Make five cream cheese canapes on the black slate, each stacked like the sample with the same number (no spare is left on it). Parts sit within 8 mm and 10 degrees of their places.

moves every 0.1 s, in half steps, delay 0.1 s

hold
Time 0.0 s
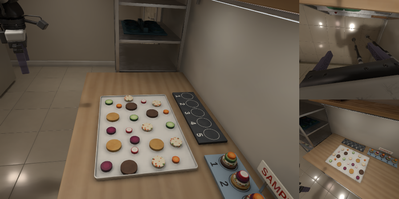C532 R391569409500600500547500412110e306535394

Re502510508
Re505524518
Re508526520
hold
hold
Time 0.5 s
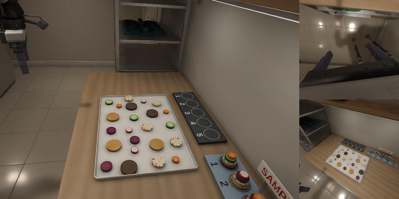C532 R391569409500600500547500412110e306538396

hold
B502501500
B509505500
B520511500
B532518500
B543524500
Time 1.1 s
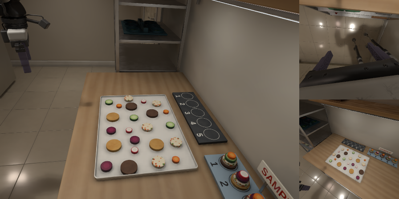C532 R394569413500600500547500412110e311538403

B552529500
B558531500
B560533500
B559532501
B556531501
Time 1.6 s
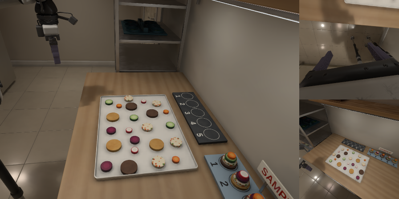C532 R410569436500600500547500412110e325539424

B550527500
B541523500
B530517500
B518510500
hold
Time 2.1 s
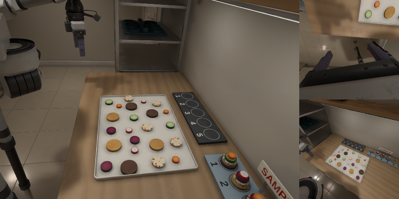C532 R424569459500600500547500412110e339538446

hold
hold
hold
hold
hold
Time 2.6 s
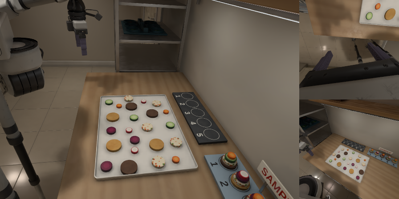C532 R425569459500600500547500412110e340538447

hold
R511504495500500500460
R524508490500500500460
R541512482500500500460
R555516477500500500466
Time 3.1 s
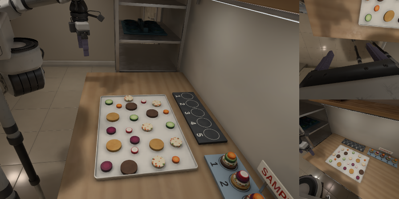C532 R428570458500600500547500412095e342538449

R574522471
R587526466e573468539
R596530460e591484551
R601532456e605500559
R602536454
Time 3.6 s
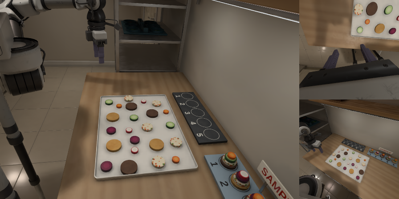C532 R449576450500600500547500412068e358532458

R602536454e616506547
R601536453e621518543
R602538451
R601540453
R599542452e623530520
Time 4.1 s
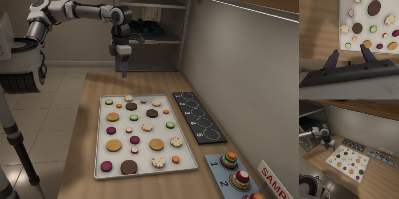C532 R474586439500600500547500412068e387535470

R596546452e622540514
R596550452
R592554455
R587556456
R575560462
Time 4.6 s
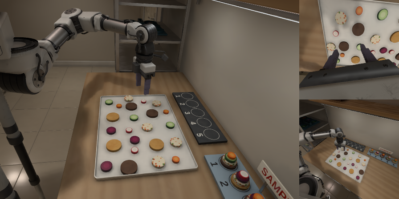C532 R498598427500600500547500412068e417541471

R559558471e566524485
R540550481e540520491
R522540489e522516496
R509526497
R503514499
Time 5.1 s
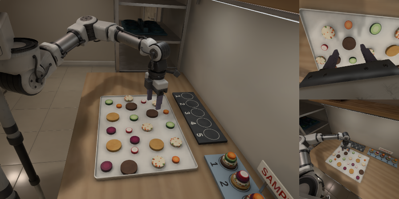C532 R510611421500600500547500412068e433547468

hold
hold
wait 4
R497514501
R497530501
R497540501499500502500
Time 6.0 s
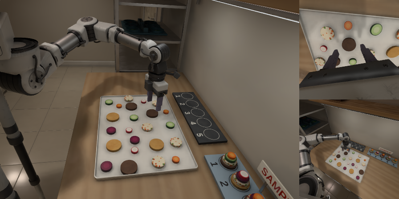C532 R510612422500600500547500412068e433548469

R498538499
R500532500
R498524499
R500516500
R500510500e500498500
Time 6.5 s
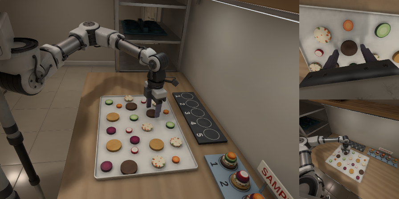C532 R509621422500600500547500412068e434553469

hold
hold
hold
R500504500500500500487
R500506500
hold
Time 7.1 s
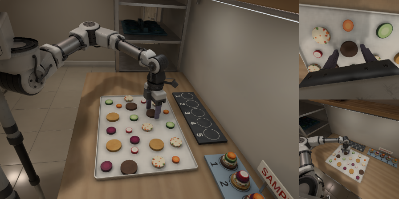C532 R509622422500600500547500412068e434553469

hold
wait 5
R500500500500500500497
hold
hold
hold
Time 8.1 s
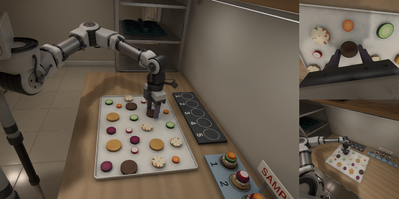C532 R509623422500600500547500412053e434553469

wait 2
R502488501
R504476505
R516462516
R531454526
R551454543e518482488
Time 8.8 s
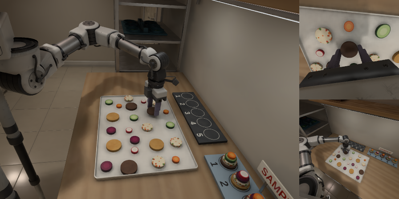C532 R510619423500600500547500412052e434552469

R568458557e529484483
R579468569e537496482
R585476574e546508479
R590488577e553512473
R592494578e560512466
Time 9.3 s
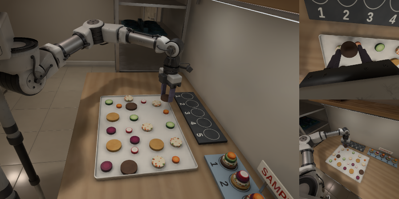C532 R527609437499600500547500412052e441550465

R592502578e567514459
R588506576
R580514568501500498500
R568520557
R550524544
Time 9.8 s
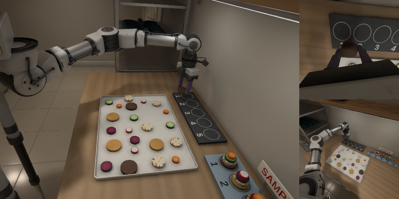C532 R548609456499600499547499412052e458554455

R534526531
R519520518
R508512506
hold
hold
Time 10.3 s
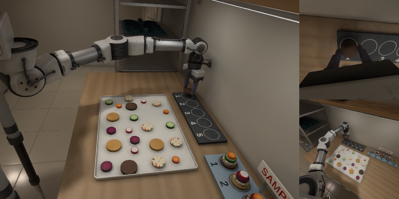C532 R556614463500600500547500412052e467559447

R502500501
hold
hold
hold
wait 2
R497514501
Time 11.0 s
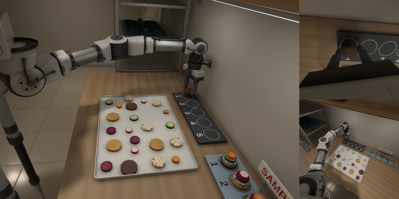C532 R556614463500600500547500412052e467559447

R494526501
R494530501
R497522501
R500516500
R500510500
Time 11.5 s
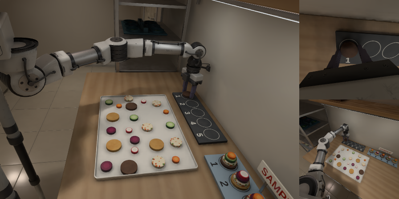C532 R555619463500600500547500412052e466562449

hold
hold
hold
R500500500500500500516
hold
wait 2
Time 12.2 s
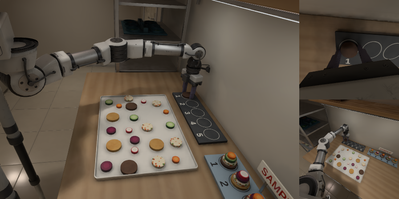C532 R555620463500600500547500412063e466562449

hold
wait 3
R497490501500500500496e496488502
R492478497e490482508
R480468491e476472520
R465466480e462476534
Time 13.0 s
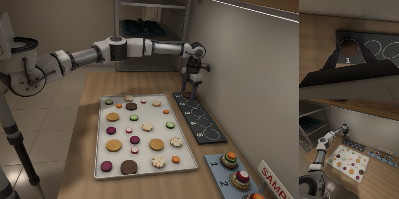C532 R554617463500600500547500412068e464559451

R443468473e441472549
R426474463e427474556
R413484457e420478556
R408490453e420478549
R408498453e422484543
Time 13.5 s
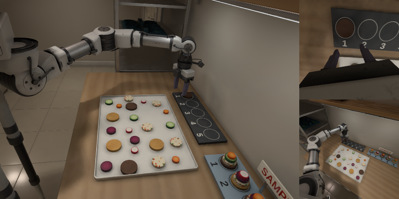C532 R540611456501600500547500412064e450554461

R410504454e426490536
R419510459e436494529
R430512464e449494521
R448514473
R462514481
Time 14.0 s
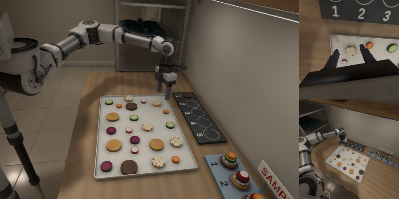C532 R518613444500600500547500412064e431551470

R481512489
R492508494
R498504499
hold
hold
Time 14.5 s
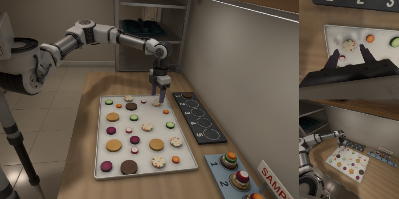C532 R514615442500600500547500412064e429552471

hold
R503516499
R503530499
R502534501
R500526500
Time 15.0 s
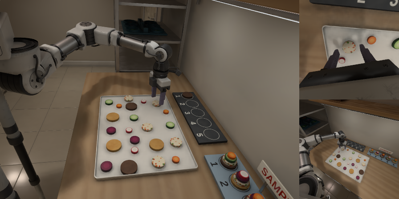C532 R515619442500600500547500412064e430553471

R500516500
R500510500
hold
R500502500
hold
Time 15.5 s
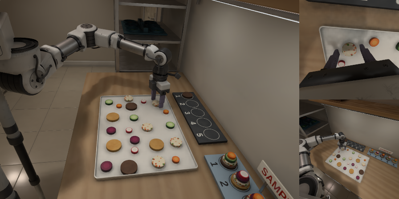C532 R515622442500600500547500412064e430556471

hold
R498502499500500500482
R498504499
hold
R500502500
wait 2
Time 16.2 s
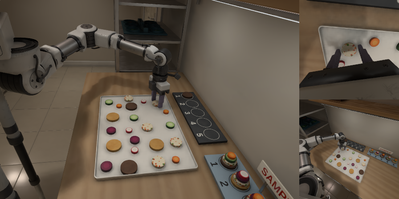C532 R514623442500600500547500412046e430556471

hold
hold
hold
hold
R500500500500500500497
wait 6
R502490501e498488499
R505478503
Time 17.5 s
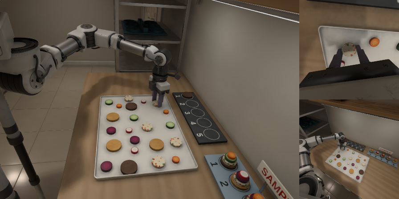C532 R514623442500600500547500412043e430556471

R516462509
R529454515
R551450525
R569454534e552484475
R585464542e567490466
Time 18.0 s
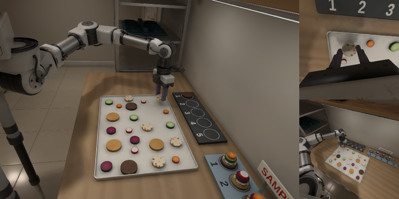C532 R520614445500600500547500412043e433552469

R593472545e577496459
R598484548e582506452
R597490550
R587502546
R574510537
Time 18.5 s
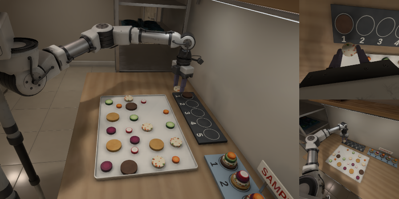C532 R542607457500600499547499412043e453552459

R557518527
R538520519
R519518511
R508510506
hold
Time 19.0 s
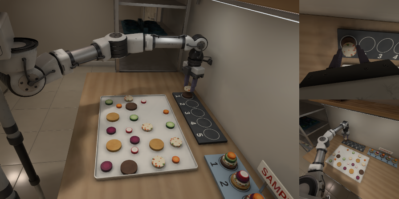C532 R555610463500600499547500412043e466557448

hold
hold
R501514503
R502528504
R502534501
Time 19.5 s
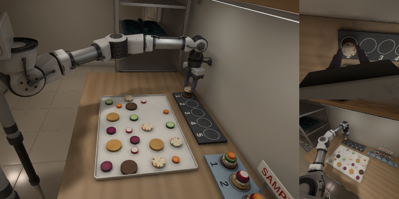C532 R555612464500600500547500412043e467558448

R503526499
R500514500
R499508502
R500504500
R500502500
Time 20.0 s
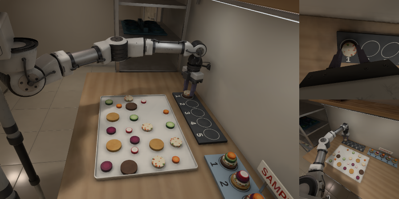C532 R555617464500600500547500412043e467561448

hold
R500502500
hold
hold
R500500500500500500516
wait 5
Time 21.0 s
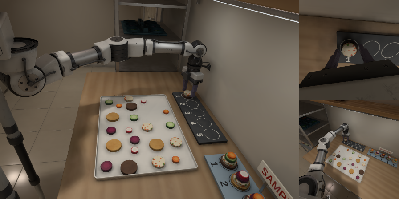C532 R555617464500600500547500412059e467561448

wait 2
R498490496500500500496
R495478489e495478504
R488466475e484470513
R479462456
R467468431
R458474413
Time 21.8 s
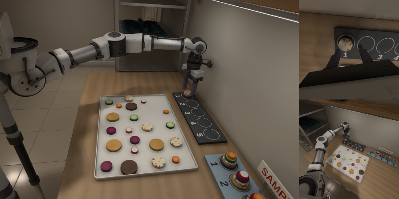C532 R553612459500600500547500412055e464556450

R451484398e465474527
R449492391
R448500389
R448504389
R447510390e493488503
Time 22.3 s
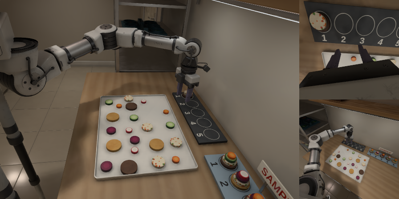C532 R541608431501600500547500412055e454551457

R449514391
R455518403
R462520418
R473522440
R481522457
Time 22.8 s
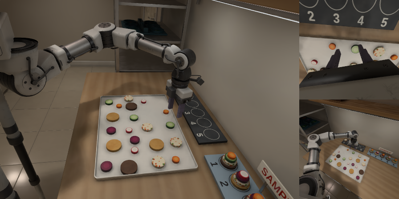C532 R531612409500600500547500412055e454550457

R490516476
R495510489
R501504498502500501500
hold
R500500500
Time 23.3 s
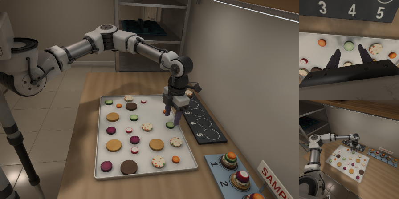C532 R528615403500600500547500412055e456552456

hold
hold
R500514500e500500500
R499528502e498506503
R499532502
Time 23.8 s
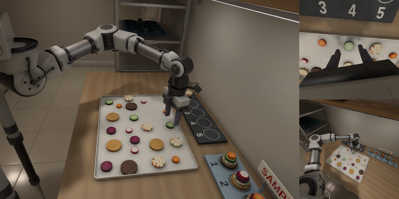C532 R528616403500600501547501412055e456552456

R500526500498500499500
R500516500
R500510500
hold
hold
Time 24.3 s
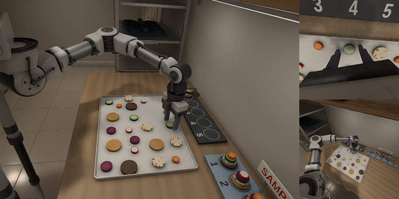C532 R528622404500600500547500412055e456554457

hold
R500502500500500500482
R501504498
hold
hold
hold
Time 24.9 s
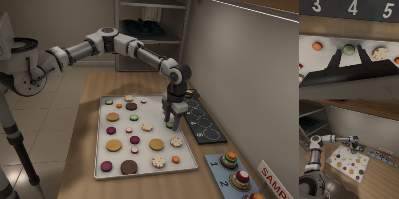C532 R528623403500600500547500412043e456555456

hold
hold
hold
hold
R500500500500500500497
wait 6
R501490503
R503478507
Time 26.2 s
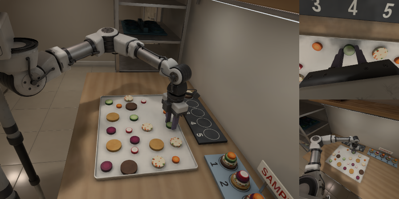C532 R528623403500600500547500412035e456555456

R507464517
R514456529
R523452550e492476502
R531452568
R538458582
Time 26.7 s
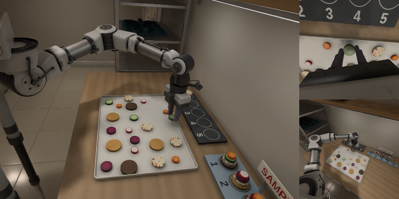C532 R531614409500600500547500412035e455551457

R542466590
R544474594e502496497
R546480595e507498493
R546484595e515502489
R546490595e523506484
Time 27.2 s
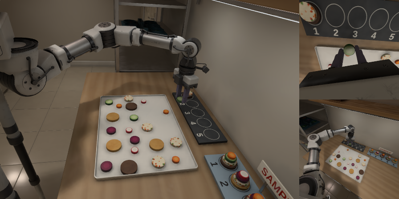C532 R541605431500600500547500412035e455549457

R546496598
R546500595
R540508586
R533512572
R526518554
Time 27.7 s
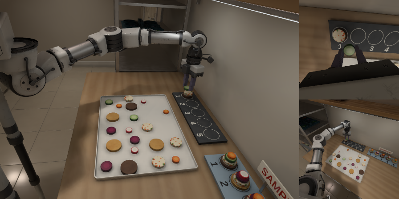C532 R551604455500600499547500412035e462553451

R518520537
R512518518
R505510506
hold
R500500500
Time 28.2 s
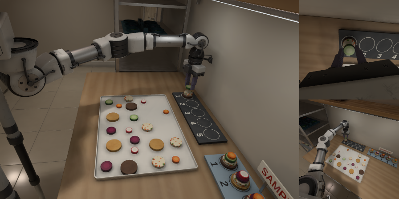C532 R555608463500600500547500412035e467556447

hold
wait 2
R500514500
R500526500
R498532499
R498524499
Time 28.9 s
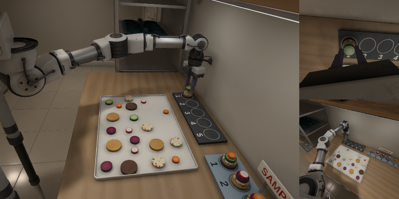C532 R555610464500600500547500412035e467558447

R500516500
R502508501
R500504500
hold
hold
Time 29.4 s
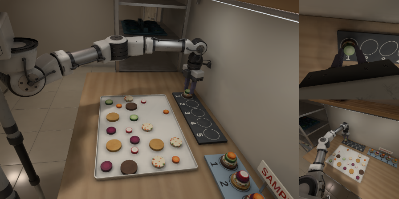C532 R555614463500600500547500412035e466560448

hold
R500500500499500502516
Re501496496
R500502500500500500500
hold
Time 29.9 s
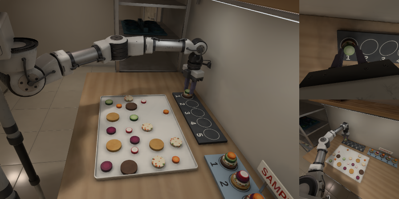C532 R555614463500600500547500412041e467559448

R500500500
hold
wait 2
R498490499500500500496
R495480494
R484470481
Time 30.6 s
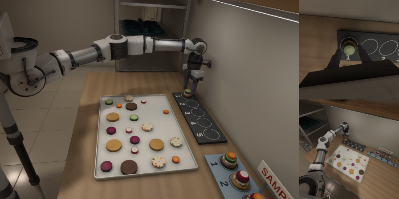C532 R555613463500600500547500412047e466558448

R472470466e465476529
R455476449e450470541
R444484434e443472543
R434496423e443484543
R432502419e448488537
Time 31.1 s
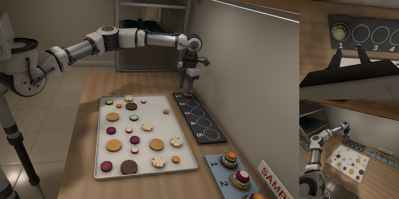C532 R546608452500600501547500412047e457553456

R431512418e455488530
R431516420
R440520429
R449522440
R463522455
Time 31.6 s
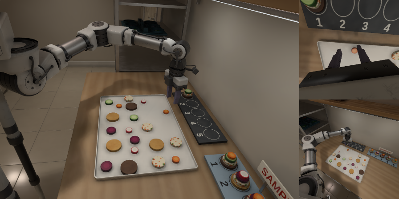C532 R530611432500600500547500412047e446551463

R474520467
R486514481
R495510494
R500504500
hold
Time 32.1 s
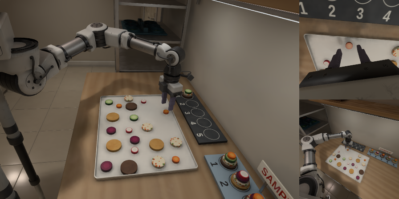C532 R525615427500600500547500412047e444552465

hold
hold
R500516500e500500500
R500530500
R500534500
R501526498
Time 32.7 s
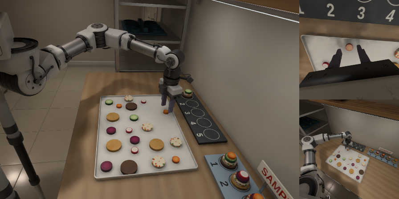C532 R525619427500600500547500412047e444553465

R501518498
R500510500
R500504500
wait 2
R499504502500500500480
R499506502
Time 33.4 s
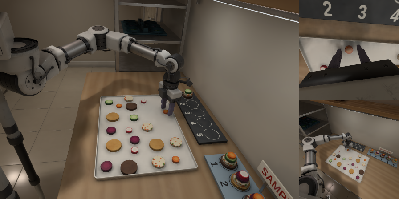C532 R525622426500600500547500412047e444555465

R499506502
hold
hold
hold
hold
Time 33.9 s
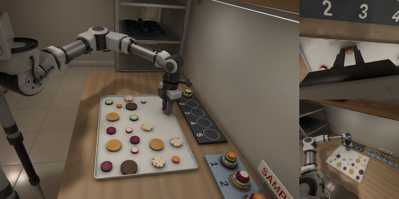C532 R525623427500600500547500412027e444556465

hold
hold
hold
R500500500500500500497
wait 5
R500488500
R502476504
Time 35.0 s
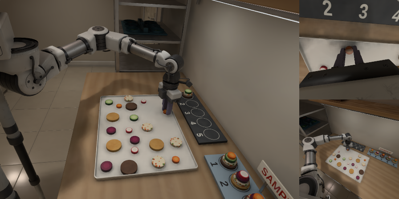C532 R525623427500600500547500412025e444556465

R511460515
R522452528e506474492
R538444543
R549444559
R562452572
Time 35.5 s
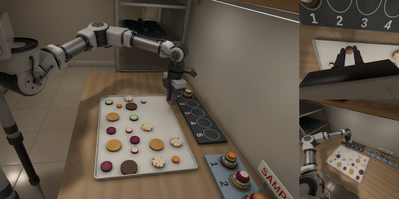C532 R530612433500600500547500412024e445551463

R568460581e541496472
R573470585e550496464
R573478585e557502457
R567490578e559512453
R556500566e558514452
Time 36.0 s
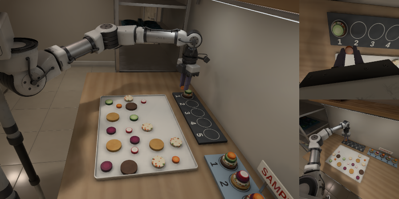C532 R547603453500600499547499412024e456551456

R542510551e546514459
R529516535
R517516521
R509510508
hold
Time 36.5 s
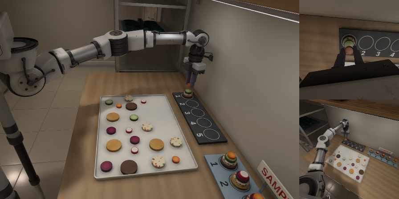C532 R555605463500600500547500412024e467555446

hold
hold
R500516500
R501528498
R501532498
R500524500
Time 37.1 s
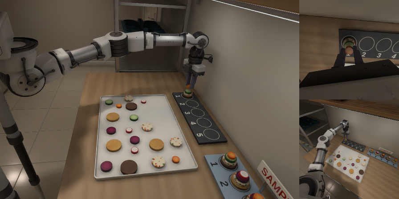C532 R555608463500600500547500412024e467556447

R500516500
R500510500
hold
R500502500
hold
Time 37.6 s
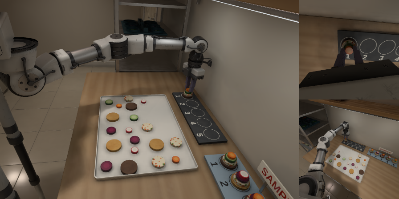C532 R555612463500600500547500412024e467558447

hold
R500500500500500500516
hold
hold
hold
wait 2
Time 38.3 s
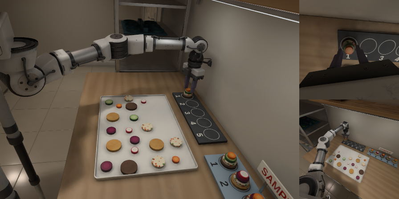C532 R555612463500600500547500412040e467558447

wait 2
R496490495500500500528
R491478492
R479470478
R465468463e460468533
R449470443
R437476429
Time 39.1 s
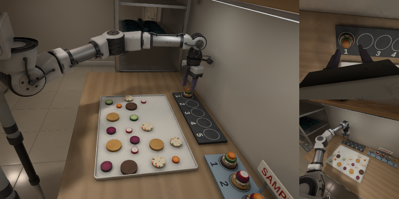C532 R552607459500600500547500412062e462554452

R427484420
R423488415e440474537
R421492411
R419496410
R421500411e459486520
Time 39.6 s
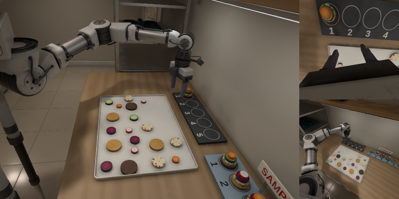C532 R534603439500600501547500412068e447548461

R422500412e466482513
R421502411e472482509
R421506411e478488507
R421508411e485488504
R422508412e493490500
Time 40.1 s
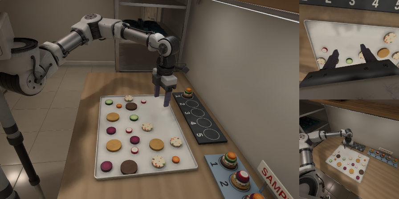C532 R515604417500600500547500412068e439544465

R422510412e497488498
R422512412e503488495
R421514414e511490491
R421516414e519490486
R422518412e528490481
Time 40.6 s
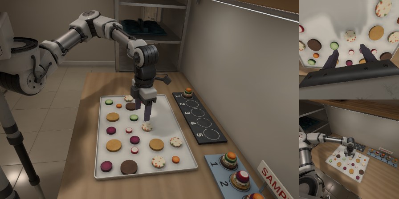C532 R496606395500600500547500412068e439540464

R426520414e535486473
R433522424e542502475
R443522438500500500500e547530481
R457522453e542540488
R471522465e534526487
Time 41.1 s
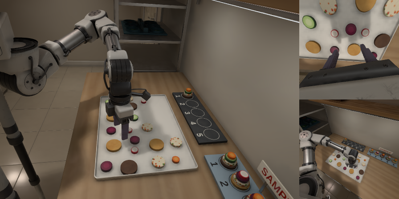C532 R479612375500600500547500412068e448540459

R485516480e518508491
R494510491
hold
hold
hold
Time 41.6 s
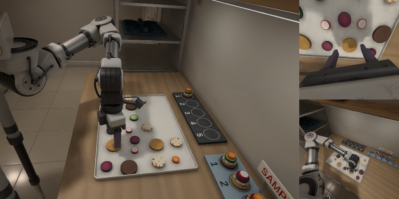C532 R475615370500600500547500412068e452544457

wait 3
R500514500
R501528498
R501534498
R501526498
R500518500
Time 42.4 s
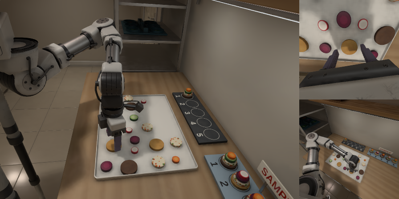C532 R475619370500600500547500412068e454546456

R500510500
hold
hold
hold
R500504500500500500486
R500506500
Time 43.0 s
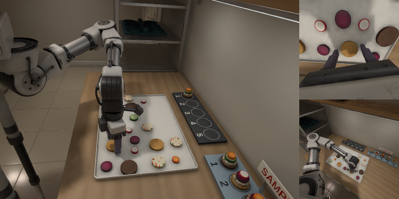C532 R475622370500600500547500412068e454547456

R500506500
hold
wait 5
R500500500500500500497
hold
hold
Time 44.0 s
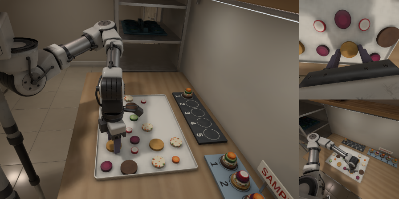C532 R475623370500600500547500412054e454548456

hold
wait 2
R503488502
R508476506
R517468514500498500500
R514478512
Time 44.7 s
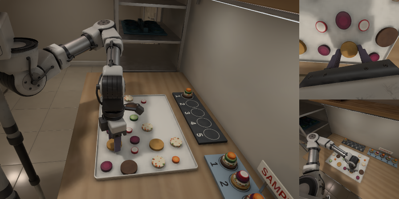C532 R476621371500600500547500412052e454547457

R507492507
hold
hold
hold
R505490503
R512482511
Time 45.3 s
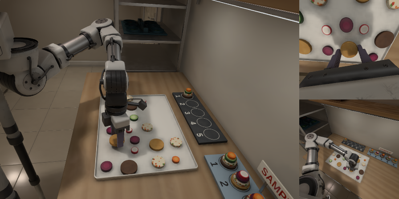C532 R477618372500600500548500412052e452546458

R526476523500498500500
R539476535500494500500
R558476550500492500500
R570478561500492500500e473500518
R579482569500492500500e474498516
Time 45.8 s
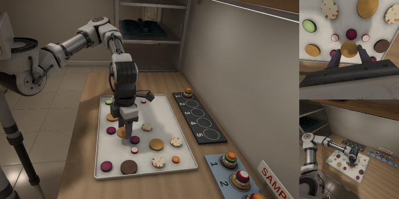C532 R485612379500600500550500414052e447546461

R583484573500490500500
R584488575500490500500
R585490574500490500500
R587492575501490498500e507506497
R588492573501490498500e512500494
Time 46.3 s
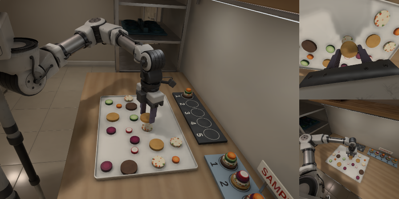C532 R505609398499600499557500418052e444547463

R587494575501490498500e517500490
R587498575501490498500
R587500575501490498500
R587500575500490500500
R587502575500488500500e539510476
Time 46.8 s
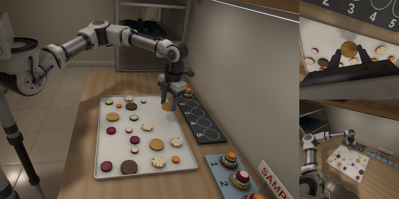C532 R527607417500600499564500423052e448549461

R588506573501490498500e542508471
R588508573501490498500e550512464
R586512572501490498500e553518459
R578514564501490498500
R564516554503492499500
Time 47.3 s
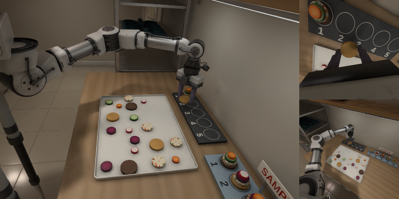C532 R548609436499600499571500429052e460553453

R547518540503494499500
R535522527501496498500
R520518514
R508510506
hold
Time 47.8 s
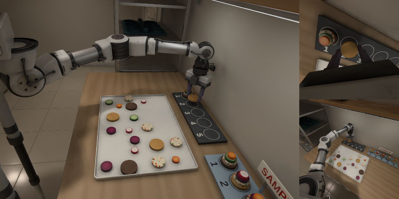C532 R558613446499600499574500433052e469558445

hold
R501500498
hold
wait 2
R498514499
R498528499
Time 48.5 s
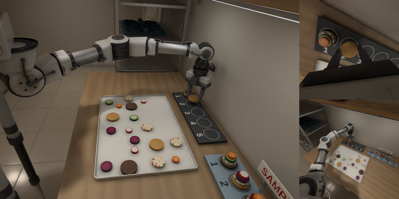C532 R559614446500600500574500433052e469559445

R498532499
R500524500
R500514500
R500510500
hold
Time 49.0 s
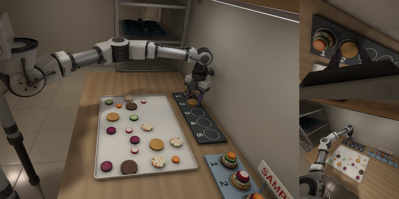C532 R558619446500600500574500433052e469561446

hold
R500500500500500500497
R500500500500500500496
R500500500500500500490
hold
R500500500500500500510
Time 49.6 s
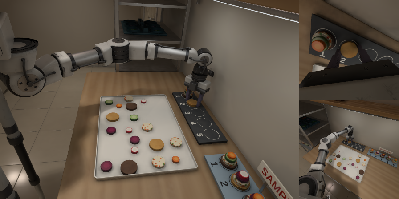C532 R559620445500600500574500433051e469562446

R500500500500500500503
hold
hold
hold
hold
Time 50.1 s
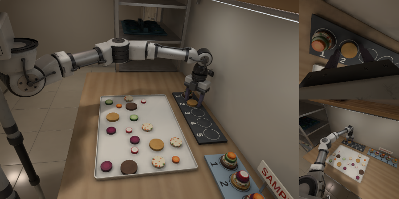C532 R559620445500600500574500433061e469562446

R500500500500500500517
hold
hold
hold
hold
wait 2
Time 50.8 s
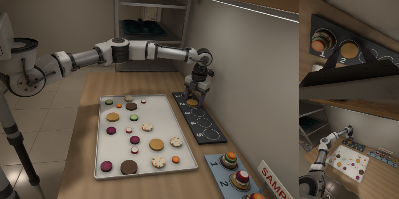C532 R559620445500600500574500433068e469562446

hold
R499488497500500500496
R496476492e496480502
R489466478500502500500
R481464460500506500500
R474466436500508500500
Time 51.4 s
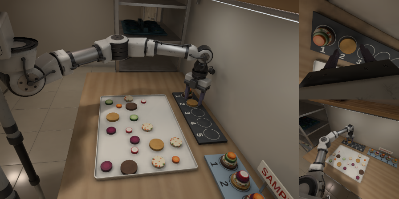C532 R557615442500600500573500432064e468559446

R468470420500510500500
R460476407500510500500e485476511
R456482402500512500500e487476508
R455490396500512500500e493482503
R457494397500512500500e498488499
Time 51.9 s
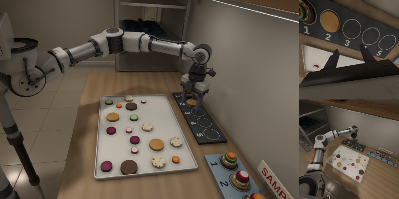C532 R548609421500600500567500426064e463553450

R457500397499510502500e506492492
R457504397499510502500e511496488
R458508395499512502500e514496483
R459510398500512500500
R461514409500510500500
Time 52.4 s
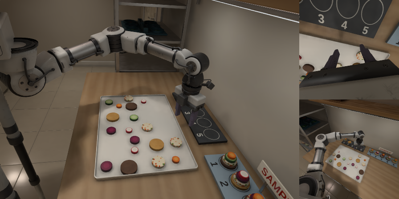C532 R538610395500600501560500420064e465551448

R468516424500508500500
R476520444499506502500
R483520461499506502500
R492516480
R497510491
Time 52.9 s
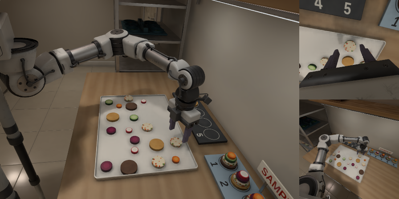C532 R532615379500600501554501416064e469553443

hold
hold
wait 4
R499516502e499500502
R499530502
R499534502
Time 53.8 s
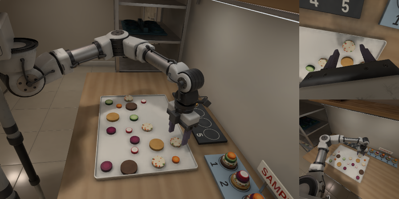C532 R532617379500600500554500416064e469553443

R500526500498500499500
R500516500
R502510501
hold
hold
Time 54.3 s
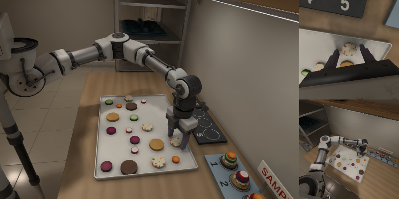C532 R532622379500600500554500416064e469556444

hold
R500502500500500500482
R500506500
hold
hold
hold
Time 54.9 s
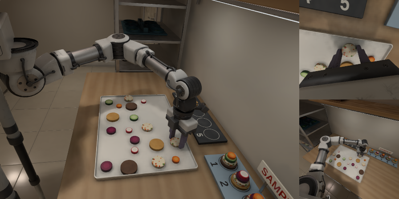C532 R532623379500600500554500416046e470557444

hold
hold
hold
R500500500500500500497
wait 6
R502488501
R503476507
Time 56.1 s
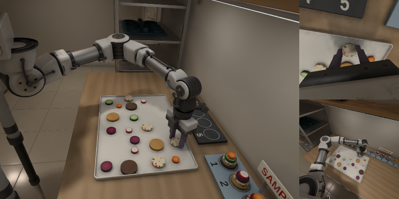C532 R532623379500600500554500416044e470557444

R508460520
R515454535e486472510
R526452557
R532456576
R538462592
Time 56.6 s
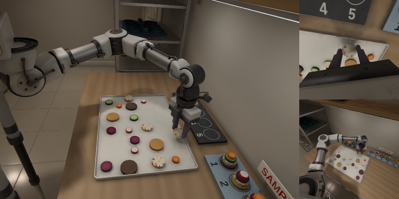C532 R535614386500600500554500416044e467552445

R542468600
R545478604e486494513
R543484606
R543490606
R543494606
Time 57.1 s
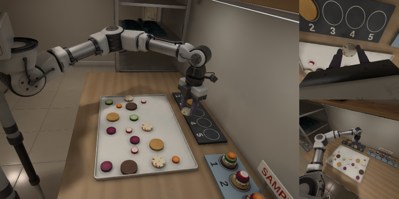C532 R545606411500600499554499416044e463551449

R545500607
R545504604e514506487
R540510593
R534514577
R526520557
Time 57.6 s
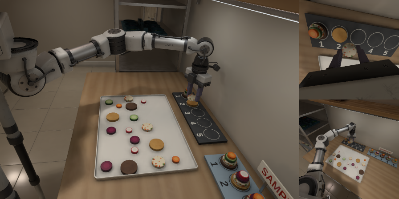C532 R555606437500600499554499416044e466554448

R517522539
R510518521
R504510508
hold
hold
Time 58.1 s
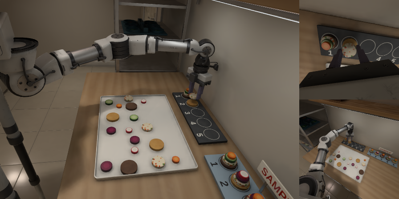C532 R559610446500600500554500416044e469557445

hold
hold
R498514499
R499528497
R499534497
R500526500
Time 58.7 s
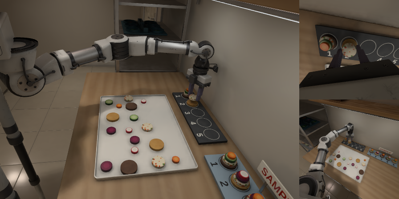C532 R558613445500600500554500416044e468558446

R499516502
R500508500
R500504500
hold
R500500500
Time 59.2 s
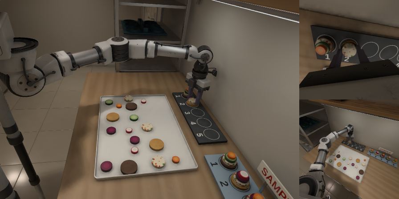C532 R558617445500600500554500416044e468561446

hold
hold
R500500500500500500515
hold
hold
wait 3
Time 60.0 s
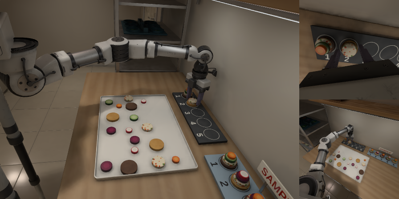C532 R558617445500600500554500416059e468561446

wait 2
R497490498500500500496
R493478493500498500500e495480504
R481466482500496500500
R468464468502492501500
R451466451500490500500
R437470439500488500500
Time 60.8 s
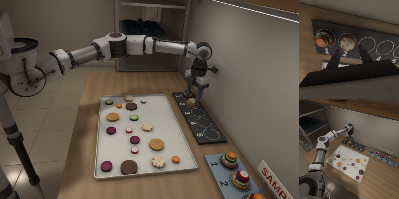C532 R555612442500600500557500418055e465556449

R427478430499488502500e452474537
R423484425499486502500e457472531
R421490421499486502500e460476526
R420494422499484502500e465482522
R419498420499486502500e471484517
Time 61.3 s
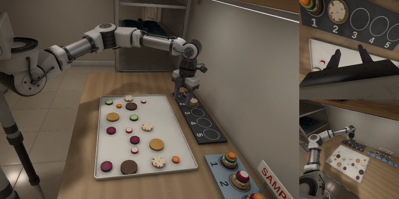C532 R538607425501600501565500424055e454550457

R419500420499486502500e473484515
R419504420499486502500e482486509
R421504421499484502500e487488505
R421508421499486502500e492488502
R421512421500486500500e496488499
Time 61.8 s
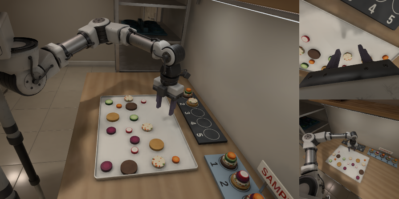C532 R518607405500600501575500433055e448546460

R421514421500486500500e499486497
R423516425499486502500e508490491
R432520433499486502500e512494489
R442522443499488502500e515496489
R458522456500492500500
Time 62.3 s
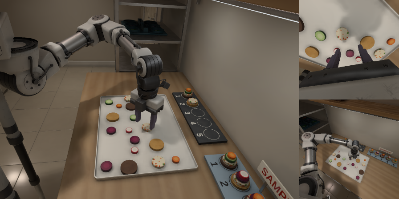C532 R500611386500600501582500443055e449543459

R472520471500494500500
R484516484
R493510493
R498504499
hold
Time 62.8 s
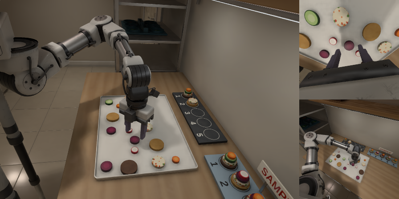C532 R493615379500600501585500447055e452543457

hold
hold
R502514501
R502528501
R502534501
R500526500
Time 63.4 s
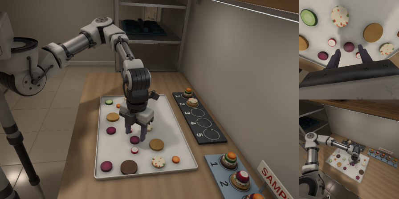C532 R493619379500600501585500447055e452545457

R500516500498500499500
R498510499
hold
hold
hold
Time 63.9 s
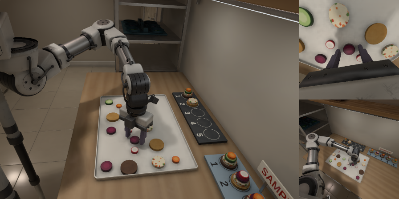C532 R493622379500600500585500447055e453547458

R500502500500500500483
R498504499
R498504499
hold
hold
hold
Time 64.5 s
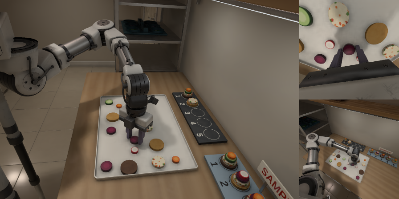C532 R493623379500600500585500447038e453548458

hold
hold
hold
hold
R500500500500500500497
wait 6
R502490501
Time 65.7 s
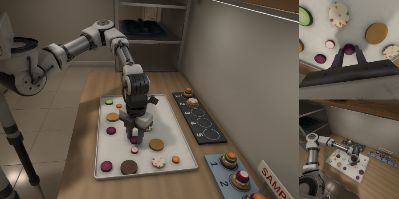C532 R493623379500600500585500447035e453548458

R505478506
R516464516500502500500
R528458529500504500500e482480505
R547454545500506500500e480482508
R559456558500508500500e482490509
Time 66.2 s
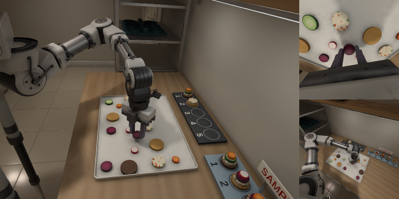C532 R496616382500600500584500446035e450545458

R570460568500508500500e487500508
R575468574500510500500e491502506
R580474578500510500500e499506502
R581478580500508500500e503506499
R579482579500508500500e511508495
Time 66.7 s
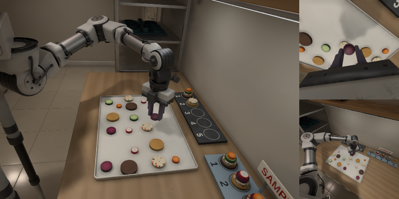C532 R513607399500600500580500440035e447544460

R581484580500508500500e515508493
R582488579501508498500e524510487
R582494579501508498500e529510483
R582498579503510499500
R583498580501510498500
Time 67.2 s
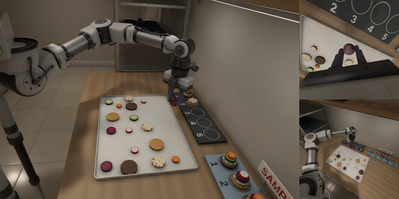C532 R532603419500600499575500434035e452547458

R583502580501508498500
R579506579501508498500e551516462
R571512569503508499500e549516458
R561516559501506498500e549514458
R546520542501504498500
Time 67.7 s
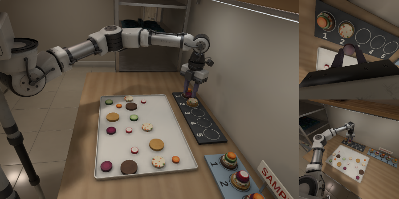C532 R553604440499600500569500428035e465553448

R533522530501504498500
R519516515
R508510506
hold
hold
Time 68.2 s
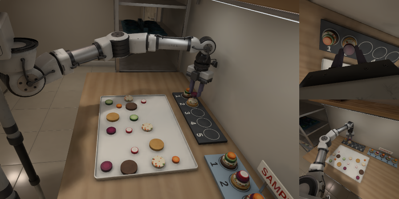C532 R559608446500600500568500427035e469555444

R500502500
hold
hold
hold
R499514502
R499526502
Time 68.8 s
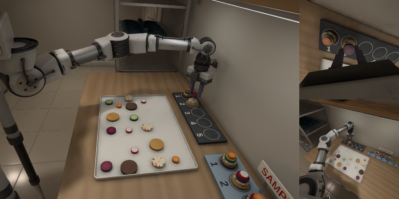C532 R559608446500600500568500427035e469555444

R499532502
R500524500
R500516500
R500508500
R500504500
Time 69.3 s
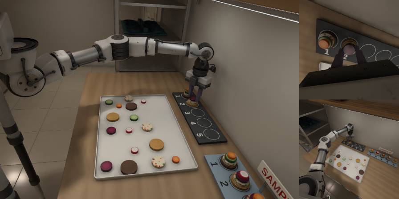C532 R558614446500600500568500427035e468558445

hold
hold
R500500500500500500516
hold
hold
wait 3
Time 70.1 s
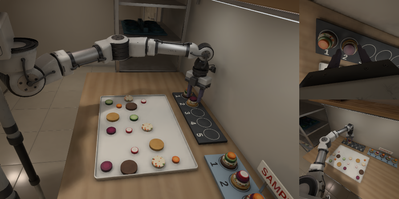C532 R558614446500600500568500427051e468559446

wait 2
R497490498500500500496
R491480499
R473470501
R454468502
R431470501e437470556
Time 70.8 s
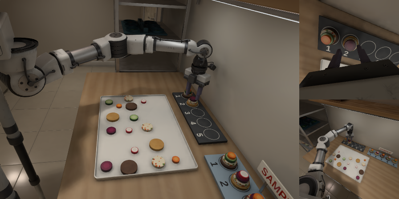C532 R555610446500600500568500427047e466557448

R412478500e419470563
R395490500e407476567
R390498501
R388504500
R389508498e404494548
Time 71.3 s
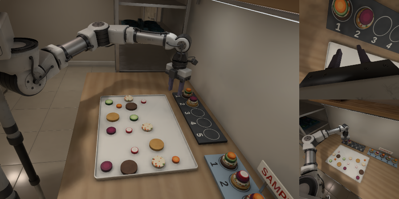C532 R532607446500600500568500427047e446551463

R389514498e404494540
R393518499e406498534
R405520500e416502527
R420522500
R440524499
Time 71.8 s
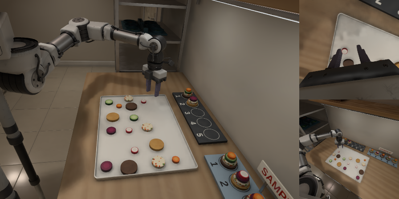C532 R506611445500600500568500427047e422550473

R457522499
R478516500
R490510500
hold
R500502500
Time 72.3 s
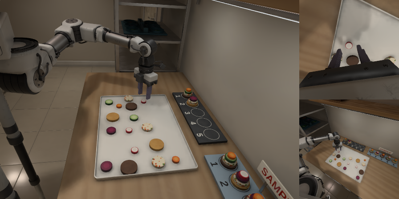C532 R498615445500600500568500427047e414552475

hold
hold
hold
R502514501
R502528501
R502534501
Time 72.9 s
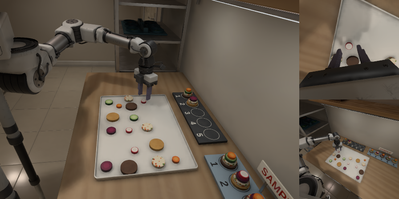C532 R499617445500600500568500427047e414553475

R502526501
R500516500e503502499
R500510500
hold
hold
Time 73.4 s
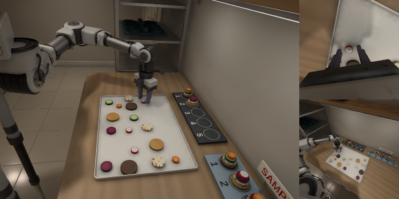C532 R499622445500600500568500427047e415555475

hold
R500504500500500500480
R501506503
hold
hold
R500500500
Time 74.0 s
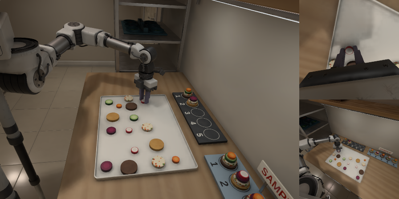C532 R499623445500600500568500427027e415556475

hold
hold
hold
R500500500500500500497
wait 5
R501488498
R506476499
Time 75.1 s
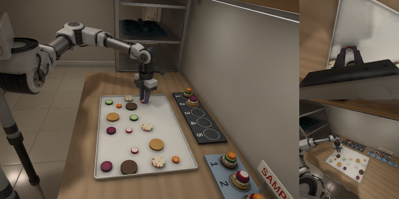C532 R499623445500600500568500427024e415556475

R520460499
R536452501
R559446499e553472483
R579448499
R596454499
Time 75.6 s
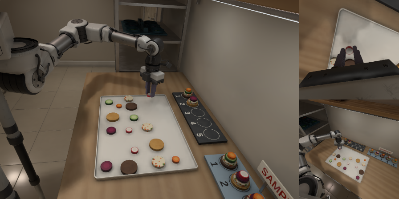C532 R510610445500600500568500427024e424550472

R606462498
R612470500e600492455
R615476499e600494448
R615482499e600502440
R615490499e601508431
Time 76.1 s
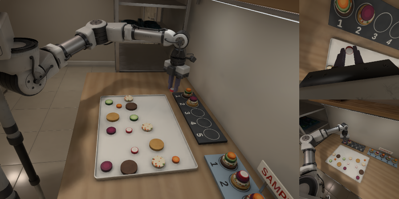C532 R534603445499600499568500427024e444549464

R603500499
R588506500
R566514500
R548518501
R525518503
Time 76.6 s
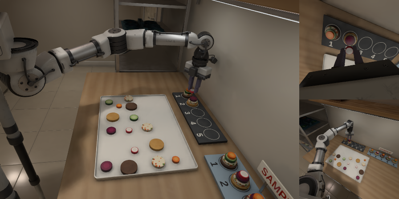C532 R556603445499600499568500427024e466552447

R510510502
hold
hold
R502516501
R502530501
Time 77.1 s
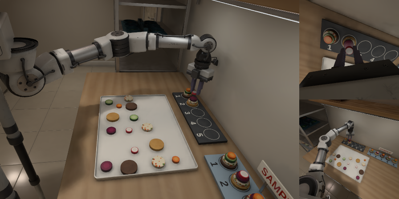C532 R558605445500600500568500427024e469554444

R501536503
R501526503
R500516500
R501510498
hold
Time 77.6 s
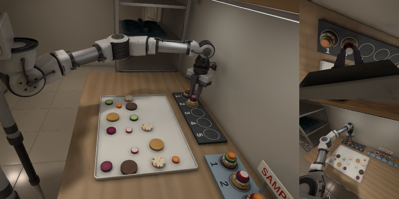C532 R559612446500600500568500427024e469558445

hold
hold
R500500500500500500516
hold
hold
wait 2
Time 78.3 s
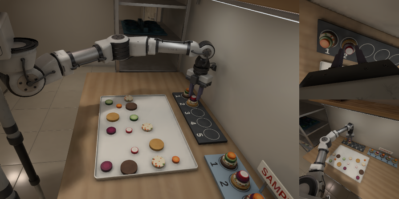C532 R559612446500600500568500427040e469558445

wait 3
R496490499500500500528
R490478498e490478508
R472468495501498498500
R451466493501496498500
R425472489500494500500
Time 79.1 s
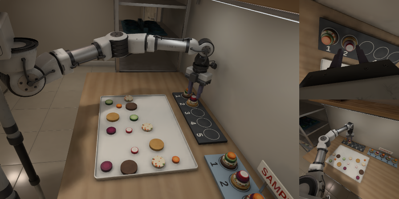C532 R557608445500600500568500427040e466555447

R405478485499494502500
R392488484499492502500e408478565
R386494482499492502500e403476559
R382502481499492502500e402482554
R380508480499494502500e405488546
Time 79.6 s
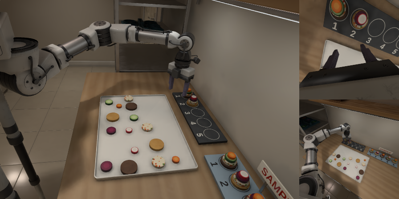C532 R534604441501600501572500431068e446549462

R382512481499492502500
R384516481499492502500
R384520481499492502500e407500528
R387524480500492500500e406498523
R399526484500494500500e418500516
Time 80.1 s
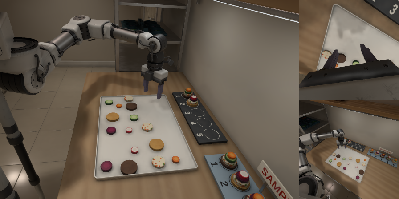C532 R505607436501600501577500436068e422547472

R417526486499494502500e433506512
R438528491e451508507
R457526492499496502500
R476518496
R490510498
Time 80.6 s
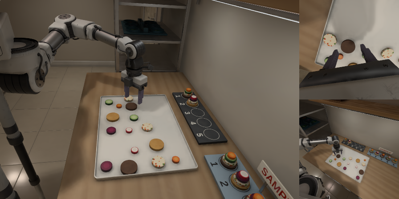C532 R486614433500600501580500439068e407548475

hold
hold
hold
R502514501
R502528501
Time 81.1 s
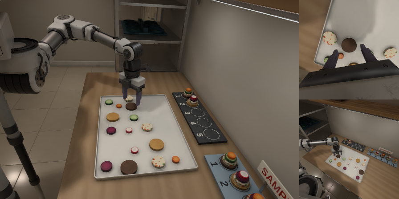C532 R485615432500600500580500440068e406549475

R502532501
R500524500
R500516500
R500510500
hold
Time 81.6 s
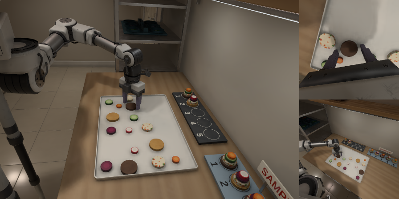C532 R485622433500600500580500440068e406552476

hold
R500500500
hold
hold
R500504500500500500487
R498506499
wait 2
R499500502
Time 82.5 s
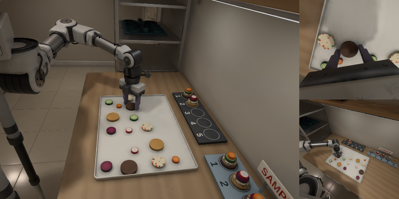C532 R485623433500600500580500440055e406553476

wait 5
R500500500500500500497
hold
hold
hold
hold
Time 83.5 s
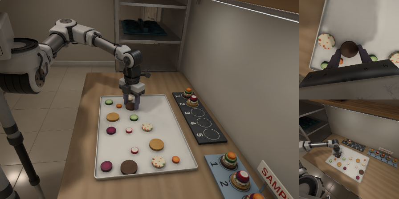C532 R484623433500600500580500440053e406553476

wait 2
R503490499
R507478500
R520464499500502500500
R534458497e529476493
R559456495500502500500e551474489
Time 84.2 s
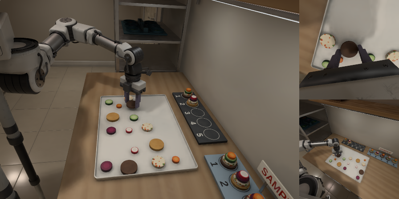C532 R486619433500600500580500440052e407551475

R577458495500502500500
R593466492500504500500
R602472493500504500500
R606480491500504500500e594498470
R608486492e593498465
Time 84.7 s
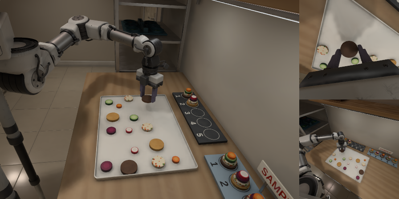C532 R505609431500600500578500437052e425548471

R608492492500502500500e591502461
R608496492501504498500e588508457
R608500492e587512451
R608502492501504498500e586516446
R608508492e587518438
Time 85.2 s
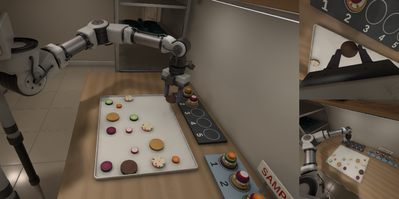C532 R532607430500600500576500435052e448549461

R605512493500504500500e584520432
R594518495e574522432
R578520496501502498500e562522438
R558524497e546520451
R540524499501502498500
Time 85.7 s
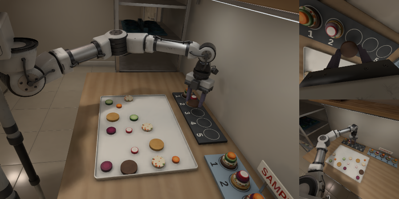C532 R556610428499600499575500433052e468554445

R522520500
R509510501
hold
hold
hold
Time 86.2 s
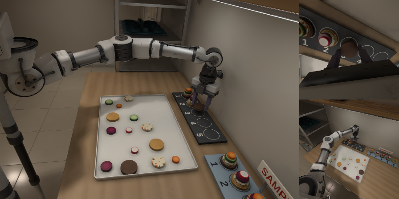C532 R562613428500600500574500433052e473557440

hold
R500500500
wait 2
R500516500
R500528500
R500534500
R500526500
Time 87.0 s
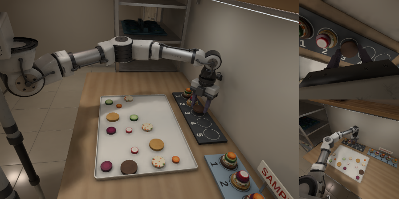C532 R562617428500600500574500433052e473558440

R499516502
R499508502
R500504500
hold
hold
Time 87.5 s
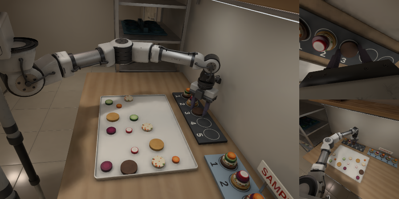C532 R562620428500600500574500433052e473560440

R500502500498500499516
hold
hold
hold
hold
hold
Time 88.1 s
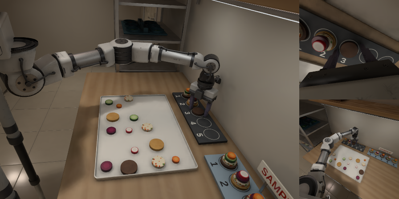C532 R562620428500600499574499433068e472561441

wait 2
R498488499500500500496
R491476496
R475464487
R456462479502502501500e468468532
R434464469502504501500e455464544
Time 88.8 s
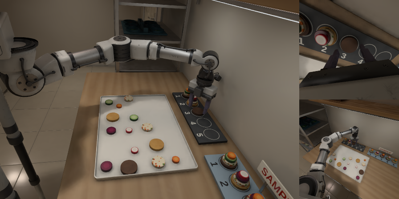C532 R559615426500600500574499433064e471559443

R415470458500504500500e445466552
R401480450500504500500e438472554
R396486447500504500500e440476548
R392492445499504502500e444480542
R392498445499504502500e449482535
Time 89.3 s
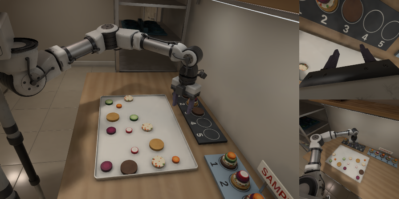C532 R537610415501600501572500430064e458551455

R392504445499506502500e455488530
R396510447e457492526
R405514454499504502500e466496520
R420516461499504502500e475500515
R440518468e483500510
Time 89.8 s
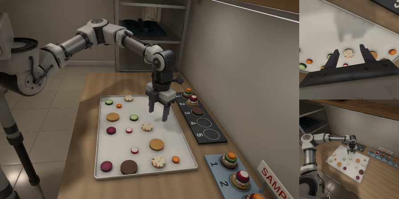C532 R512611402501600500569500427064e446547462

R457520478
R478516487
R491510496
R498504499
hold
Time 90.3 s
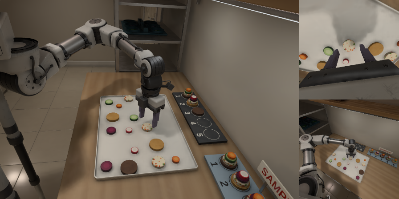C532 R504615398500600500568500427064e443548464

hold
R500514500
R500528500
R500534500
R500526500500502500500
R500516500
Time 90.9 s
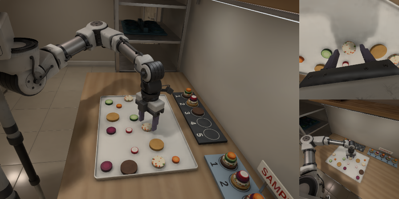C532 R504620398500600500568500427064e444550464

R500510500
hold
hold
hold
R500504500500500500481
R502506501
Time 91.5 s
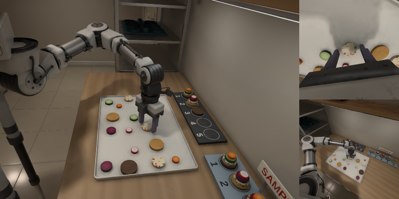C532 R504622398500600500568500426064e444552464

hold
hold
hold
hold
hold
hold
hold
R500500500500500500497
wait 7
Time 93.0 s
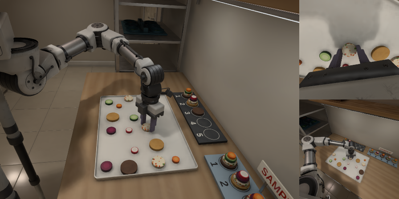C532 R504623398500600500568500426044e444552464

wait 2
R500490500
R504478501
R516464509
R529458515e503476492
R551454525
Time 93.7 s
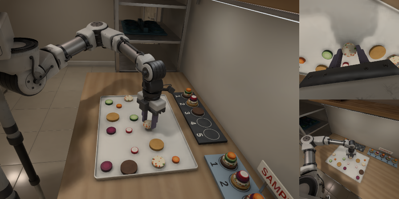C532 R506618399500600500567500426043e444551464

R566456534
R581462541
R588468544e533494477
R593478545e538498473
R592484547e543502469
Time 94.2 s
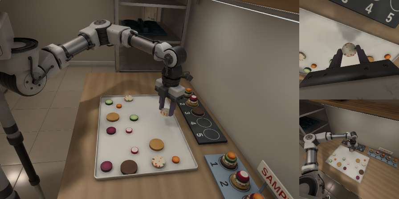C532 R524608408500600500568500426043e449548460

R593490548e547510467
R595494549e551512462
R596500547e555514456
R595506546e557518449
R584510541e554520450
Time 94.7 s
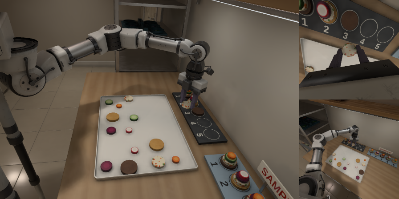C532 R550606421500600499567500426043e464551449

R570516536e548520453
R552520527e536516462
R536522518
R519518511
hold
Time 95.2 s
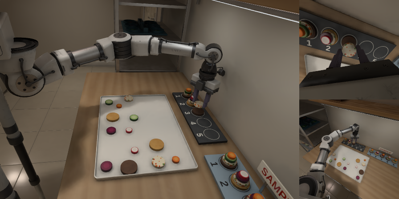C532 R561610428500600500568500426043e472555441

R502504501
hold
hold
R500514500
R502528501
R501534503
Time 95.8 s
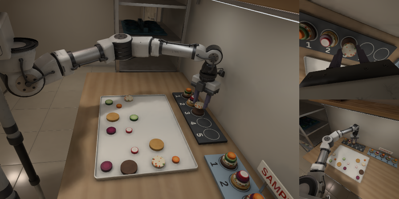C532 R562611428501600500568500426043e472556440

R502526501
R500516500
R500508500
R500504500
R500502500499498502500
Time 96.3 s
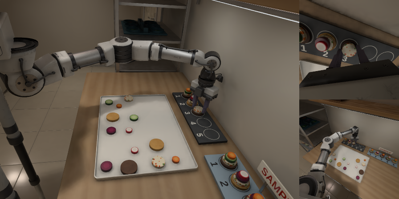C532 R562617428500600500568500426043e473559441

hold
hold
R500500500500500500516
hold
hold
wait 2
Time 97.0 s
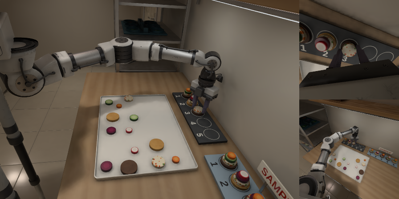C532 R562617428500600500568500427043e473559440

hold
hold
hold
R497490498500500500496
R491480492
R478468480
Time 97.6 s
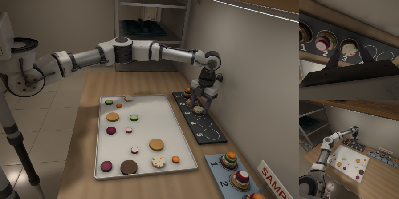C532 R562616428500600500568500427059e473559440

R463468469e476468525
R444468454e466470535
R431472442e462470537
R421478431500502500500e459476538
R417484427e464476531
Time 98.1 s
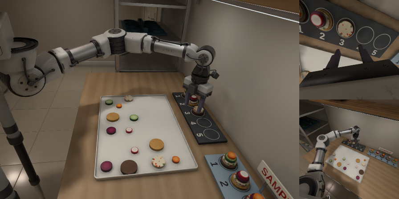C532 R548608415500600500568500427055e464551449

R412488424e467480526
R412492424e472480519
R412494424
R414496423
R414498423e489484505
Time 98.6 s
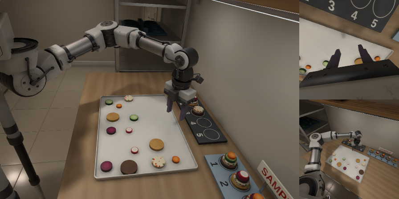C532 R526606396501600500568500426055e457547454

R413500422e493482500
R412504424e498484496
R413504425e503488492
R413504425
R413508425
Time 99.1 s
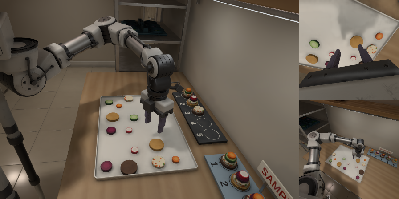C532 R507607379500600500568500426055e456543453

R413510425500500500500
R414510423e527484468
R413512425e532484461
R417516427e536486455
R425520436e536492455
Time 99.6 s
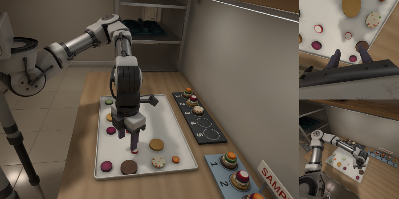C532 R485610360501600500568500426055e462540447

R438520445e534494455
R453520460
R466518472
R483514486
R493510493
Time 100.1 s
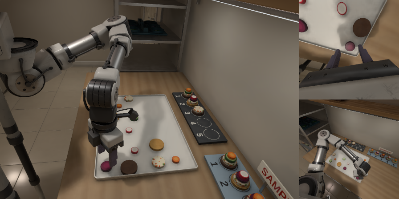C532 R473615348500600500568500426055e469539437

hold
hold
hold
R501514498500500500492
R502526497
R502530497
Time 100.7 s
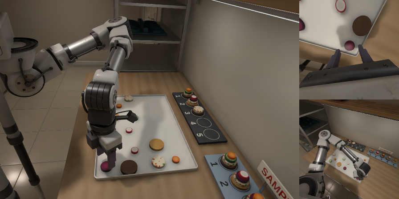C532 R473616348500600500568500426055e471540436

R501524498
R500518500
R500510500
R500504500
hold
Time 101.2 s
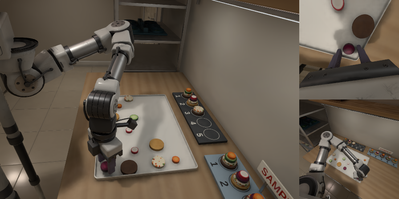C532 R473622347500600500568500426047e472543435

hold
R499504502500500500491
R499506502
hold
hold
hold
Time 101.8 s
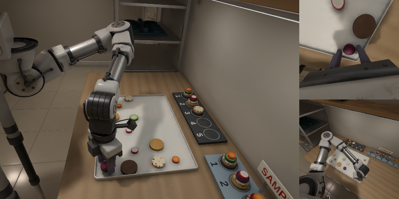C532 R473623348500600500568500426047e472543435

hold
hold
hold
hold
R500500500500500500497
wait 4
R503490502
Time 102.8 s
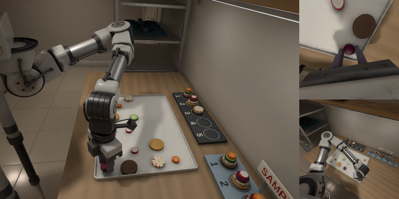C532 R473623348500600500568500426036e472543435

R507478507
R519464518e479482520
R531460529e472482527
R552458544e463486540
R566462556e460496547
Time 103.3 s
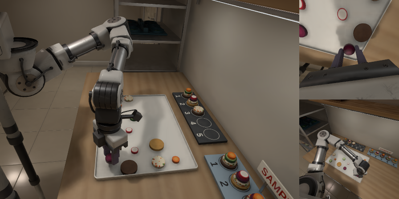C532 R477616352500600500568500426035e469540439

R577466568e458500546
R582470571e463506543
R585474574e468508536
R587478575e473508528
R586482577e478506521
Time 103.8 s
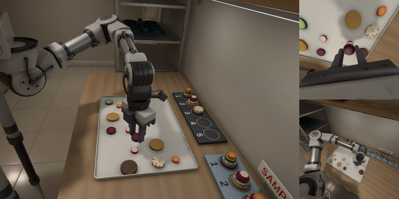C532 R499607371500600500568500426035e458541451

R586486577e487512515
R587488575e493510510
R588490576e499512504
R588492576e504512501
R588494576500500500500e509512497
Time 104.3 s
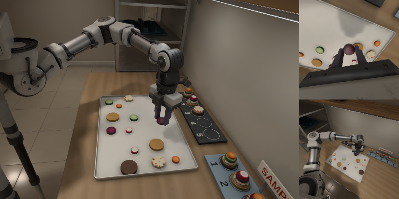C532 R518604389500600500568500426035e456543454

R588494576e516512491
R588496576e519512486
R587500575e524514483
R587502575e530516477
R590504574e535518471
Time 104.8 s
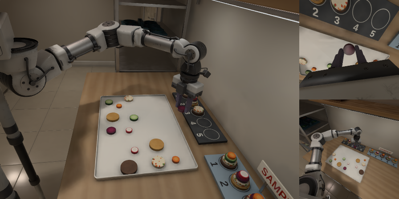C532 R540603408499600499568500426035e460547451

R587508575e540520464
R578512566e539518461
R566516556
R550518540
R535520527
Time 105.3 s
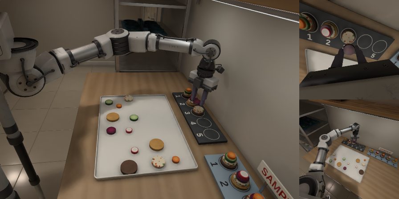C532 R558605426499600500568500426035e469552443

R520516514
R509508504
R503504499
hold
hold
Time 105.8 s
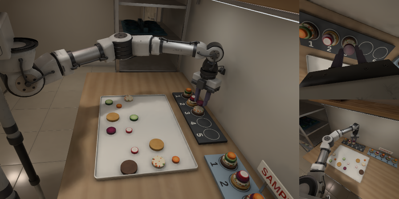C532 R562608428500600500567500426035e473555439

hold
R498512499
R499524497
R501530498
R501524498
R500514500
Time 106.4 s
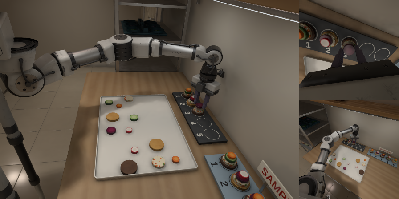C532 R562612428500600500568500426035e473557440

R499508502
hold
R500502500
hold
hold
R500500500500500500516
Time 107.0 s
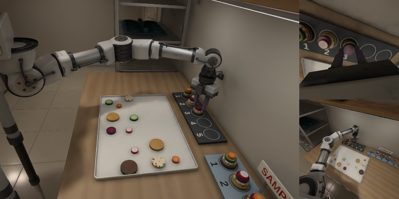C532 R562614428500600500568500426035e473558440

hold
hold
hold
hold
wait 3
R498490496500500500496
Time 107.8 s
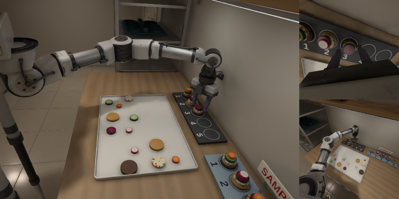C532 R562614428500600500568500426051e473558440

R495478489
R488466475e493474503
R479464456
R466468433
R457476414
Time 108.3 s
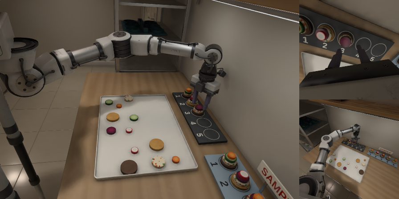C532 R559608422500600500568500426047e471554441

R452484401e491480506
R449492394e496480499
R448500393e502486494
R448504393e504490491
R448508393
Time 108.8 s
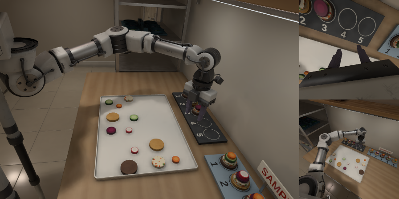C532 R546606394500600500568500426047e470549442

R449512391
R449516394
R450520397e522500469
R455524408e519496469
R462524422
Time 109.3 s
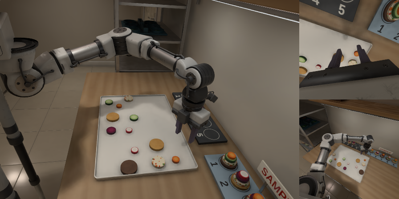C532 R535609370500600500568500426047e473549437

R471524443
R480524462
R490518479
R497510491
hold
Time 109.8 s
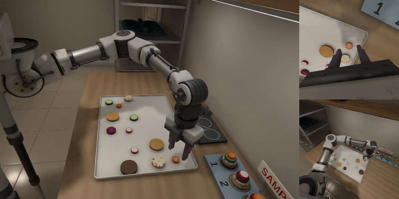C532 R529615359500600500568500426047e477550431

R500502500
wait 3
R499514502
R499528502
R499534502
R500526500
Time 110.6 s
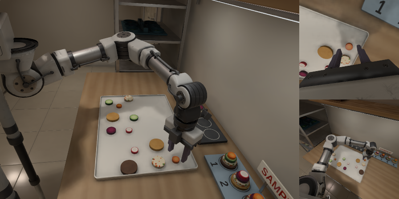C532 R529618359500600500568500426047e477552432

R500518500
R500510500
hold
hold
R500500500
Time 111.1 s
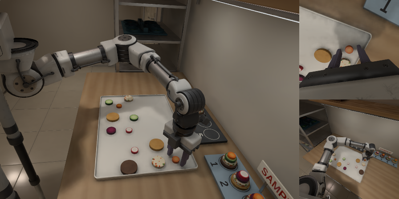C532 R529622359500600500568500426047e478554432

hold
hold
R500502500500498500479
R500506500
R500506500500500500500
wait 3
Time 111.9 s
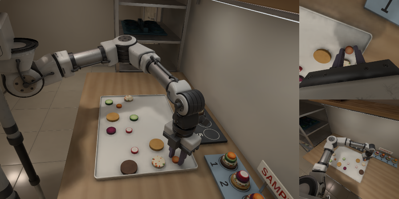C532 R529623359500600500568500427026e478555432

hold
hold
hold
hold
R500500500500500500497
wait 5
R502488501
R504476505e496484502
R509462516e491474506
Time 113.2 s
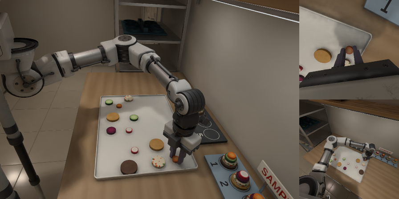C532 R529621359500600500568500427024e478555432

R513456531
R514464532
R511482520
hold
hold
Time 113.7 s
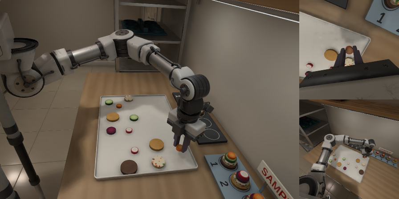C532 R532614364500600500568500427024e475550434

hold
R503492507
R507482515
R516476530
R522476545
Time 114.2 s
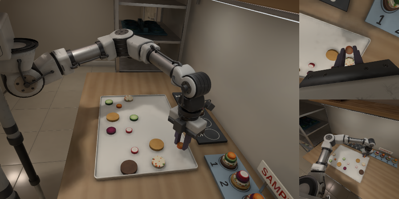C532 R533612366500600500568500426024e475550434

R532476563
R537474577e481492523
R542476587e481492523
R545478592e484494520
R546482595e485500519
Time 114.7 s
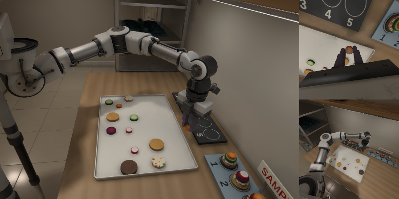C532 R541606384500600500568500427024e471548439

R546484595e492504511
R548488596e494506508
R548490596e498504503
R548494596e504506498
R547498594e508508491
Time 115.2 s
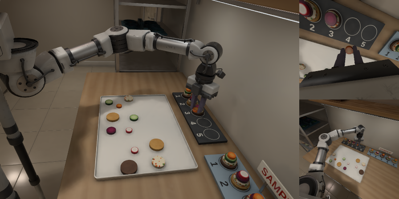C532 R552602408500600500568500427024e469549442

R541504585
R535510573
R526514554
R519518535
R510514517
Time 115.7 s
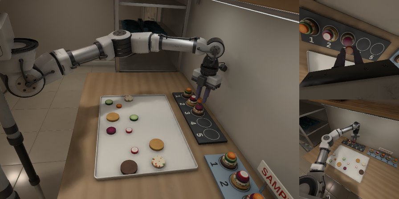C532 R561604427500600500568500427024e472553439

R503510507
hold
hold
hold
R502512501
R502526501
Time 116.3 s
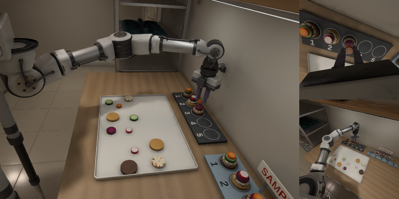C532 R562606428500600500568500427024e472554439

R502532501
R500524500
R500516500
R500508500
R500504500
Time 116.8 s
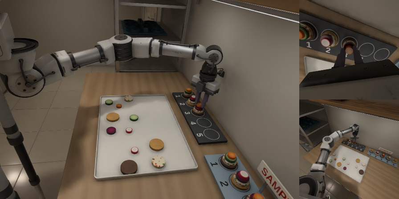C532 R562611428500600500568500427024e473557440

hold
hold
hold
R500500500500500500516
hold
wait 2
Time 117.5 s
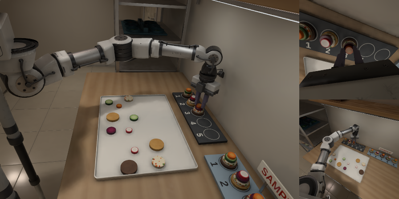C532 R562612428500600500568500427032e473557440

hold
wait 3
R499492497500502500528
R496484495500504500500e497486501
R489476488498510499500e493478507
R481474482500518500500
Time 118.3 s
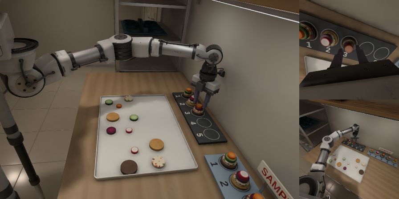C532 R561610427500600500566500425043e472556440

R470474469500526500500
R461476458500534500500
R455480449500536500500
R450486446499538502500
R449490443499540502500e479490520
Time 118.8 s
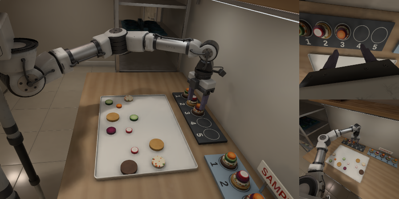C532 R552604416500600500542500409068e467551446

R448494445499540502500e481488516
R448496445500540500500e483488515
R448496445500538500500
R450498446498540499500
R450500446499540502500
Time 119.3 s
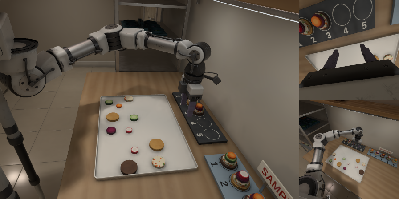C532 R540603404501600500513500401068e463549449

R448502445499540502500e494498505
R449502443499538502500e496496502
R449504443500538500500e500500500
R448506445500538500500e503506499
R448506445500540500500e504504498
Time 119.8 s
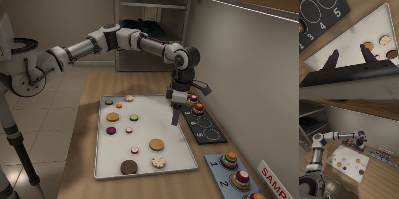C532 R528603390500600500479500402068e461549451

R450506446499540502500e505502496
R451506444499540502500e507502493
R449508443500538500500
R448508445500538500500
R450508446500540500500
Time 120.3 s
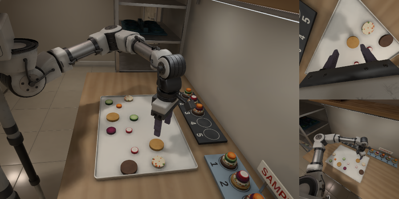C532 R515605375500600500447500415068e463550449

R450510446499540502500e517504483
R451512444499540502500
R450514446500538500500
R450514446498538499500
R450516446500538500500
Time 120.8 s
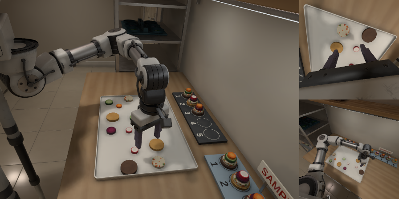C532 R503608361500600500421500438068e467552445

R452518447499538502500e525508471
R455520452500536500500e524506468
R464520460500530500500e520506475
R473518472500522500500
R484518481499516502500
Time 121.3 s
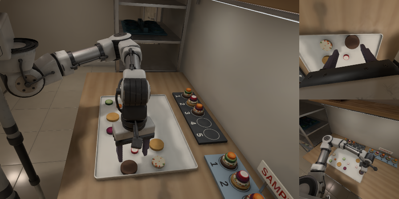C532 R492613350500600500407500464068e473554438

R490514490499510502500
hold
hold
hold
R499516497
R498530496
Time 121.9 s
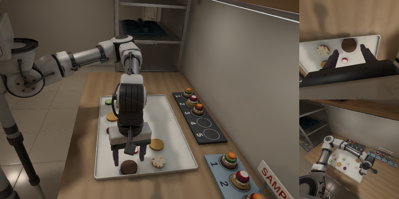C532 R490615348500600500405499470068e475556436

R496534495
R498526499
R500516500
R500510500
hold
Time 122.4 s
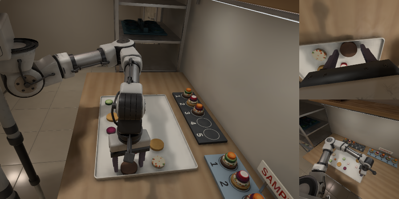C532 R490621347500600500405499470068e476559436

hold
R500500500
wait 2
R503504502500500500487
R504506505
hold
R502502501
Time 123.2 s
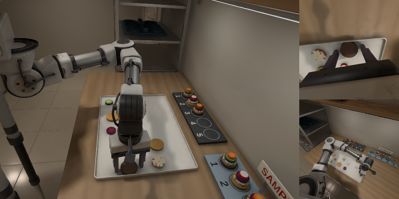C532 R491623348500600500405499469068e475560436

hold
hold
hold
hold
hold
R500500500500500500497
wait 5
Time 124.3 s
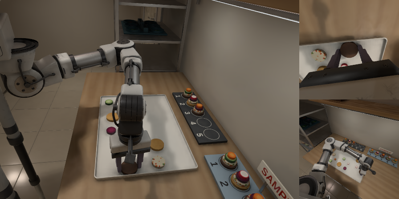C532 R491623348500600500405499470052e476560436

hold
R502488501
R505476506500498500500e495482504
R519464515501492498500
R534458528500488500500
R552458544500482500500
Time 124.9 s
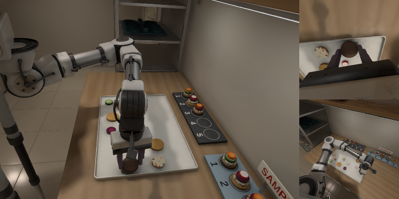C532 R492619349500600500405500468052e475557437

R568462557500478500500e475482529
R581468566500476500500e475486529
R586472569500474500500e478488524
R589480572500474500500e484498520
R591484573501474498500e488498514
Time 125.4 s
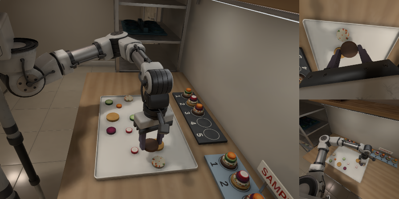C532 R509610363500600499413499451052e469554444

R590490574501474498500e493498507
R590492574501474498500e496496502
R592494574500474500500e502500497
R592496574500474500500e508504491
R592502574500474500500e516506484
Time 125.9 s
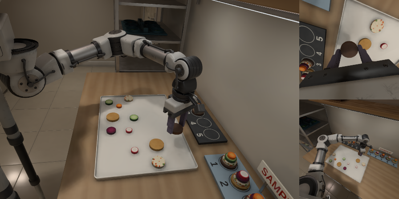C532 R534606384500600499428499431052e468554445

R591506573501474498500e519506479
R591510573501474498500e524508473
R589512572501474498500e528512466
R580516563501478498500e528512463
R567520551501480498500
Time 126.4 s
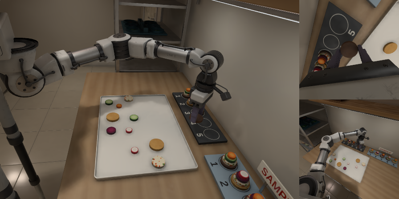C532 R553608401500600499443499418052e473556440

R550522537501484498500
R535524527501488498500
R520520514
hold
R501502498
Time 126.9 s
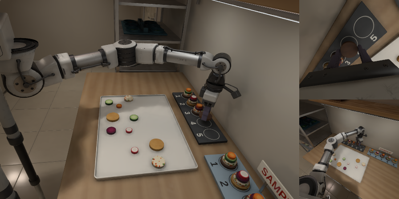C532 R565613410500600500454500411052e478559433

hold
hold
R501516498
R502528497
R502534497
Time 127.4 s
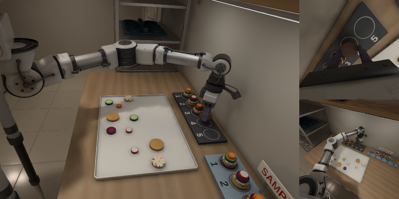C532 R565614410501600500454500411052e478560433

R501526498
R500516500
R500510500
hold
hold
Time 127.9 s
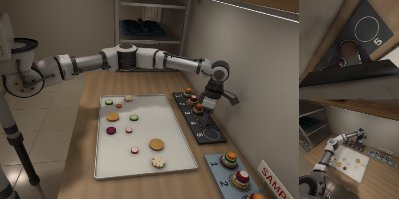C532 R565620410501600500454500411052e478563433

hold
R500500500500500500516
hold
hold
hold
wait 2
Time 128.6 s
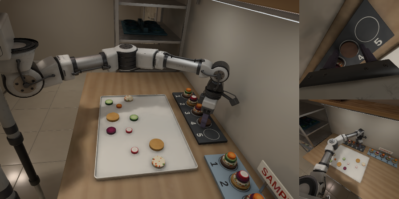C532 R565620410501600500454500411068e478563433

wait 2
R497490501500500500496
R496476502500502500500
R489456505500506500500e494474508
R482442509500512500500e486464517
R460432519500518500500e471460538
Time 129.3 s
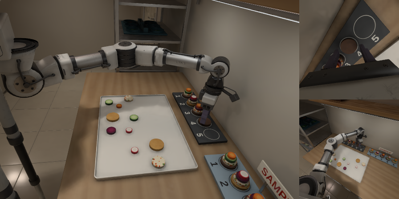C532 R564614410501600500452500413064e477561434

R442430528500522500500e457462555
R423438537499524502500e439466570
R413446542499526502500e429470575
R402458546499526502500e419478578
R398468549500526500500e414484574
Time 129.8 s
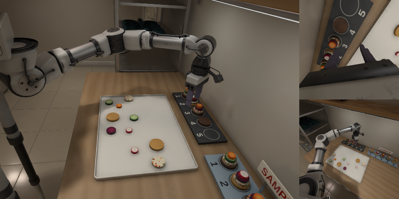C532 R547599418501600500435500424064e465552448

R396478547500526500500e410490569
R394486548501526503500e407498564
R394492548501526503500e403502559
R394500551499526502500e399506554
R395506549499526502500e395512549
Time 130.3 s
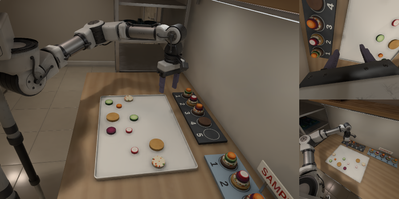C532 R521595430501600500420501440064e442550465

R395512549499526502500e395518542
R396520547499526502500e392524537
R398528549500526500500e392528530
R402538546500526500500e391536524
R409548544500526500500e397540516
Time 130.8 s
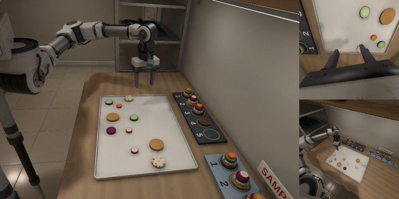C532 R495599441501600500409501460064e416554475

R424556535499524502500
R443558526501520503500
R465552515501516503500
R483544507500510500500
R495528504500506500500
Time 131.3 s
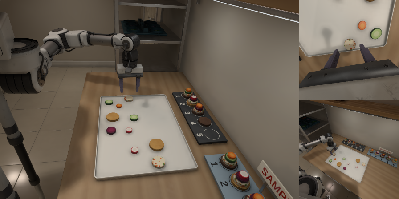C532 R480613448500600500403500477064e395566477

R499514502
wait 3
R500500500
hold
hold
R498516499
R499530497e497512501
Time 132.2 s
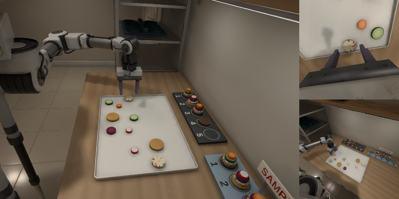C532 R480615449500600500402500478064e395567477

R499534497e497512501
R501526498e499508502
R500518500
R500512500
hold
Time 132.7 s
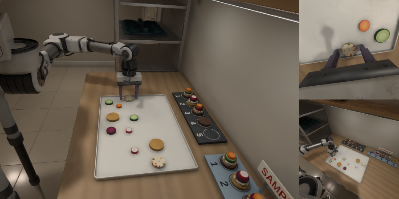C532 R480622448500600500402500478064e395570477

hold
hold
R500502500500500500482
R500504500
R500504500
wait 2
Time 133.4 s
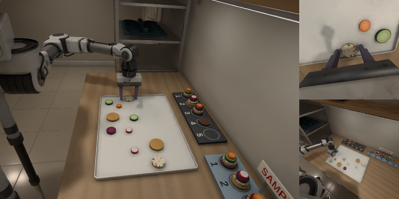C532 R480623448500600500402500478053e395570477

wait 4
R502500501500500500497
R502500501500500500497
hold
hold
hold
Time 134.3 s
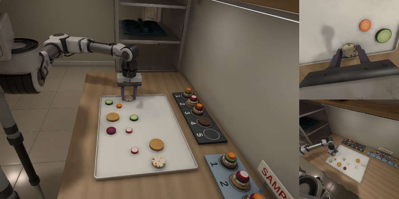C532 R480623448500600500402500478044e395570477

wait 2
R501490498
R505478496500498500500
R518464491500492500500
R536458483500484500500
R558456472500478500500
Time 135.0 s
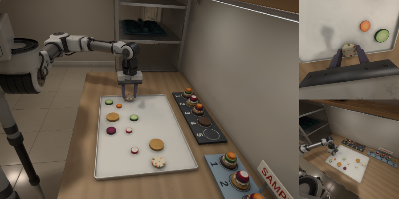C532 R481619448500600500403500476043e397568477

R576458465500474500500e587468494
R589462460500470500500e601466488
R597468455500468500500e606470481
R601476453500468500500e609476473
R601482453500468500500e606478467
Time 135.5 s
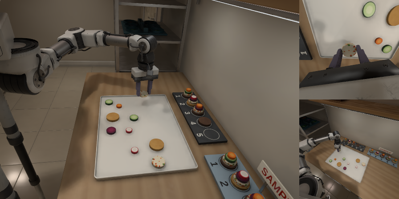C532 R500609439500600500411500454043e419561475

R601486453500468500500
R604488453501468498500
R604490453501470498500
R604494453501468498500e593492443
R602498454500468500500e591492436
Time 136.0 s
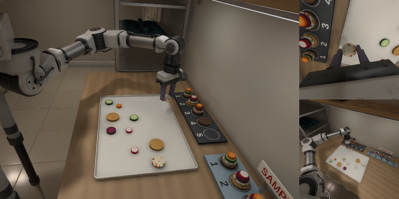C532 R526605428500600500427500432043e445557465

R602502454500468500500e588496430
R604506453501468498500e586498421
R602510454501470498500
R592512459501472498500
R576518468501476498500
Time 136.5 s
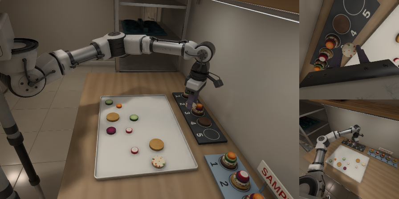C532 R552605416499600500448500414043e468556446

R556522476501482498500
R537524485501486498500
R522518493
R508510498
hold
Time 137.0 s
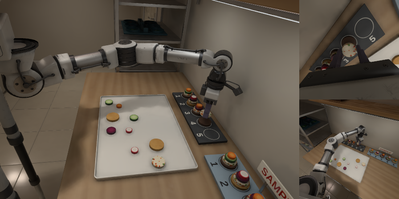C532 R565610410500600500462500408043e478559432

hold
hold
R500516500
R500530500
R500534500
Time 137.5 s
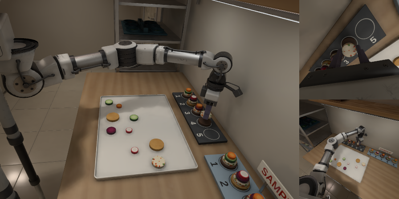C532 R565613410500600500462500408043e478561432

R500526500e498504503
R500516500e499500502
R500508500
R500504500
hold
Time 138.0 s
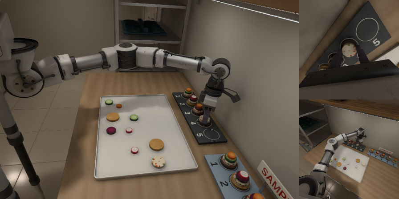C532 R565617410500600500462500408043e478562433

hold
R500500500498500499516
hold
hold
hold
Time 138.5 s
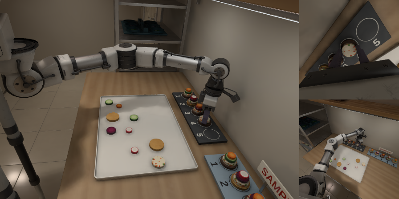C532 R565617410501600500462500408047e478562433

hold
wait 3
R497488501500500500496
R494476501
R483462500
R468454500
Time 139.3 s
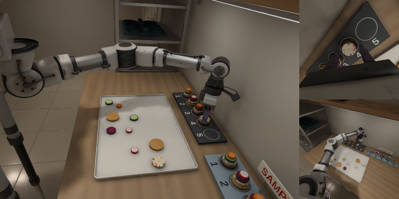C532 R564615410501600500462500408057e477562434

R444452503
R424456504e448474564
R404464504e438474571
R396474503e435480569
R390484504e428490569
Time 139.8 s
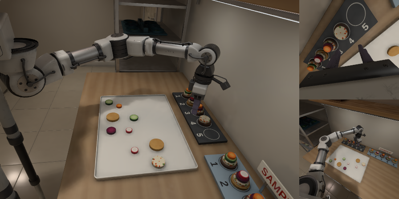C532 R550605410501600500462500408055e467556446

R390492504e427492564
R388500503e426496558
R390504504e427502552
R390510504e425504548
R391514502e427506542
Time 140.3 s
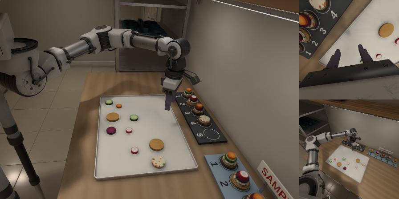C532 R520603411501600500462500408055e445554464

R391522502e424510540
R396528503e428516533
R408532502e435516528
R427534500
R450536502
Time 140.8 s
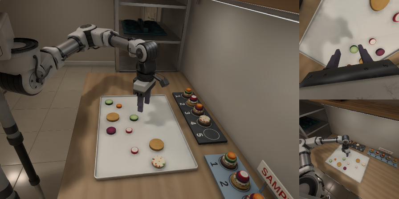C532 R497608411501600500462500408055e430556471

R468534500
R486524500
R496512499
hold
R500502500
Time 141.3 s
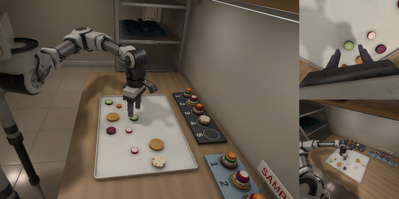C532 R489615411500600500462500408055e424560474

hold
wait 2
R500514500
R502528501
R502532501
R500526500
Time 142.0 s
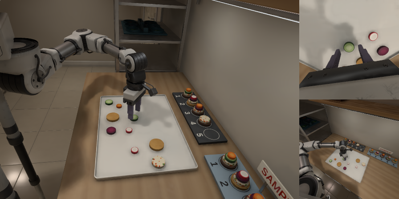C532 R490619412500600500462500408055e424562474

R500516500
R500510500
hold
hold
hold
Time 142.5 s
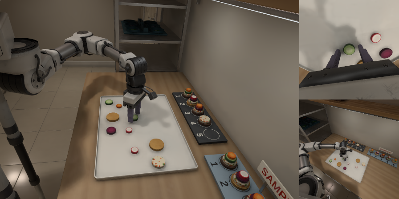C532 R490622412500600499462500408055e424564474

R500504500502500501482
R500506500
R500506500
hold
hold
hold
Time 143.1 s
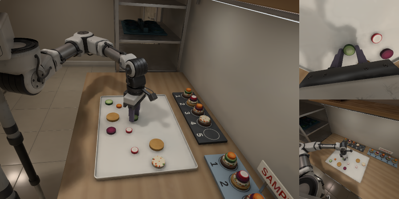C532 R489623412500600500462500408037e425564474

hold
hold
hold
R500500500500500500497
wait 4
R503488499e500488500
R507474500e504480498
R523460499
R540452499
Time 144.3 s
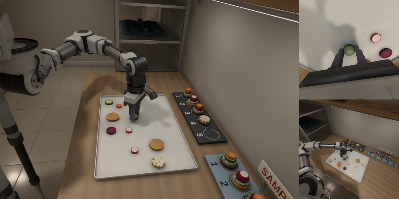C532 R490621412500600500462500408035e425562474

R566450500
R586452499
R604458497e576478465
R614464497e580480458
R620472496e583480451
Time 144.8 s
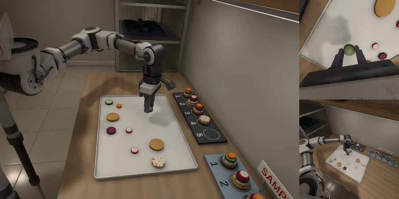C532 R507609411499600500462500408035e438557468

R620480496
R622486497
R622490497
R622496497e580500427
R620502498e579498418
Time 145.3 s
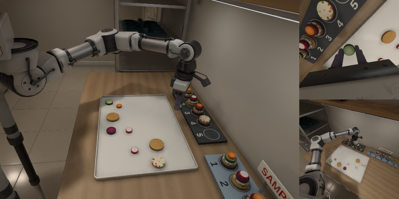C532 R537603411499600500462499408035e459555454

R609508498
R592514498
R569520499
R548522501
R526518501
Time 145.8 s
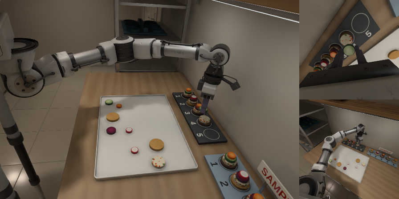C532 R562605410499600500462499408035e476557435

R510512502
hold
R500502500
hold
hold
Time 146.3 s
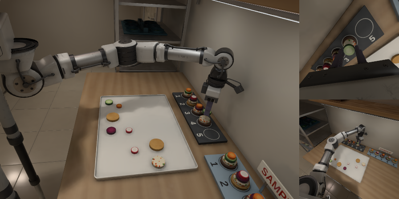C532 R565608411500600500462500408035e478558432

hold
R499514497
R501528496
R499534497
R500526500
R500516500
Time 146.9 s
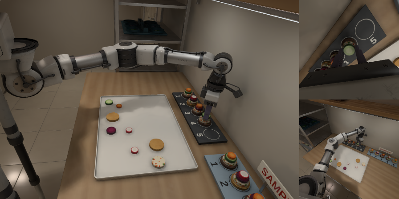C532 R565613410500600500462500408035e478561432

R500510500
hold
hold
hold
R500500500498500499516
hold
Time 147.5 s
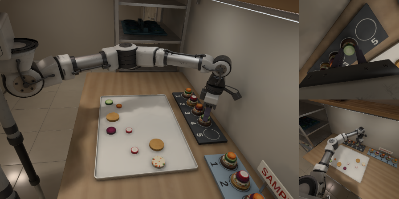C532 R565614410500600500462500408035e478562432

hold
hold
hold
hold
R497490501500500500496e500484500
R491478499e497478505
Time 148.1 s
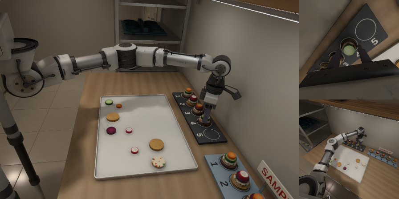C532 R565614410500600500462500408051e478562433

R475466495e485476521
R456464489e478484536
R434468486e463486553
R415474482e452486562
R401482478e446486564
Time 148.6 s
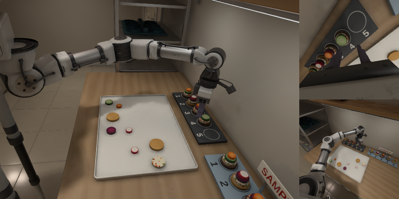C532 R555607408501600500462500408047e473557440

R395488476e443488561
R391496475e445492554
R391500475e446496550
R391504475e446498546
R392506476e452500537
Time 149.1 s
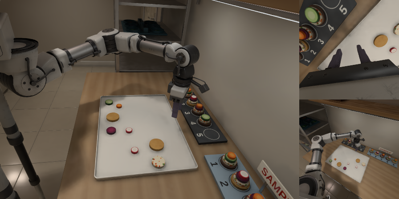C532 R529605401501600500462500408047e459555455

R392510476e452500535
R393514475
R393518475
R395522476501500503500
R406524478e466506520
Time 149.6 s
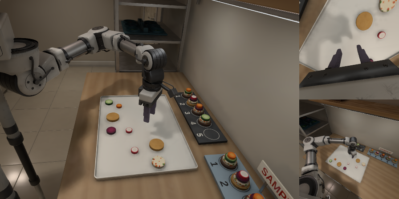C532 R502608395501600500462500408047e446555464

R420524481e471504517
R443524487e479506512
R461524490e486508510
R480518494
R492510497
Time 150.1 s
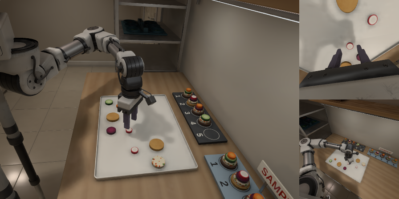C532 R487614391500600500462500408047e440557467

hold
R500502500
hold
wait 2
R500514500
R500528500
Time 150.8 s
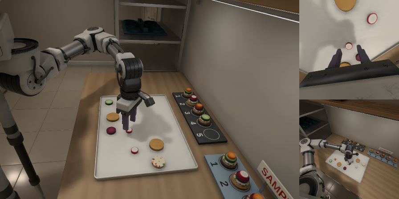C532 R486615391500600500462500408047e439557468

R500532500
R500526500
R500516500
R500510500
hold
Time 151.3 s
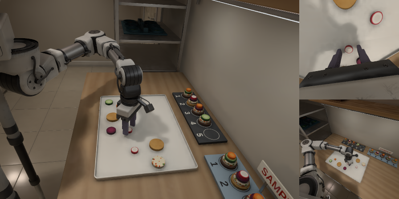C532 R486622391500600500462500408047e440561468

R502502501
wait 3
R500502500498500499480
R500506500
R500506500500500500500
hold
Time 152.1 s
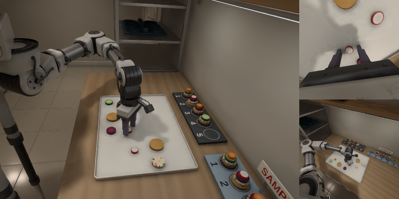C532 R486622391500600499462499408047e439562468

hold
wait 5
R500500500500500500497
R500500500500500500497
hold
hold
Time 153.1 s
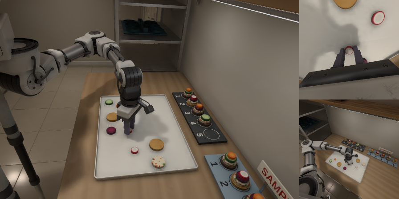C532 R486623391500600500462500408025e440562468

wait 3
R502488501
R508476503
R521462505
R536456508
R557450513e519474486
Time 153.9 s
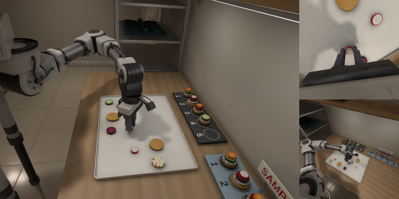C532 R488619392500600500462500408024e440560468

R575452518e528476481
R592456522e536480476
R601462524e541484472
R608468524e546486469
R609474525e548490465
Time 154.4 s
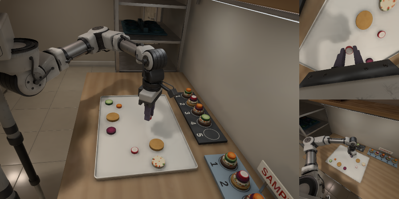C532 R510606397500600500462499408024e450554461

R609480525e551494462
R609484525e555498456
R611488526e556498451
R611492526e556500447
R611498526e558502441
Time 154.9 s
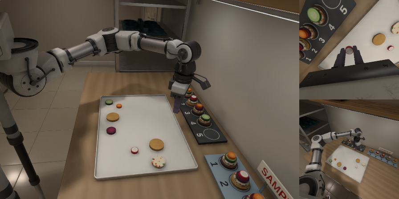C532 R534602403499600499462499408024e460553453

R609502525e557506435
R598508524e556510434
R584512519e546508437
R563518515
R544520511
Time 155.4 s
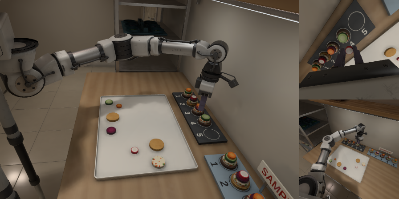C532 R559602409499600499462499408024e474555437

R523518506
R510510502
hold
hold
hold
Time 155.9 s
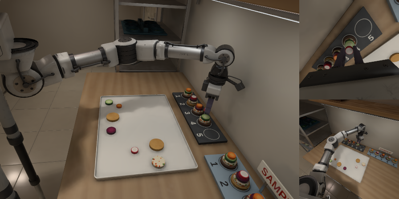C532 R565605411500600500462500408024e478557432

R501516498
R501530498
R501534498
R501526498
R501516498
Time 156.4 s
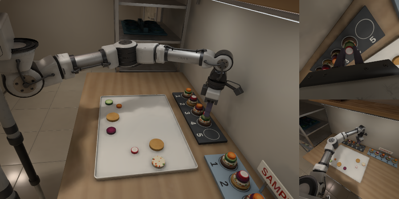C532 R565611410500600500462500408024e478560432

R500512500
R500506500
hold
hold
R500500500500500500516
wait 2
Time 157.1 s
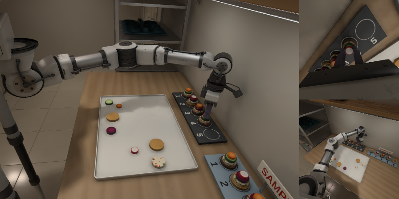C532 R565612410500600500462500408024e478561432

hold
hold
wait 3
R497490498500500500527
R492478494
R476468486e489478516
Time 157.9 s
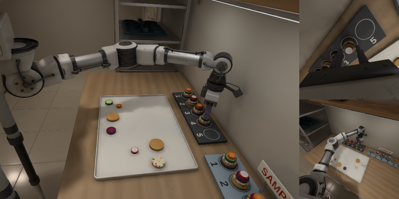C532 R565611410500600500462500408041e478560432

R458468473500502500500e479476530
R436474458500504500500e471480541
R420484447e469488544
R410494440499504502500e468494543
R404500438499504502500e467496540
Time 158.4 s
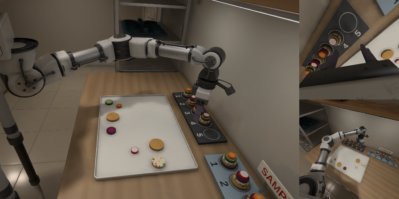C532 R551605400501600500460501408068e472556440

R402508437499504502500e472498534
R402514434499504502500e476500527
R403520433499506502500
R405524437
R417526445500504500500
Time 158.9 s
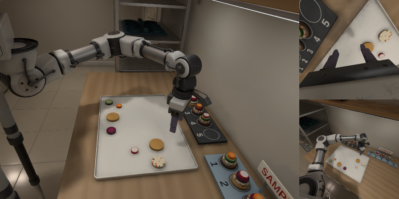C532 R528608384501600500456500410068e465555448

R430526454e497508505
R447526463499504502500e499504502
R464524475
R480518486
R492510494
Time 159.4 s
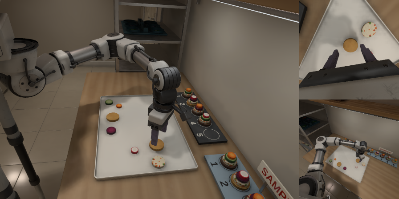C532 R514614375500600500454500411068e464557450

R498504499
hold
hold
R500516500
R500528500
R500534500
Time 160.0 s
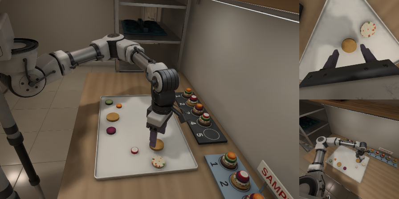C532 R513616374500600500454500411068e464559450

R500526500
R500518500
R500510500
hold
hold
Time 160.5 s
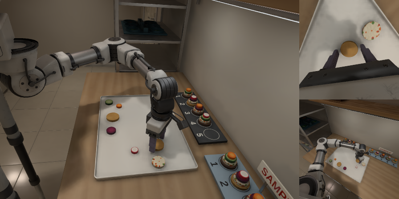C532 R513622374500600500454500411068e465562450

hold
R500502500500500500487
R500504500
hold
hold
hold
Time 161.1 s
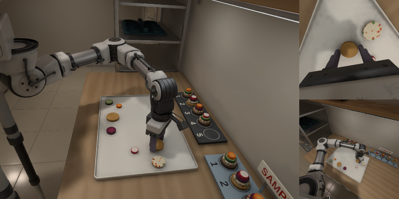C532 R513623374500600500454500411055e465563450

hold
hold
hold
hold
R500500500500500500497
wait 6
R503488499
R506476502
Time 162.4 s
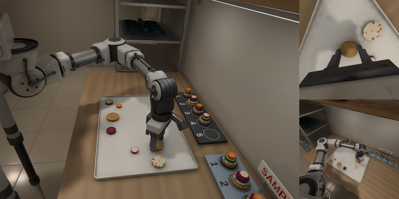C532 R513623374500600500454500411052e465563450

R518462505e502474494
R534458511
R558454518
R578458525
R594468529e526488469
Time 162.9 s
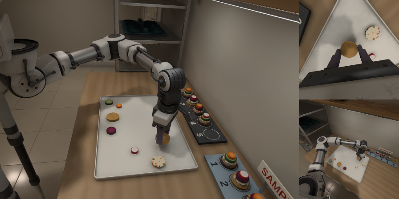C532 R520614376500600500454500411052e466558448

R602476532e531490463
R606484533e535496456
R605494534e535502454
R606500533e538502446
R605506534
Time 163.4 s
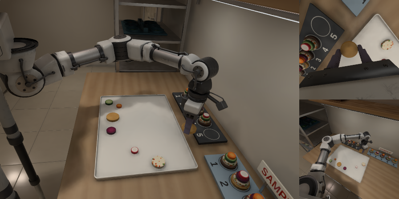C532 R544608384499600500454499411052e473557439

R596512530
R581518524
R558522518
R540524513
R521520508
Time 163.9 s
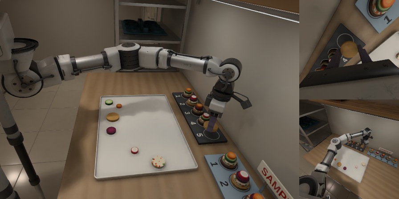C532 R567611392500600500454499411052e483560423

R510512502
hold
R500500500500500500500
R500500500
hold
hold
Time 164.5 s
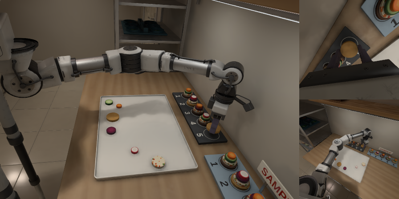C532 R569613393500600500454500411052e484561422

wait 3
R498514499
R498528499
R498532499e501508503
R500524500
R500514500
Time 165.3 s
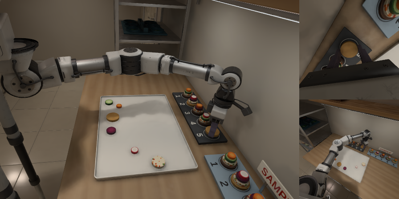C532 R568618392500600500454500411052e483563422

R500510500
hold
hold
hold
R500500500500500500516
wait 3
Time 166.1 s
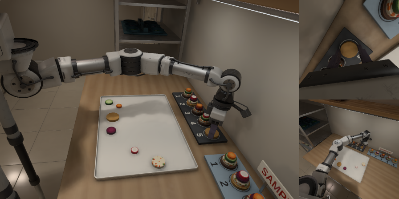C532 R568620392500600500454500411052e483564422

hold
hold
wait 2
R497488498500500500496
R490476493500502500500
R477464484500506500500
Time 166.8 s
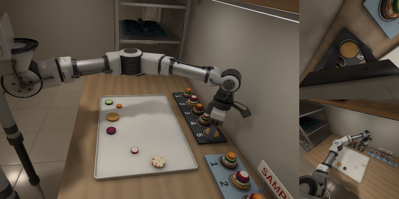C532 R568619392500600500454500411068e483563422

R459462474500512500500
R438464459500516500500
R420472447500518500500e475476543
R407482438500520500500
R402486434501522503500
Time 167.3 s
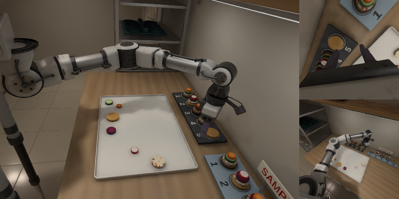C532 R557611384501600500445500416064e479559430

R399494432501522503500
R399500432499522502500e485494521
R397506431499522502500e490494515
R400510433499522502500e497496505
R410514440499520502500
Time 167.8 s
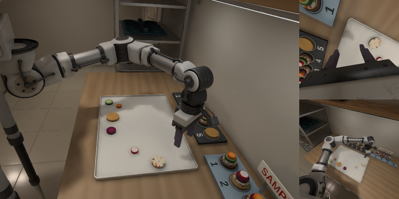C532 R530610366501600501429501429064e475556437

R425518450499518502500
R444520461499514502500
R462520471499510502500
R479516485
R490510493
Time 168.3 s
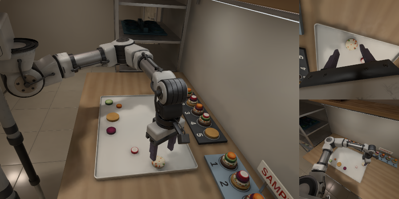C532 R515614356500600500421500438064e476559436

hold
hold
hold
R500514500
R500528500e501506498
R500534500
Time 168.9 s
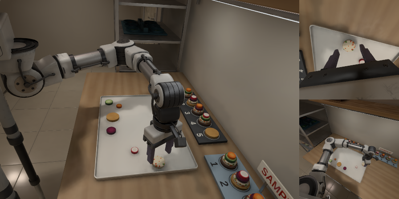C532 R514616355500600500421500439064e476560436

R500526500
R500516500
R500510500
hold
R500502500
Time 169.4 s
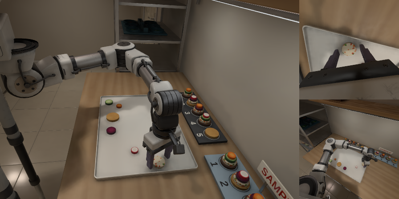C532 R514622355500600500421500439064e476562436

hold
hold
R500502500500500500482
R502506501
hold
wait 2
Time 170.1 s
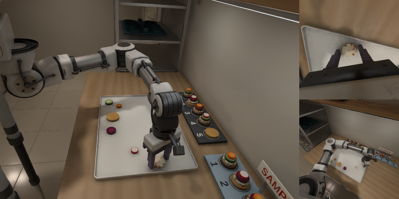C532 R514623355500600500421500439048e476563436

hold
hold
hold
hold
R500500500500500500497
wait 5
R502490501
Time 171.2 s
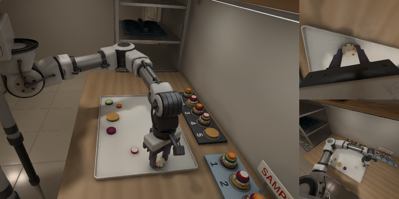C532 R514623355500600500421500439043e476563436

R505478503
R515462510500494500500
R526456518500488500500
R547454530500484500500
R562456541500482500500e497476501
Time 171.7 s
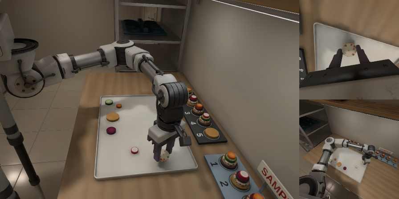C532 R518615357500600500424500435043e475560436

R577462551500480500500e498478499
R583468555501478498500e501484496
R587478558500476500500e504492491
R588482559500478500500e509492484
R588488559500478500500e511494481
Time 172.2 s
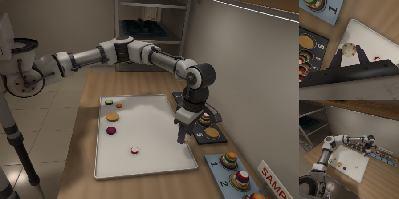C532 R538607371499600500438499422043e475556436

R588494559501478498500e514498476
R590500560501476498500e520502468
R588506559501478498500e522504462
R578510552501480498500
R567514544501484498500
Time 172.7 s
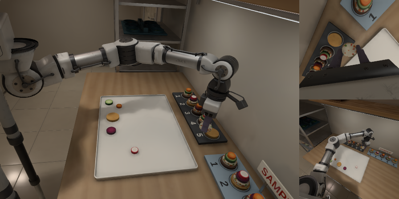C532 R559606386499600500453499412043e480556429

R549520531501486498500
R534522521501490498500
R518518510
R508510506
hold
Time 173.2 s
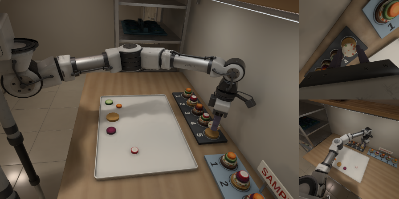C532 R568610392500600500461500408043e483559421

hold
hold
R500514500
R502526501
R502532501
R500526500
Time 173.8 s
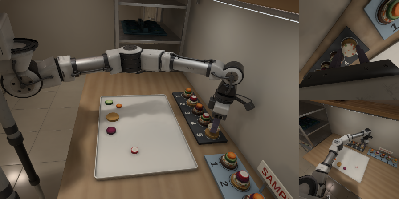C532 R569615392500600500461500408043e484562421

R498516499
R500510500
hold
R500502500
hold
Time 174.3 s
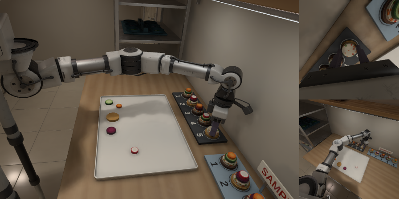C532 R569617392500600500461500408043e484563422

hold
R500500500500498500516
hold
hold
hold
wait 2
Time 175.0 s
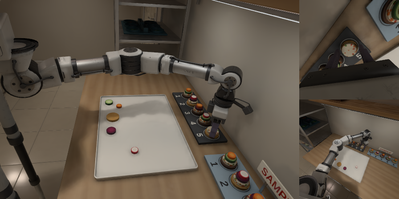C532 R569617392500600500462500407059e484563422

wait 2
R499488502500500500496
R496474502
R487456505e494470513
R475446512
R454440521
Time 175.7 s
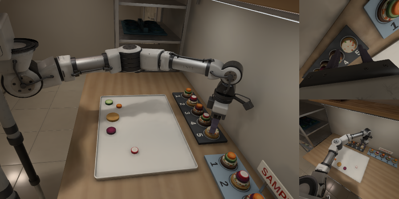C532 R567611393500600500462500407055e483560423

R435440528500498500500
R416446537
R405454541e434470588
R399466544499498502500e428474586
R396472545
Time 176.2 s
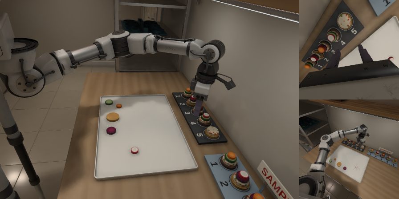C532 R548598401501600500463501407055e471553441

R393480545501498503500
R393486545501498503500
R393492545e409494568
R393496545499496502500e405496563
R392498547e402498556
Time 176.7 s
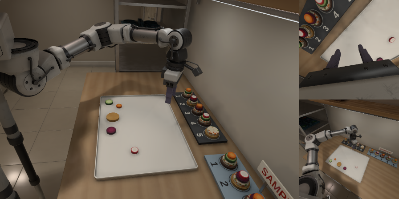C532 R519594413501600501465501406055e446549463

R393502545e397506553
R393506545499498502500e398512546
R395510546e395514539
R395514546499498502500e392518532
R394518543e386522528
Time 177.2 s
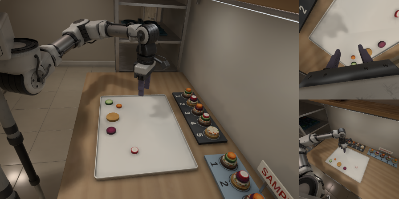C532 R495595423501600500467500406055e425551472

R394524543500498500500e381528520
R396530545e377530512
R399536544501496503500
R405542541
R421550533499498502500
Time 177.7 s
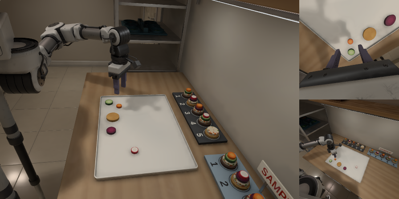C532 R469602433500600500469500405055e395558476

R438552525
R460548516500498500500
R479540510
R492526504
R499514502
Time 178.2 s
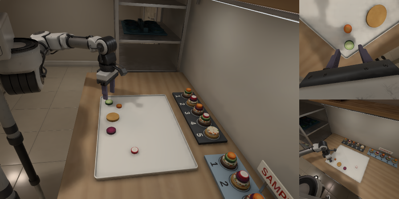C532 R458614438500600500470500405055e376568474

R500504500
hold
hold
R500516500e497500501
R501532498
R499536497
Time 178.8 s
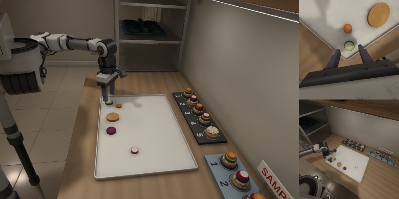C532 R458617438500600500470500405055e376569474

R500526500
R500516500
R500510500
R500506500
hold
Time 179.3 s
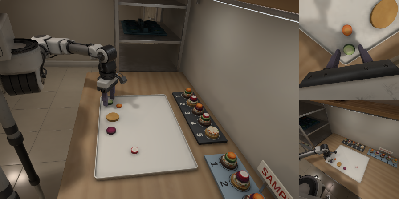C532 R458622438500600500470500405055e376572474

hold
hold
R500502500500500500482
hold
R500504500
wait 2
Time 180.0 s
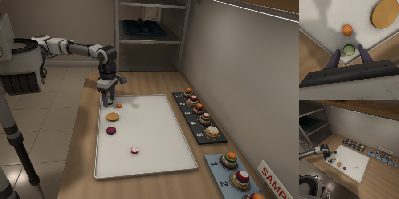C532 R458623438500600500470500405055e375572474

hold
hold
hold
hold
hold
R500500500500500500497
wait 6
R503488499
R509476497
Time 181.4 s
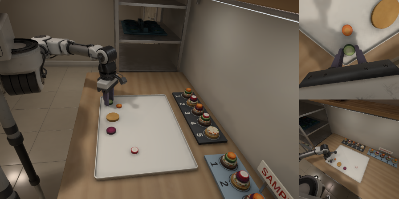C532 R458623438500600500470500405035e376572474

R523464492
R539460483
R562458475
R580460465
R593466460e622464507
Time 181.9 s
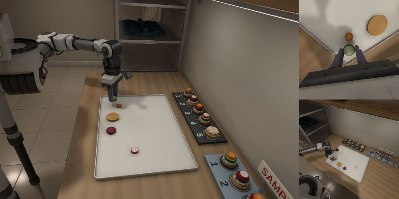C532 R465615435500600500470500405035e386568476

R600470458e626464497
R604474455500500500500e627468489
R605478454
R604482455
R606484457
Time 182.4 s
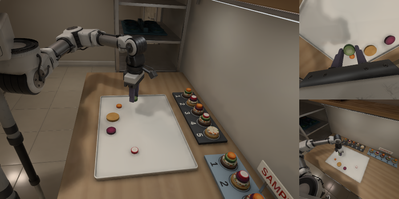C532 R490607425499600500470500405035e417560475

R606486457
R607490455e601488456
R607492455e600486448
R607494455e597486441
R607494455e593494436
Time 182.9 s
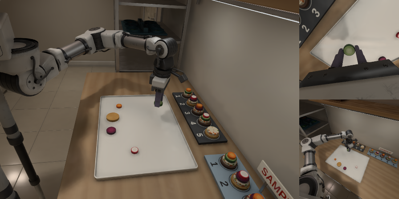C532 R517604414499600500470500405035e444557465

R607498458e586496433
R607500458e583496426
R608502456
R608504456
R606508457500500500500
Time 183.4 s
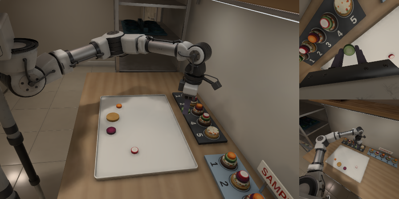C532 R544603402499600500470500405035e467555447

R594512463
R580518468
R561520479
R542522485
R523516494
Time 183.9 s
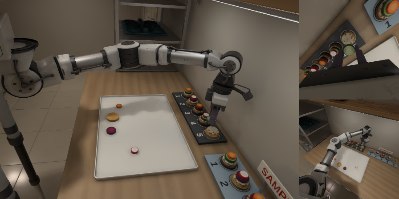C532 R565605393499600500470499405035e482558424

R510510500
hold
hold
R499502502
hold
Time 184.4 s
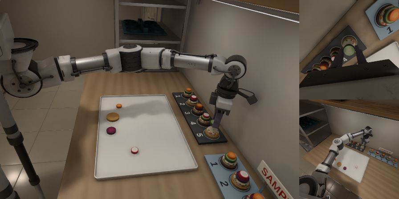C532 R568608393500600500470500405035e484559421

hold
hold
R500514500e498502503
R501528498e498508503
R500532500e501510503
R500526500
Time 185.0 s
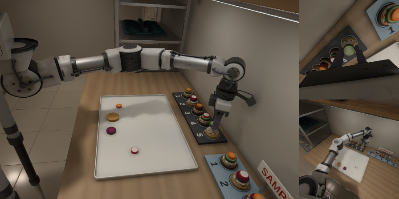C532 R568610393500600500470500405035e484560421

R500516500
R500510500
hold
hold
hold
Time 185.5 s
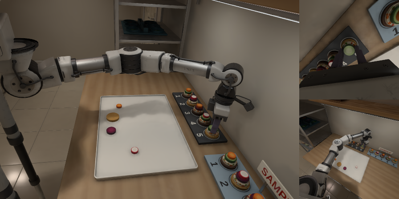C532 R568614393500600500470500405035e484562422

R500500500500500500516
hold
hold
hold
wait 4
R497488501500500500496
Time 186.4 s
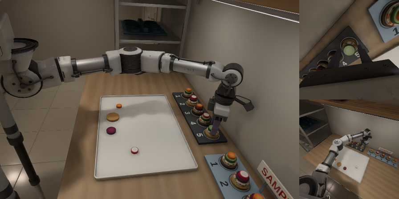C532 R568614393500600500470500405051e484562422

R492476504
R478464511
R459462518
R437464527
R418470533e443478589
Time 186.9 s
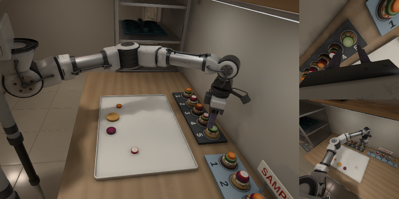C532 R563608395500600500470500405047e481559427

R404476540
R397482543500500500500
R394488543
R393494545e420498581
R393498545e413500576
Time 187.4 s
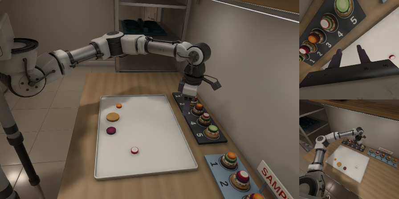C532 R538603404501600501470501405047e464556449

R393502545499500502500e410500569
R394504543e407506564
R394506543e408508555
R394510543e404512550
R394512543e398510546
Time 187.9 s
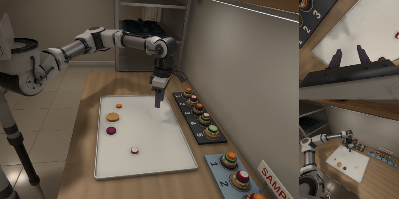C532 R512604415501600500470501405047e442557466

R394514543
R396516545
R397520543
R400524542e383522521
R411526538e394520512
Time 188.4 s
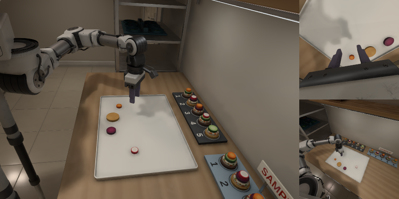C532 R486608426501600500470500405047e415561476

R425528531e409518505
R446528521e433524502
R463528515e451522500
R482520509e473512501
R493512503
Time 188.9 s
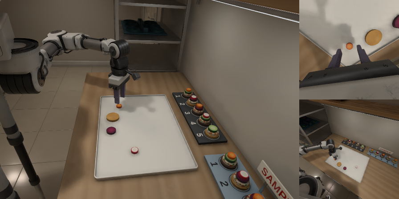C532 R471615432500600500470500405047e394566477

hold
hold
hold
R500514500
R499528497
R499534497
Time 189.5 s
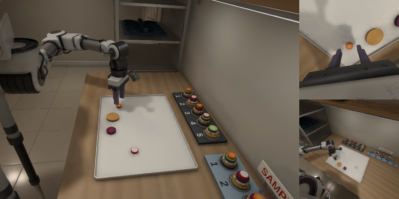C532 R471617432500600500470500405047e393568477

R500526500
R500516500
R500510500
hold
hold
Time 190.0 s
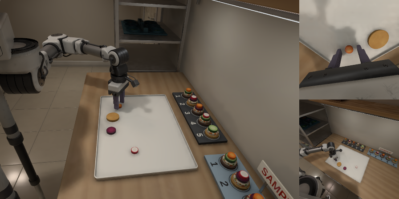C532 R471622432500600500470500405047e393570477

hold
R500502500500500500479
R499504502
hold
hold
hold
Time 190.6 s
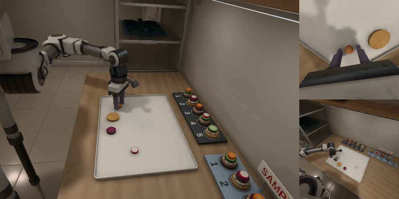C532 R470623432500600500470500405038e393571477

hold
hold
hold
hold
R500500500500500500497
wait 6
R504490498
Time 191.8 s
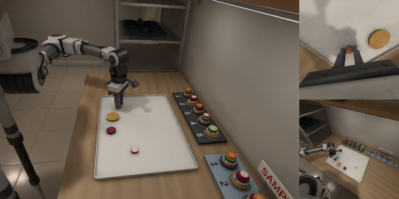C532 R470623432500600500470500405024e393571477

R508478496
R520464492
R526468491
hold
R506496499
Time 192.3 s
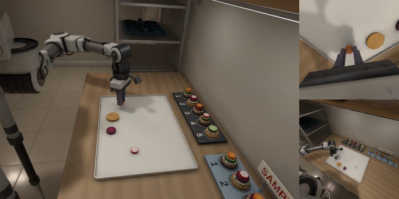C532 R474617430500600500470500405024e398568477

hold
R500500500
R501498498
R508490496
R517480493
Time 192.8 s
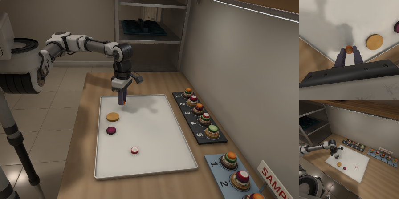C532 R475616430500600500470500405024e399568477

R534476487
R551474479
R572472470
R589472462
R600474458e613472474
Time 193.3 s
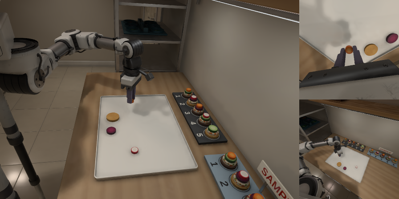C532 R487610425500600500470500405024e411564477

R606476457e610470467
R607480455
R608482456
R608486456
R608486456
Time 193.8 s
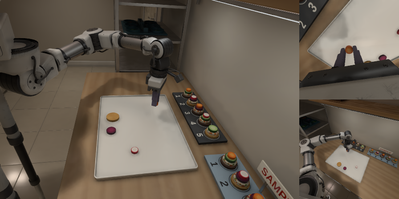C532 R516604413499600500470500405024e444558465

R610488454e593488436
R610490454e592486427
R610494454e584492424
R608496456e581498418
R611498456e578496408
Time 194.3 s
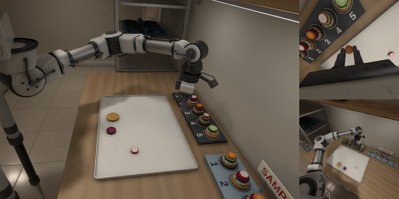C532 R541602403499600500470500405024e463556451

R607502458e577498400
R597508462e565502404
R580512468e550504413
R559516478
R542520485
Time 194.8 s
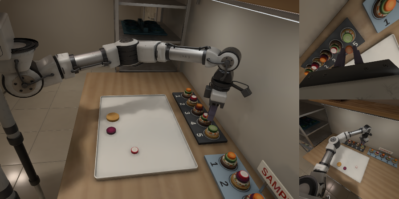C532 R564603394499600500470500405024e480556428

R523516494
R510510500500500500500
R502504501
hold
hold
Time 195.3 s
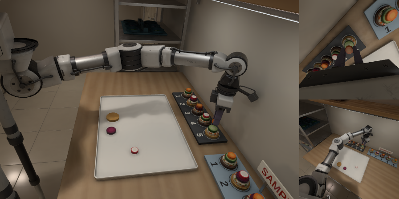C532 R568605392500600500470500405024e484558420

hold
R500514500
R500528500
R500532500
R500524500
R499516497
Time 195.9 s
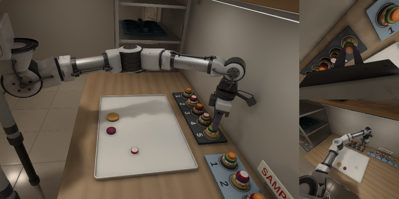C532 R568610393500600500470500405024e484560421

R501510498
R500504500
hold
hold
hold
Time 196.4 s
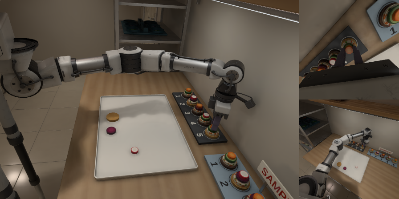C532 R568612392500600500470500405024e484561422

R500500500500500500540
R500500500500500500540
R500500500500500500540
R500500500500500500540
R500500500500500500540
R500500500500500500535
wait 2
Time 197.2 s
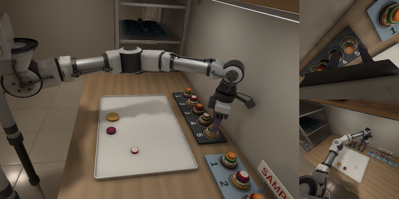C532 R568612392500600500470500405063e484561422

hold
hold
R500498500
R500490500
R498478499
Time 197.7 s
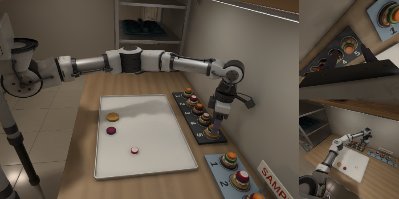C532 R568612392500600500470500405070e484561422

R496462499
R490448500
R477432501e490462515
R464422499e482456526
R448422501e471458541
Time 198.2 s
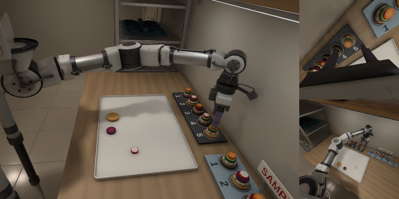C532 R566601392500600500470500405070e482556423

R440428499e468464546
R440442499e470470543
R447456500e472476537
R457472499
R468482500
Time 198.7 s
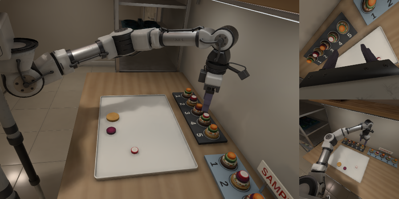C532 R553585392500600500470500405070e475547433

R483492500
hold
hold
R500500500
hold
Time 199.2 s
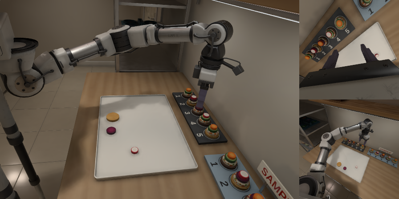C532 R548583392500600500470500405070e473546436

hold
hold
hold
hold
hold
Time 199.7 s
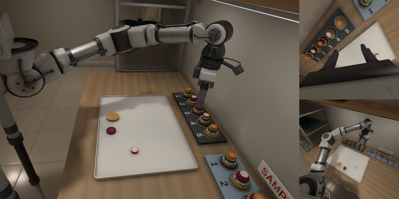C532 R548583392500600500470500405070e473546436

done
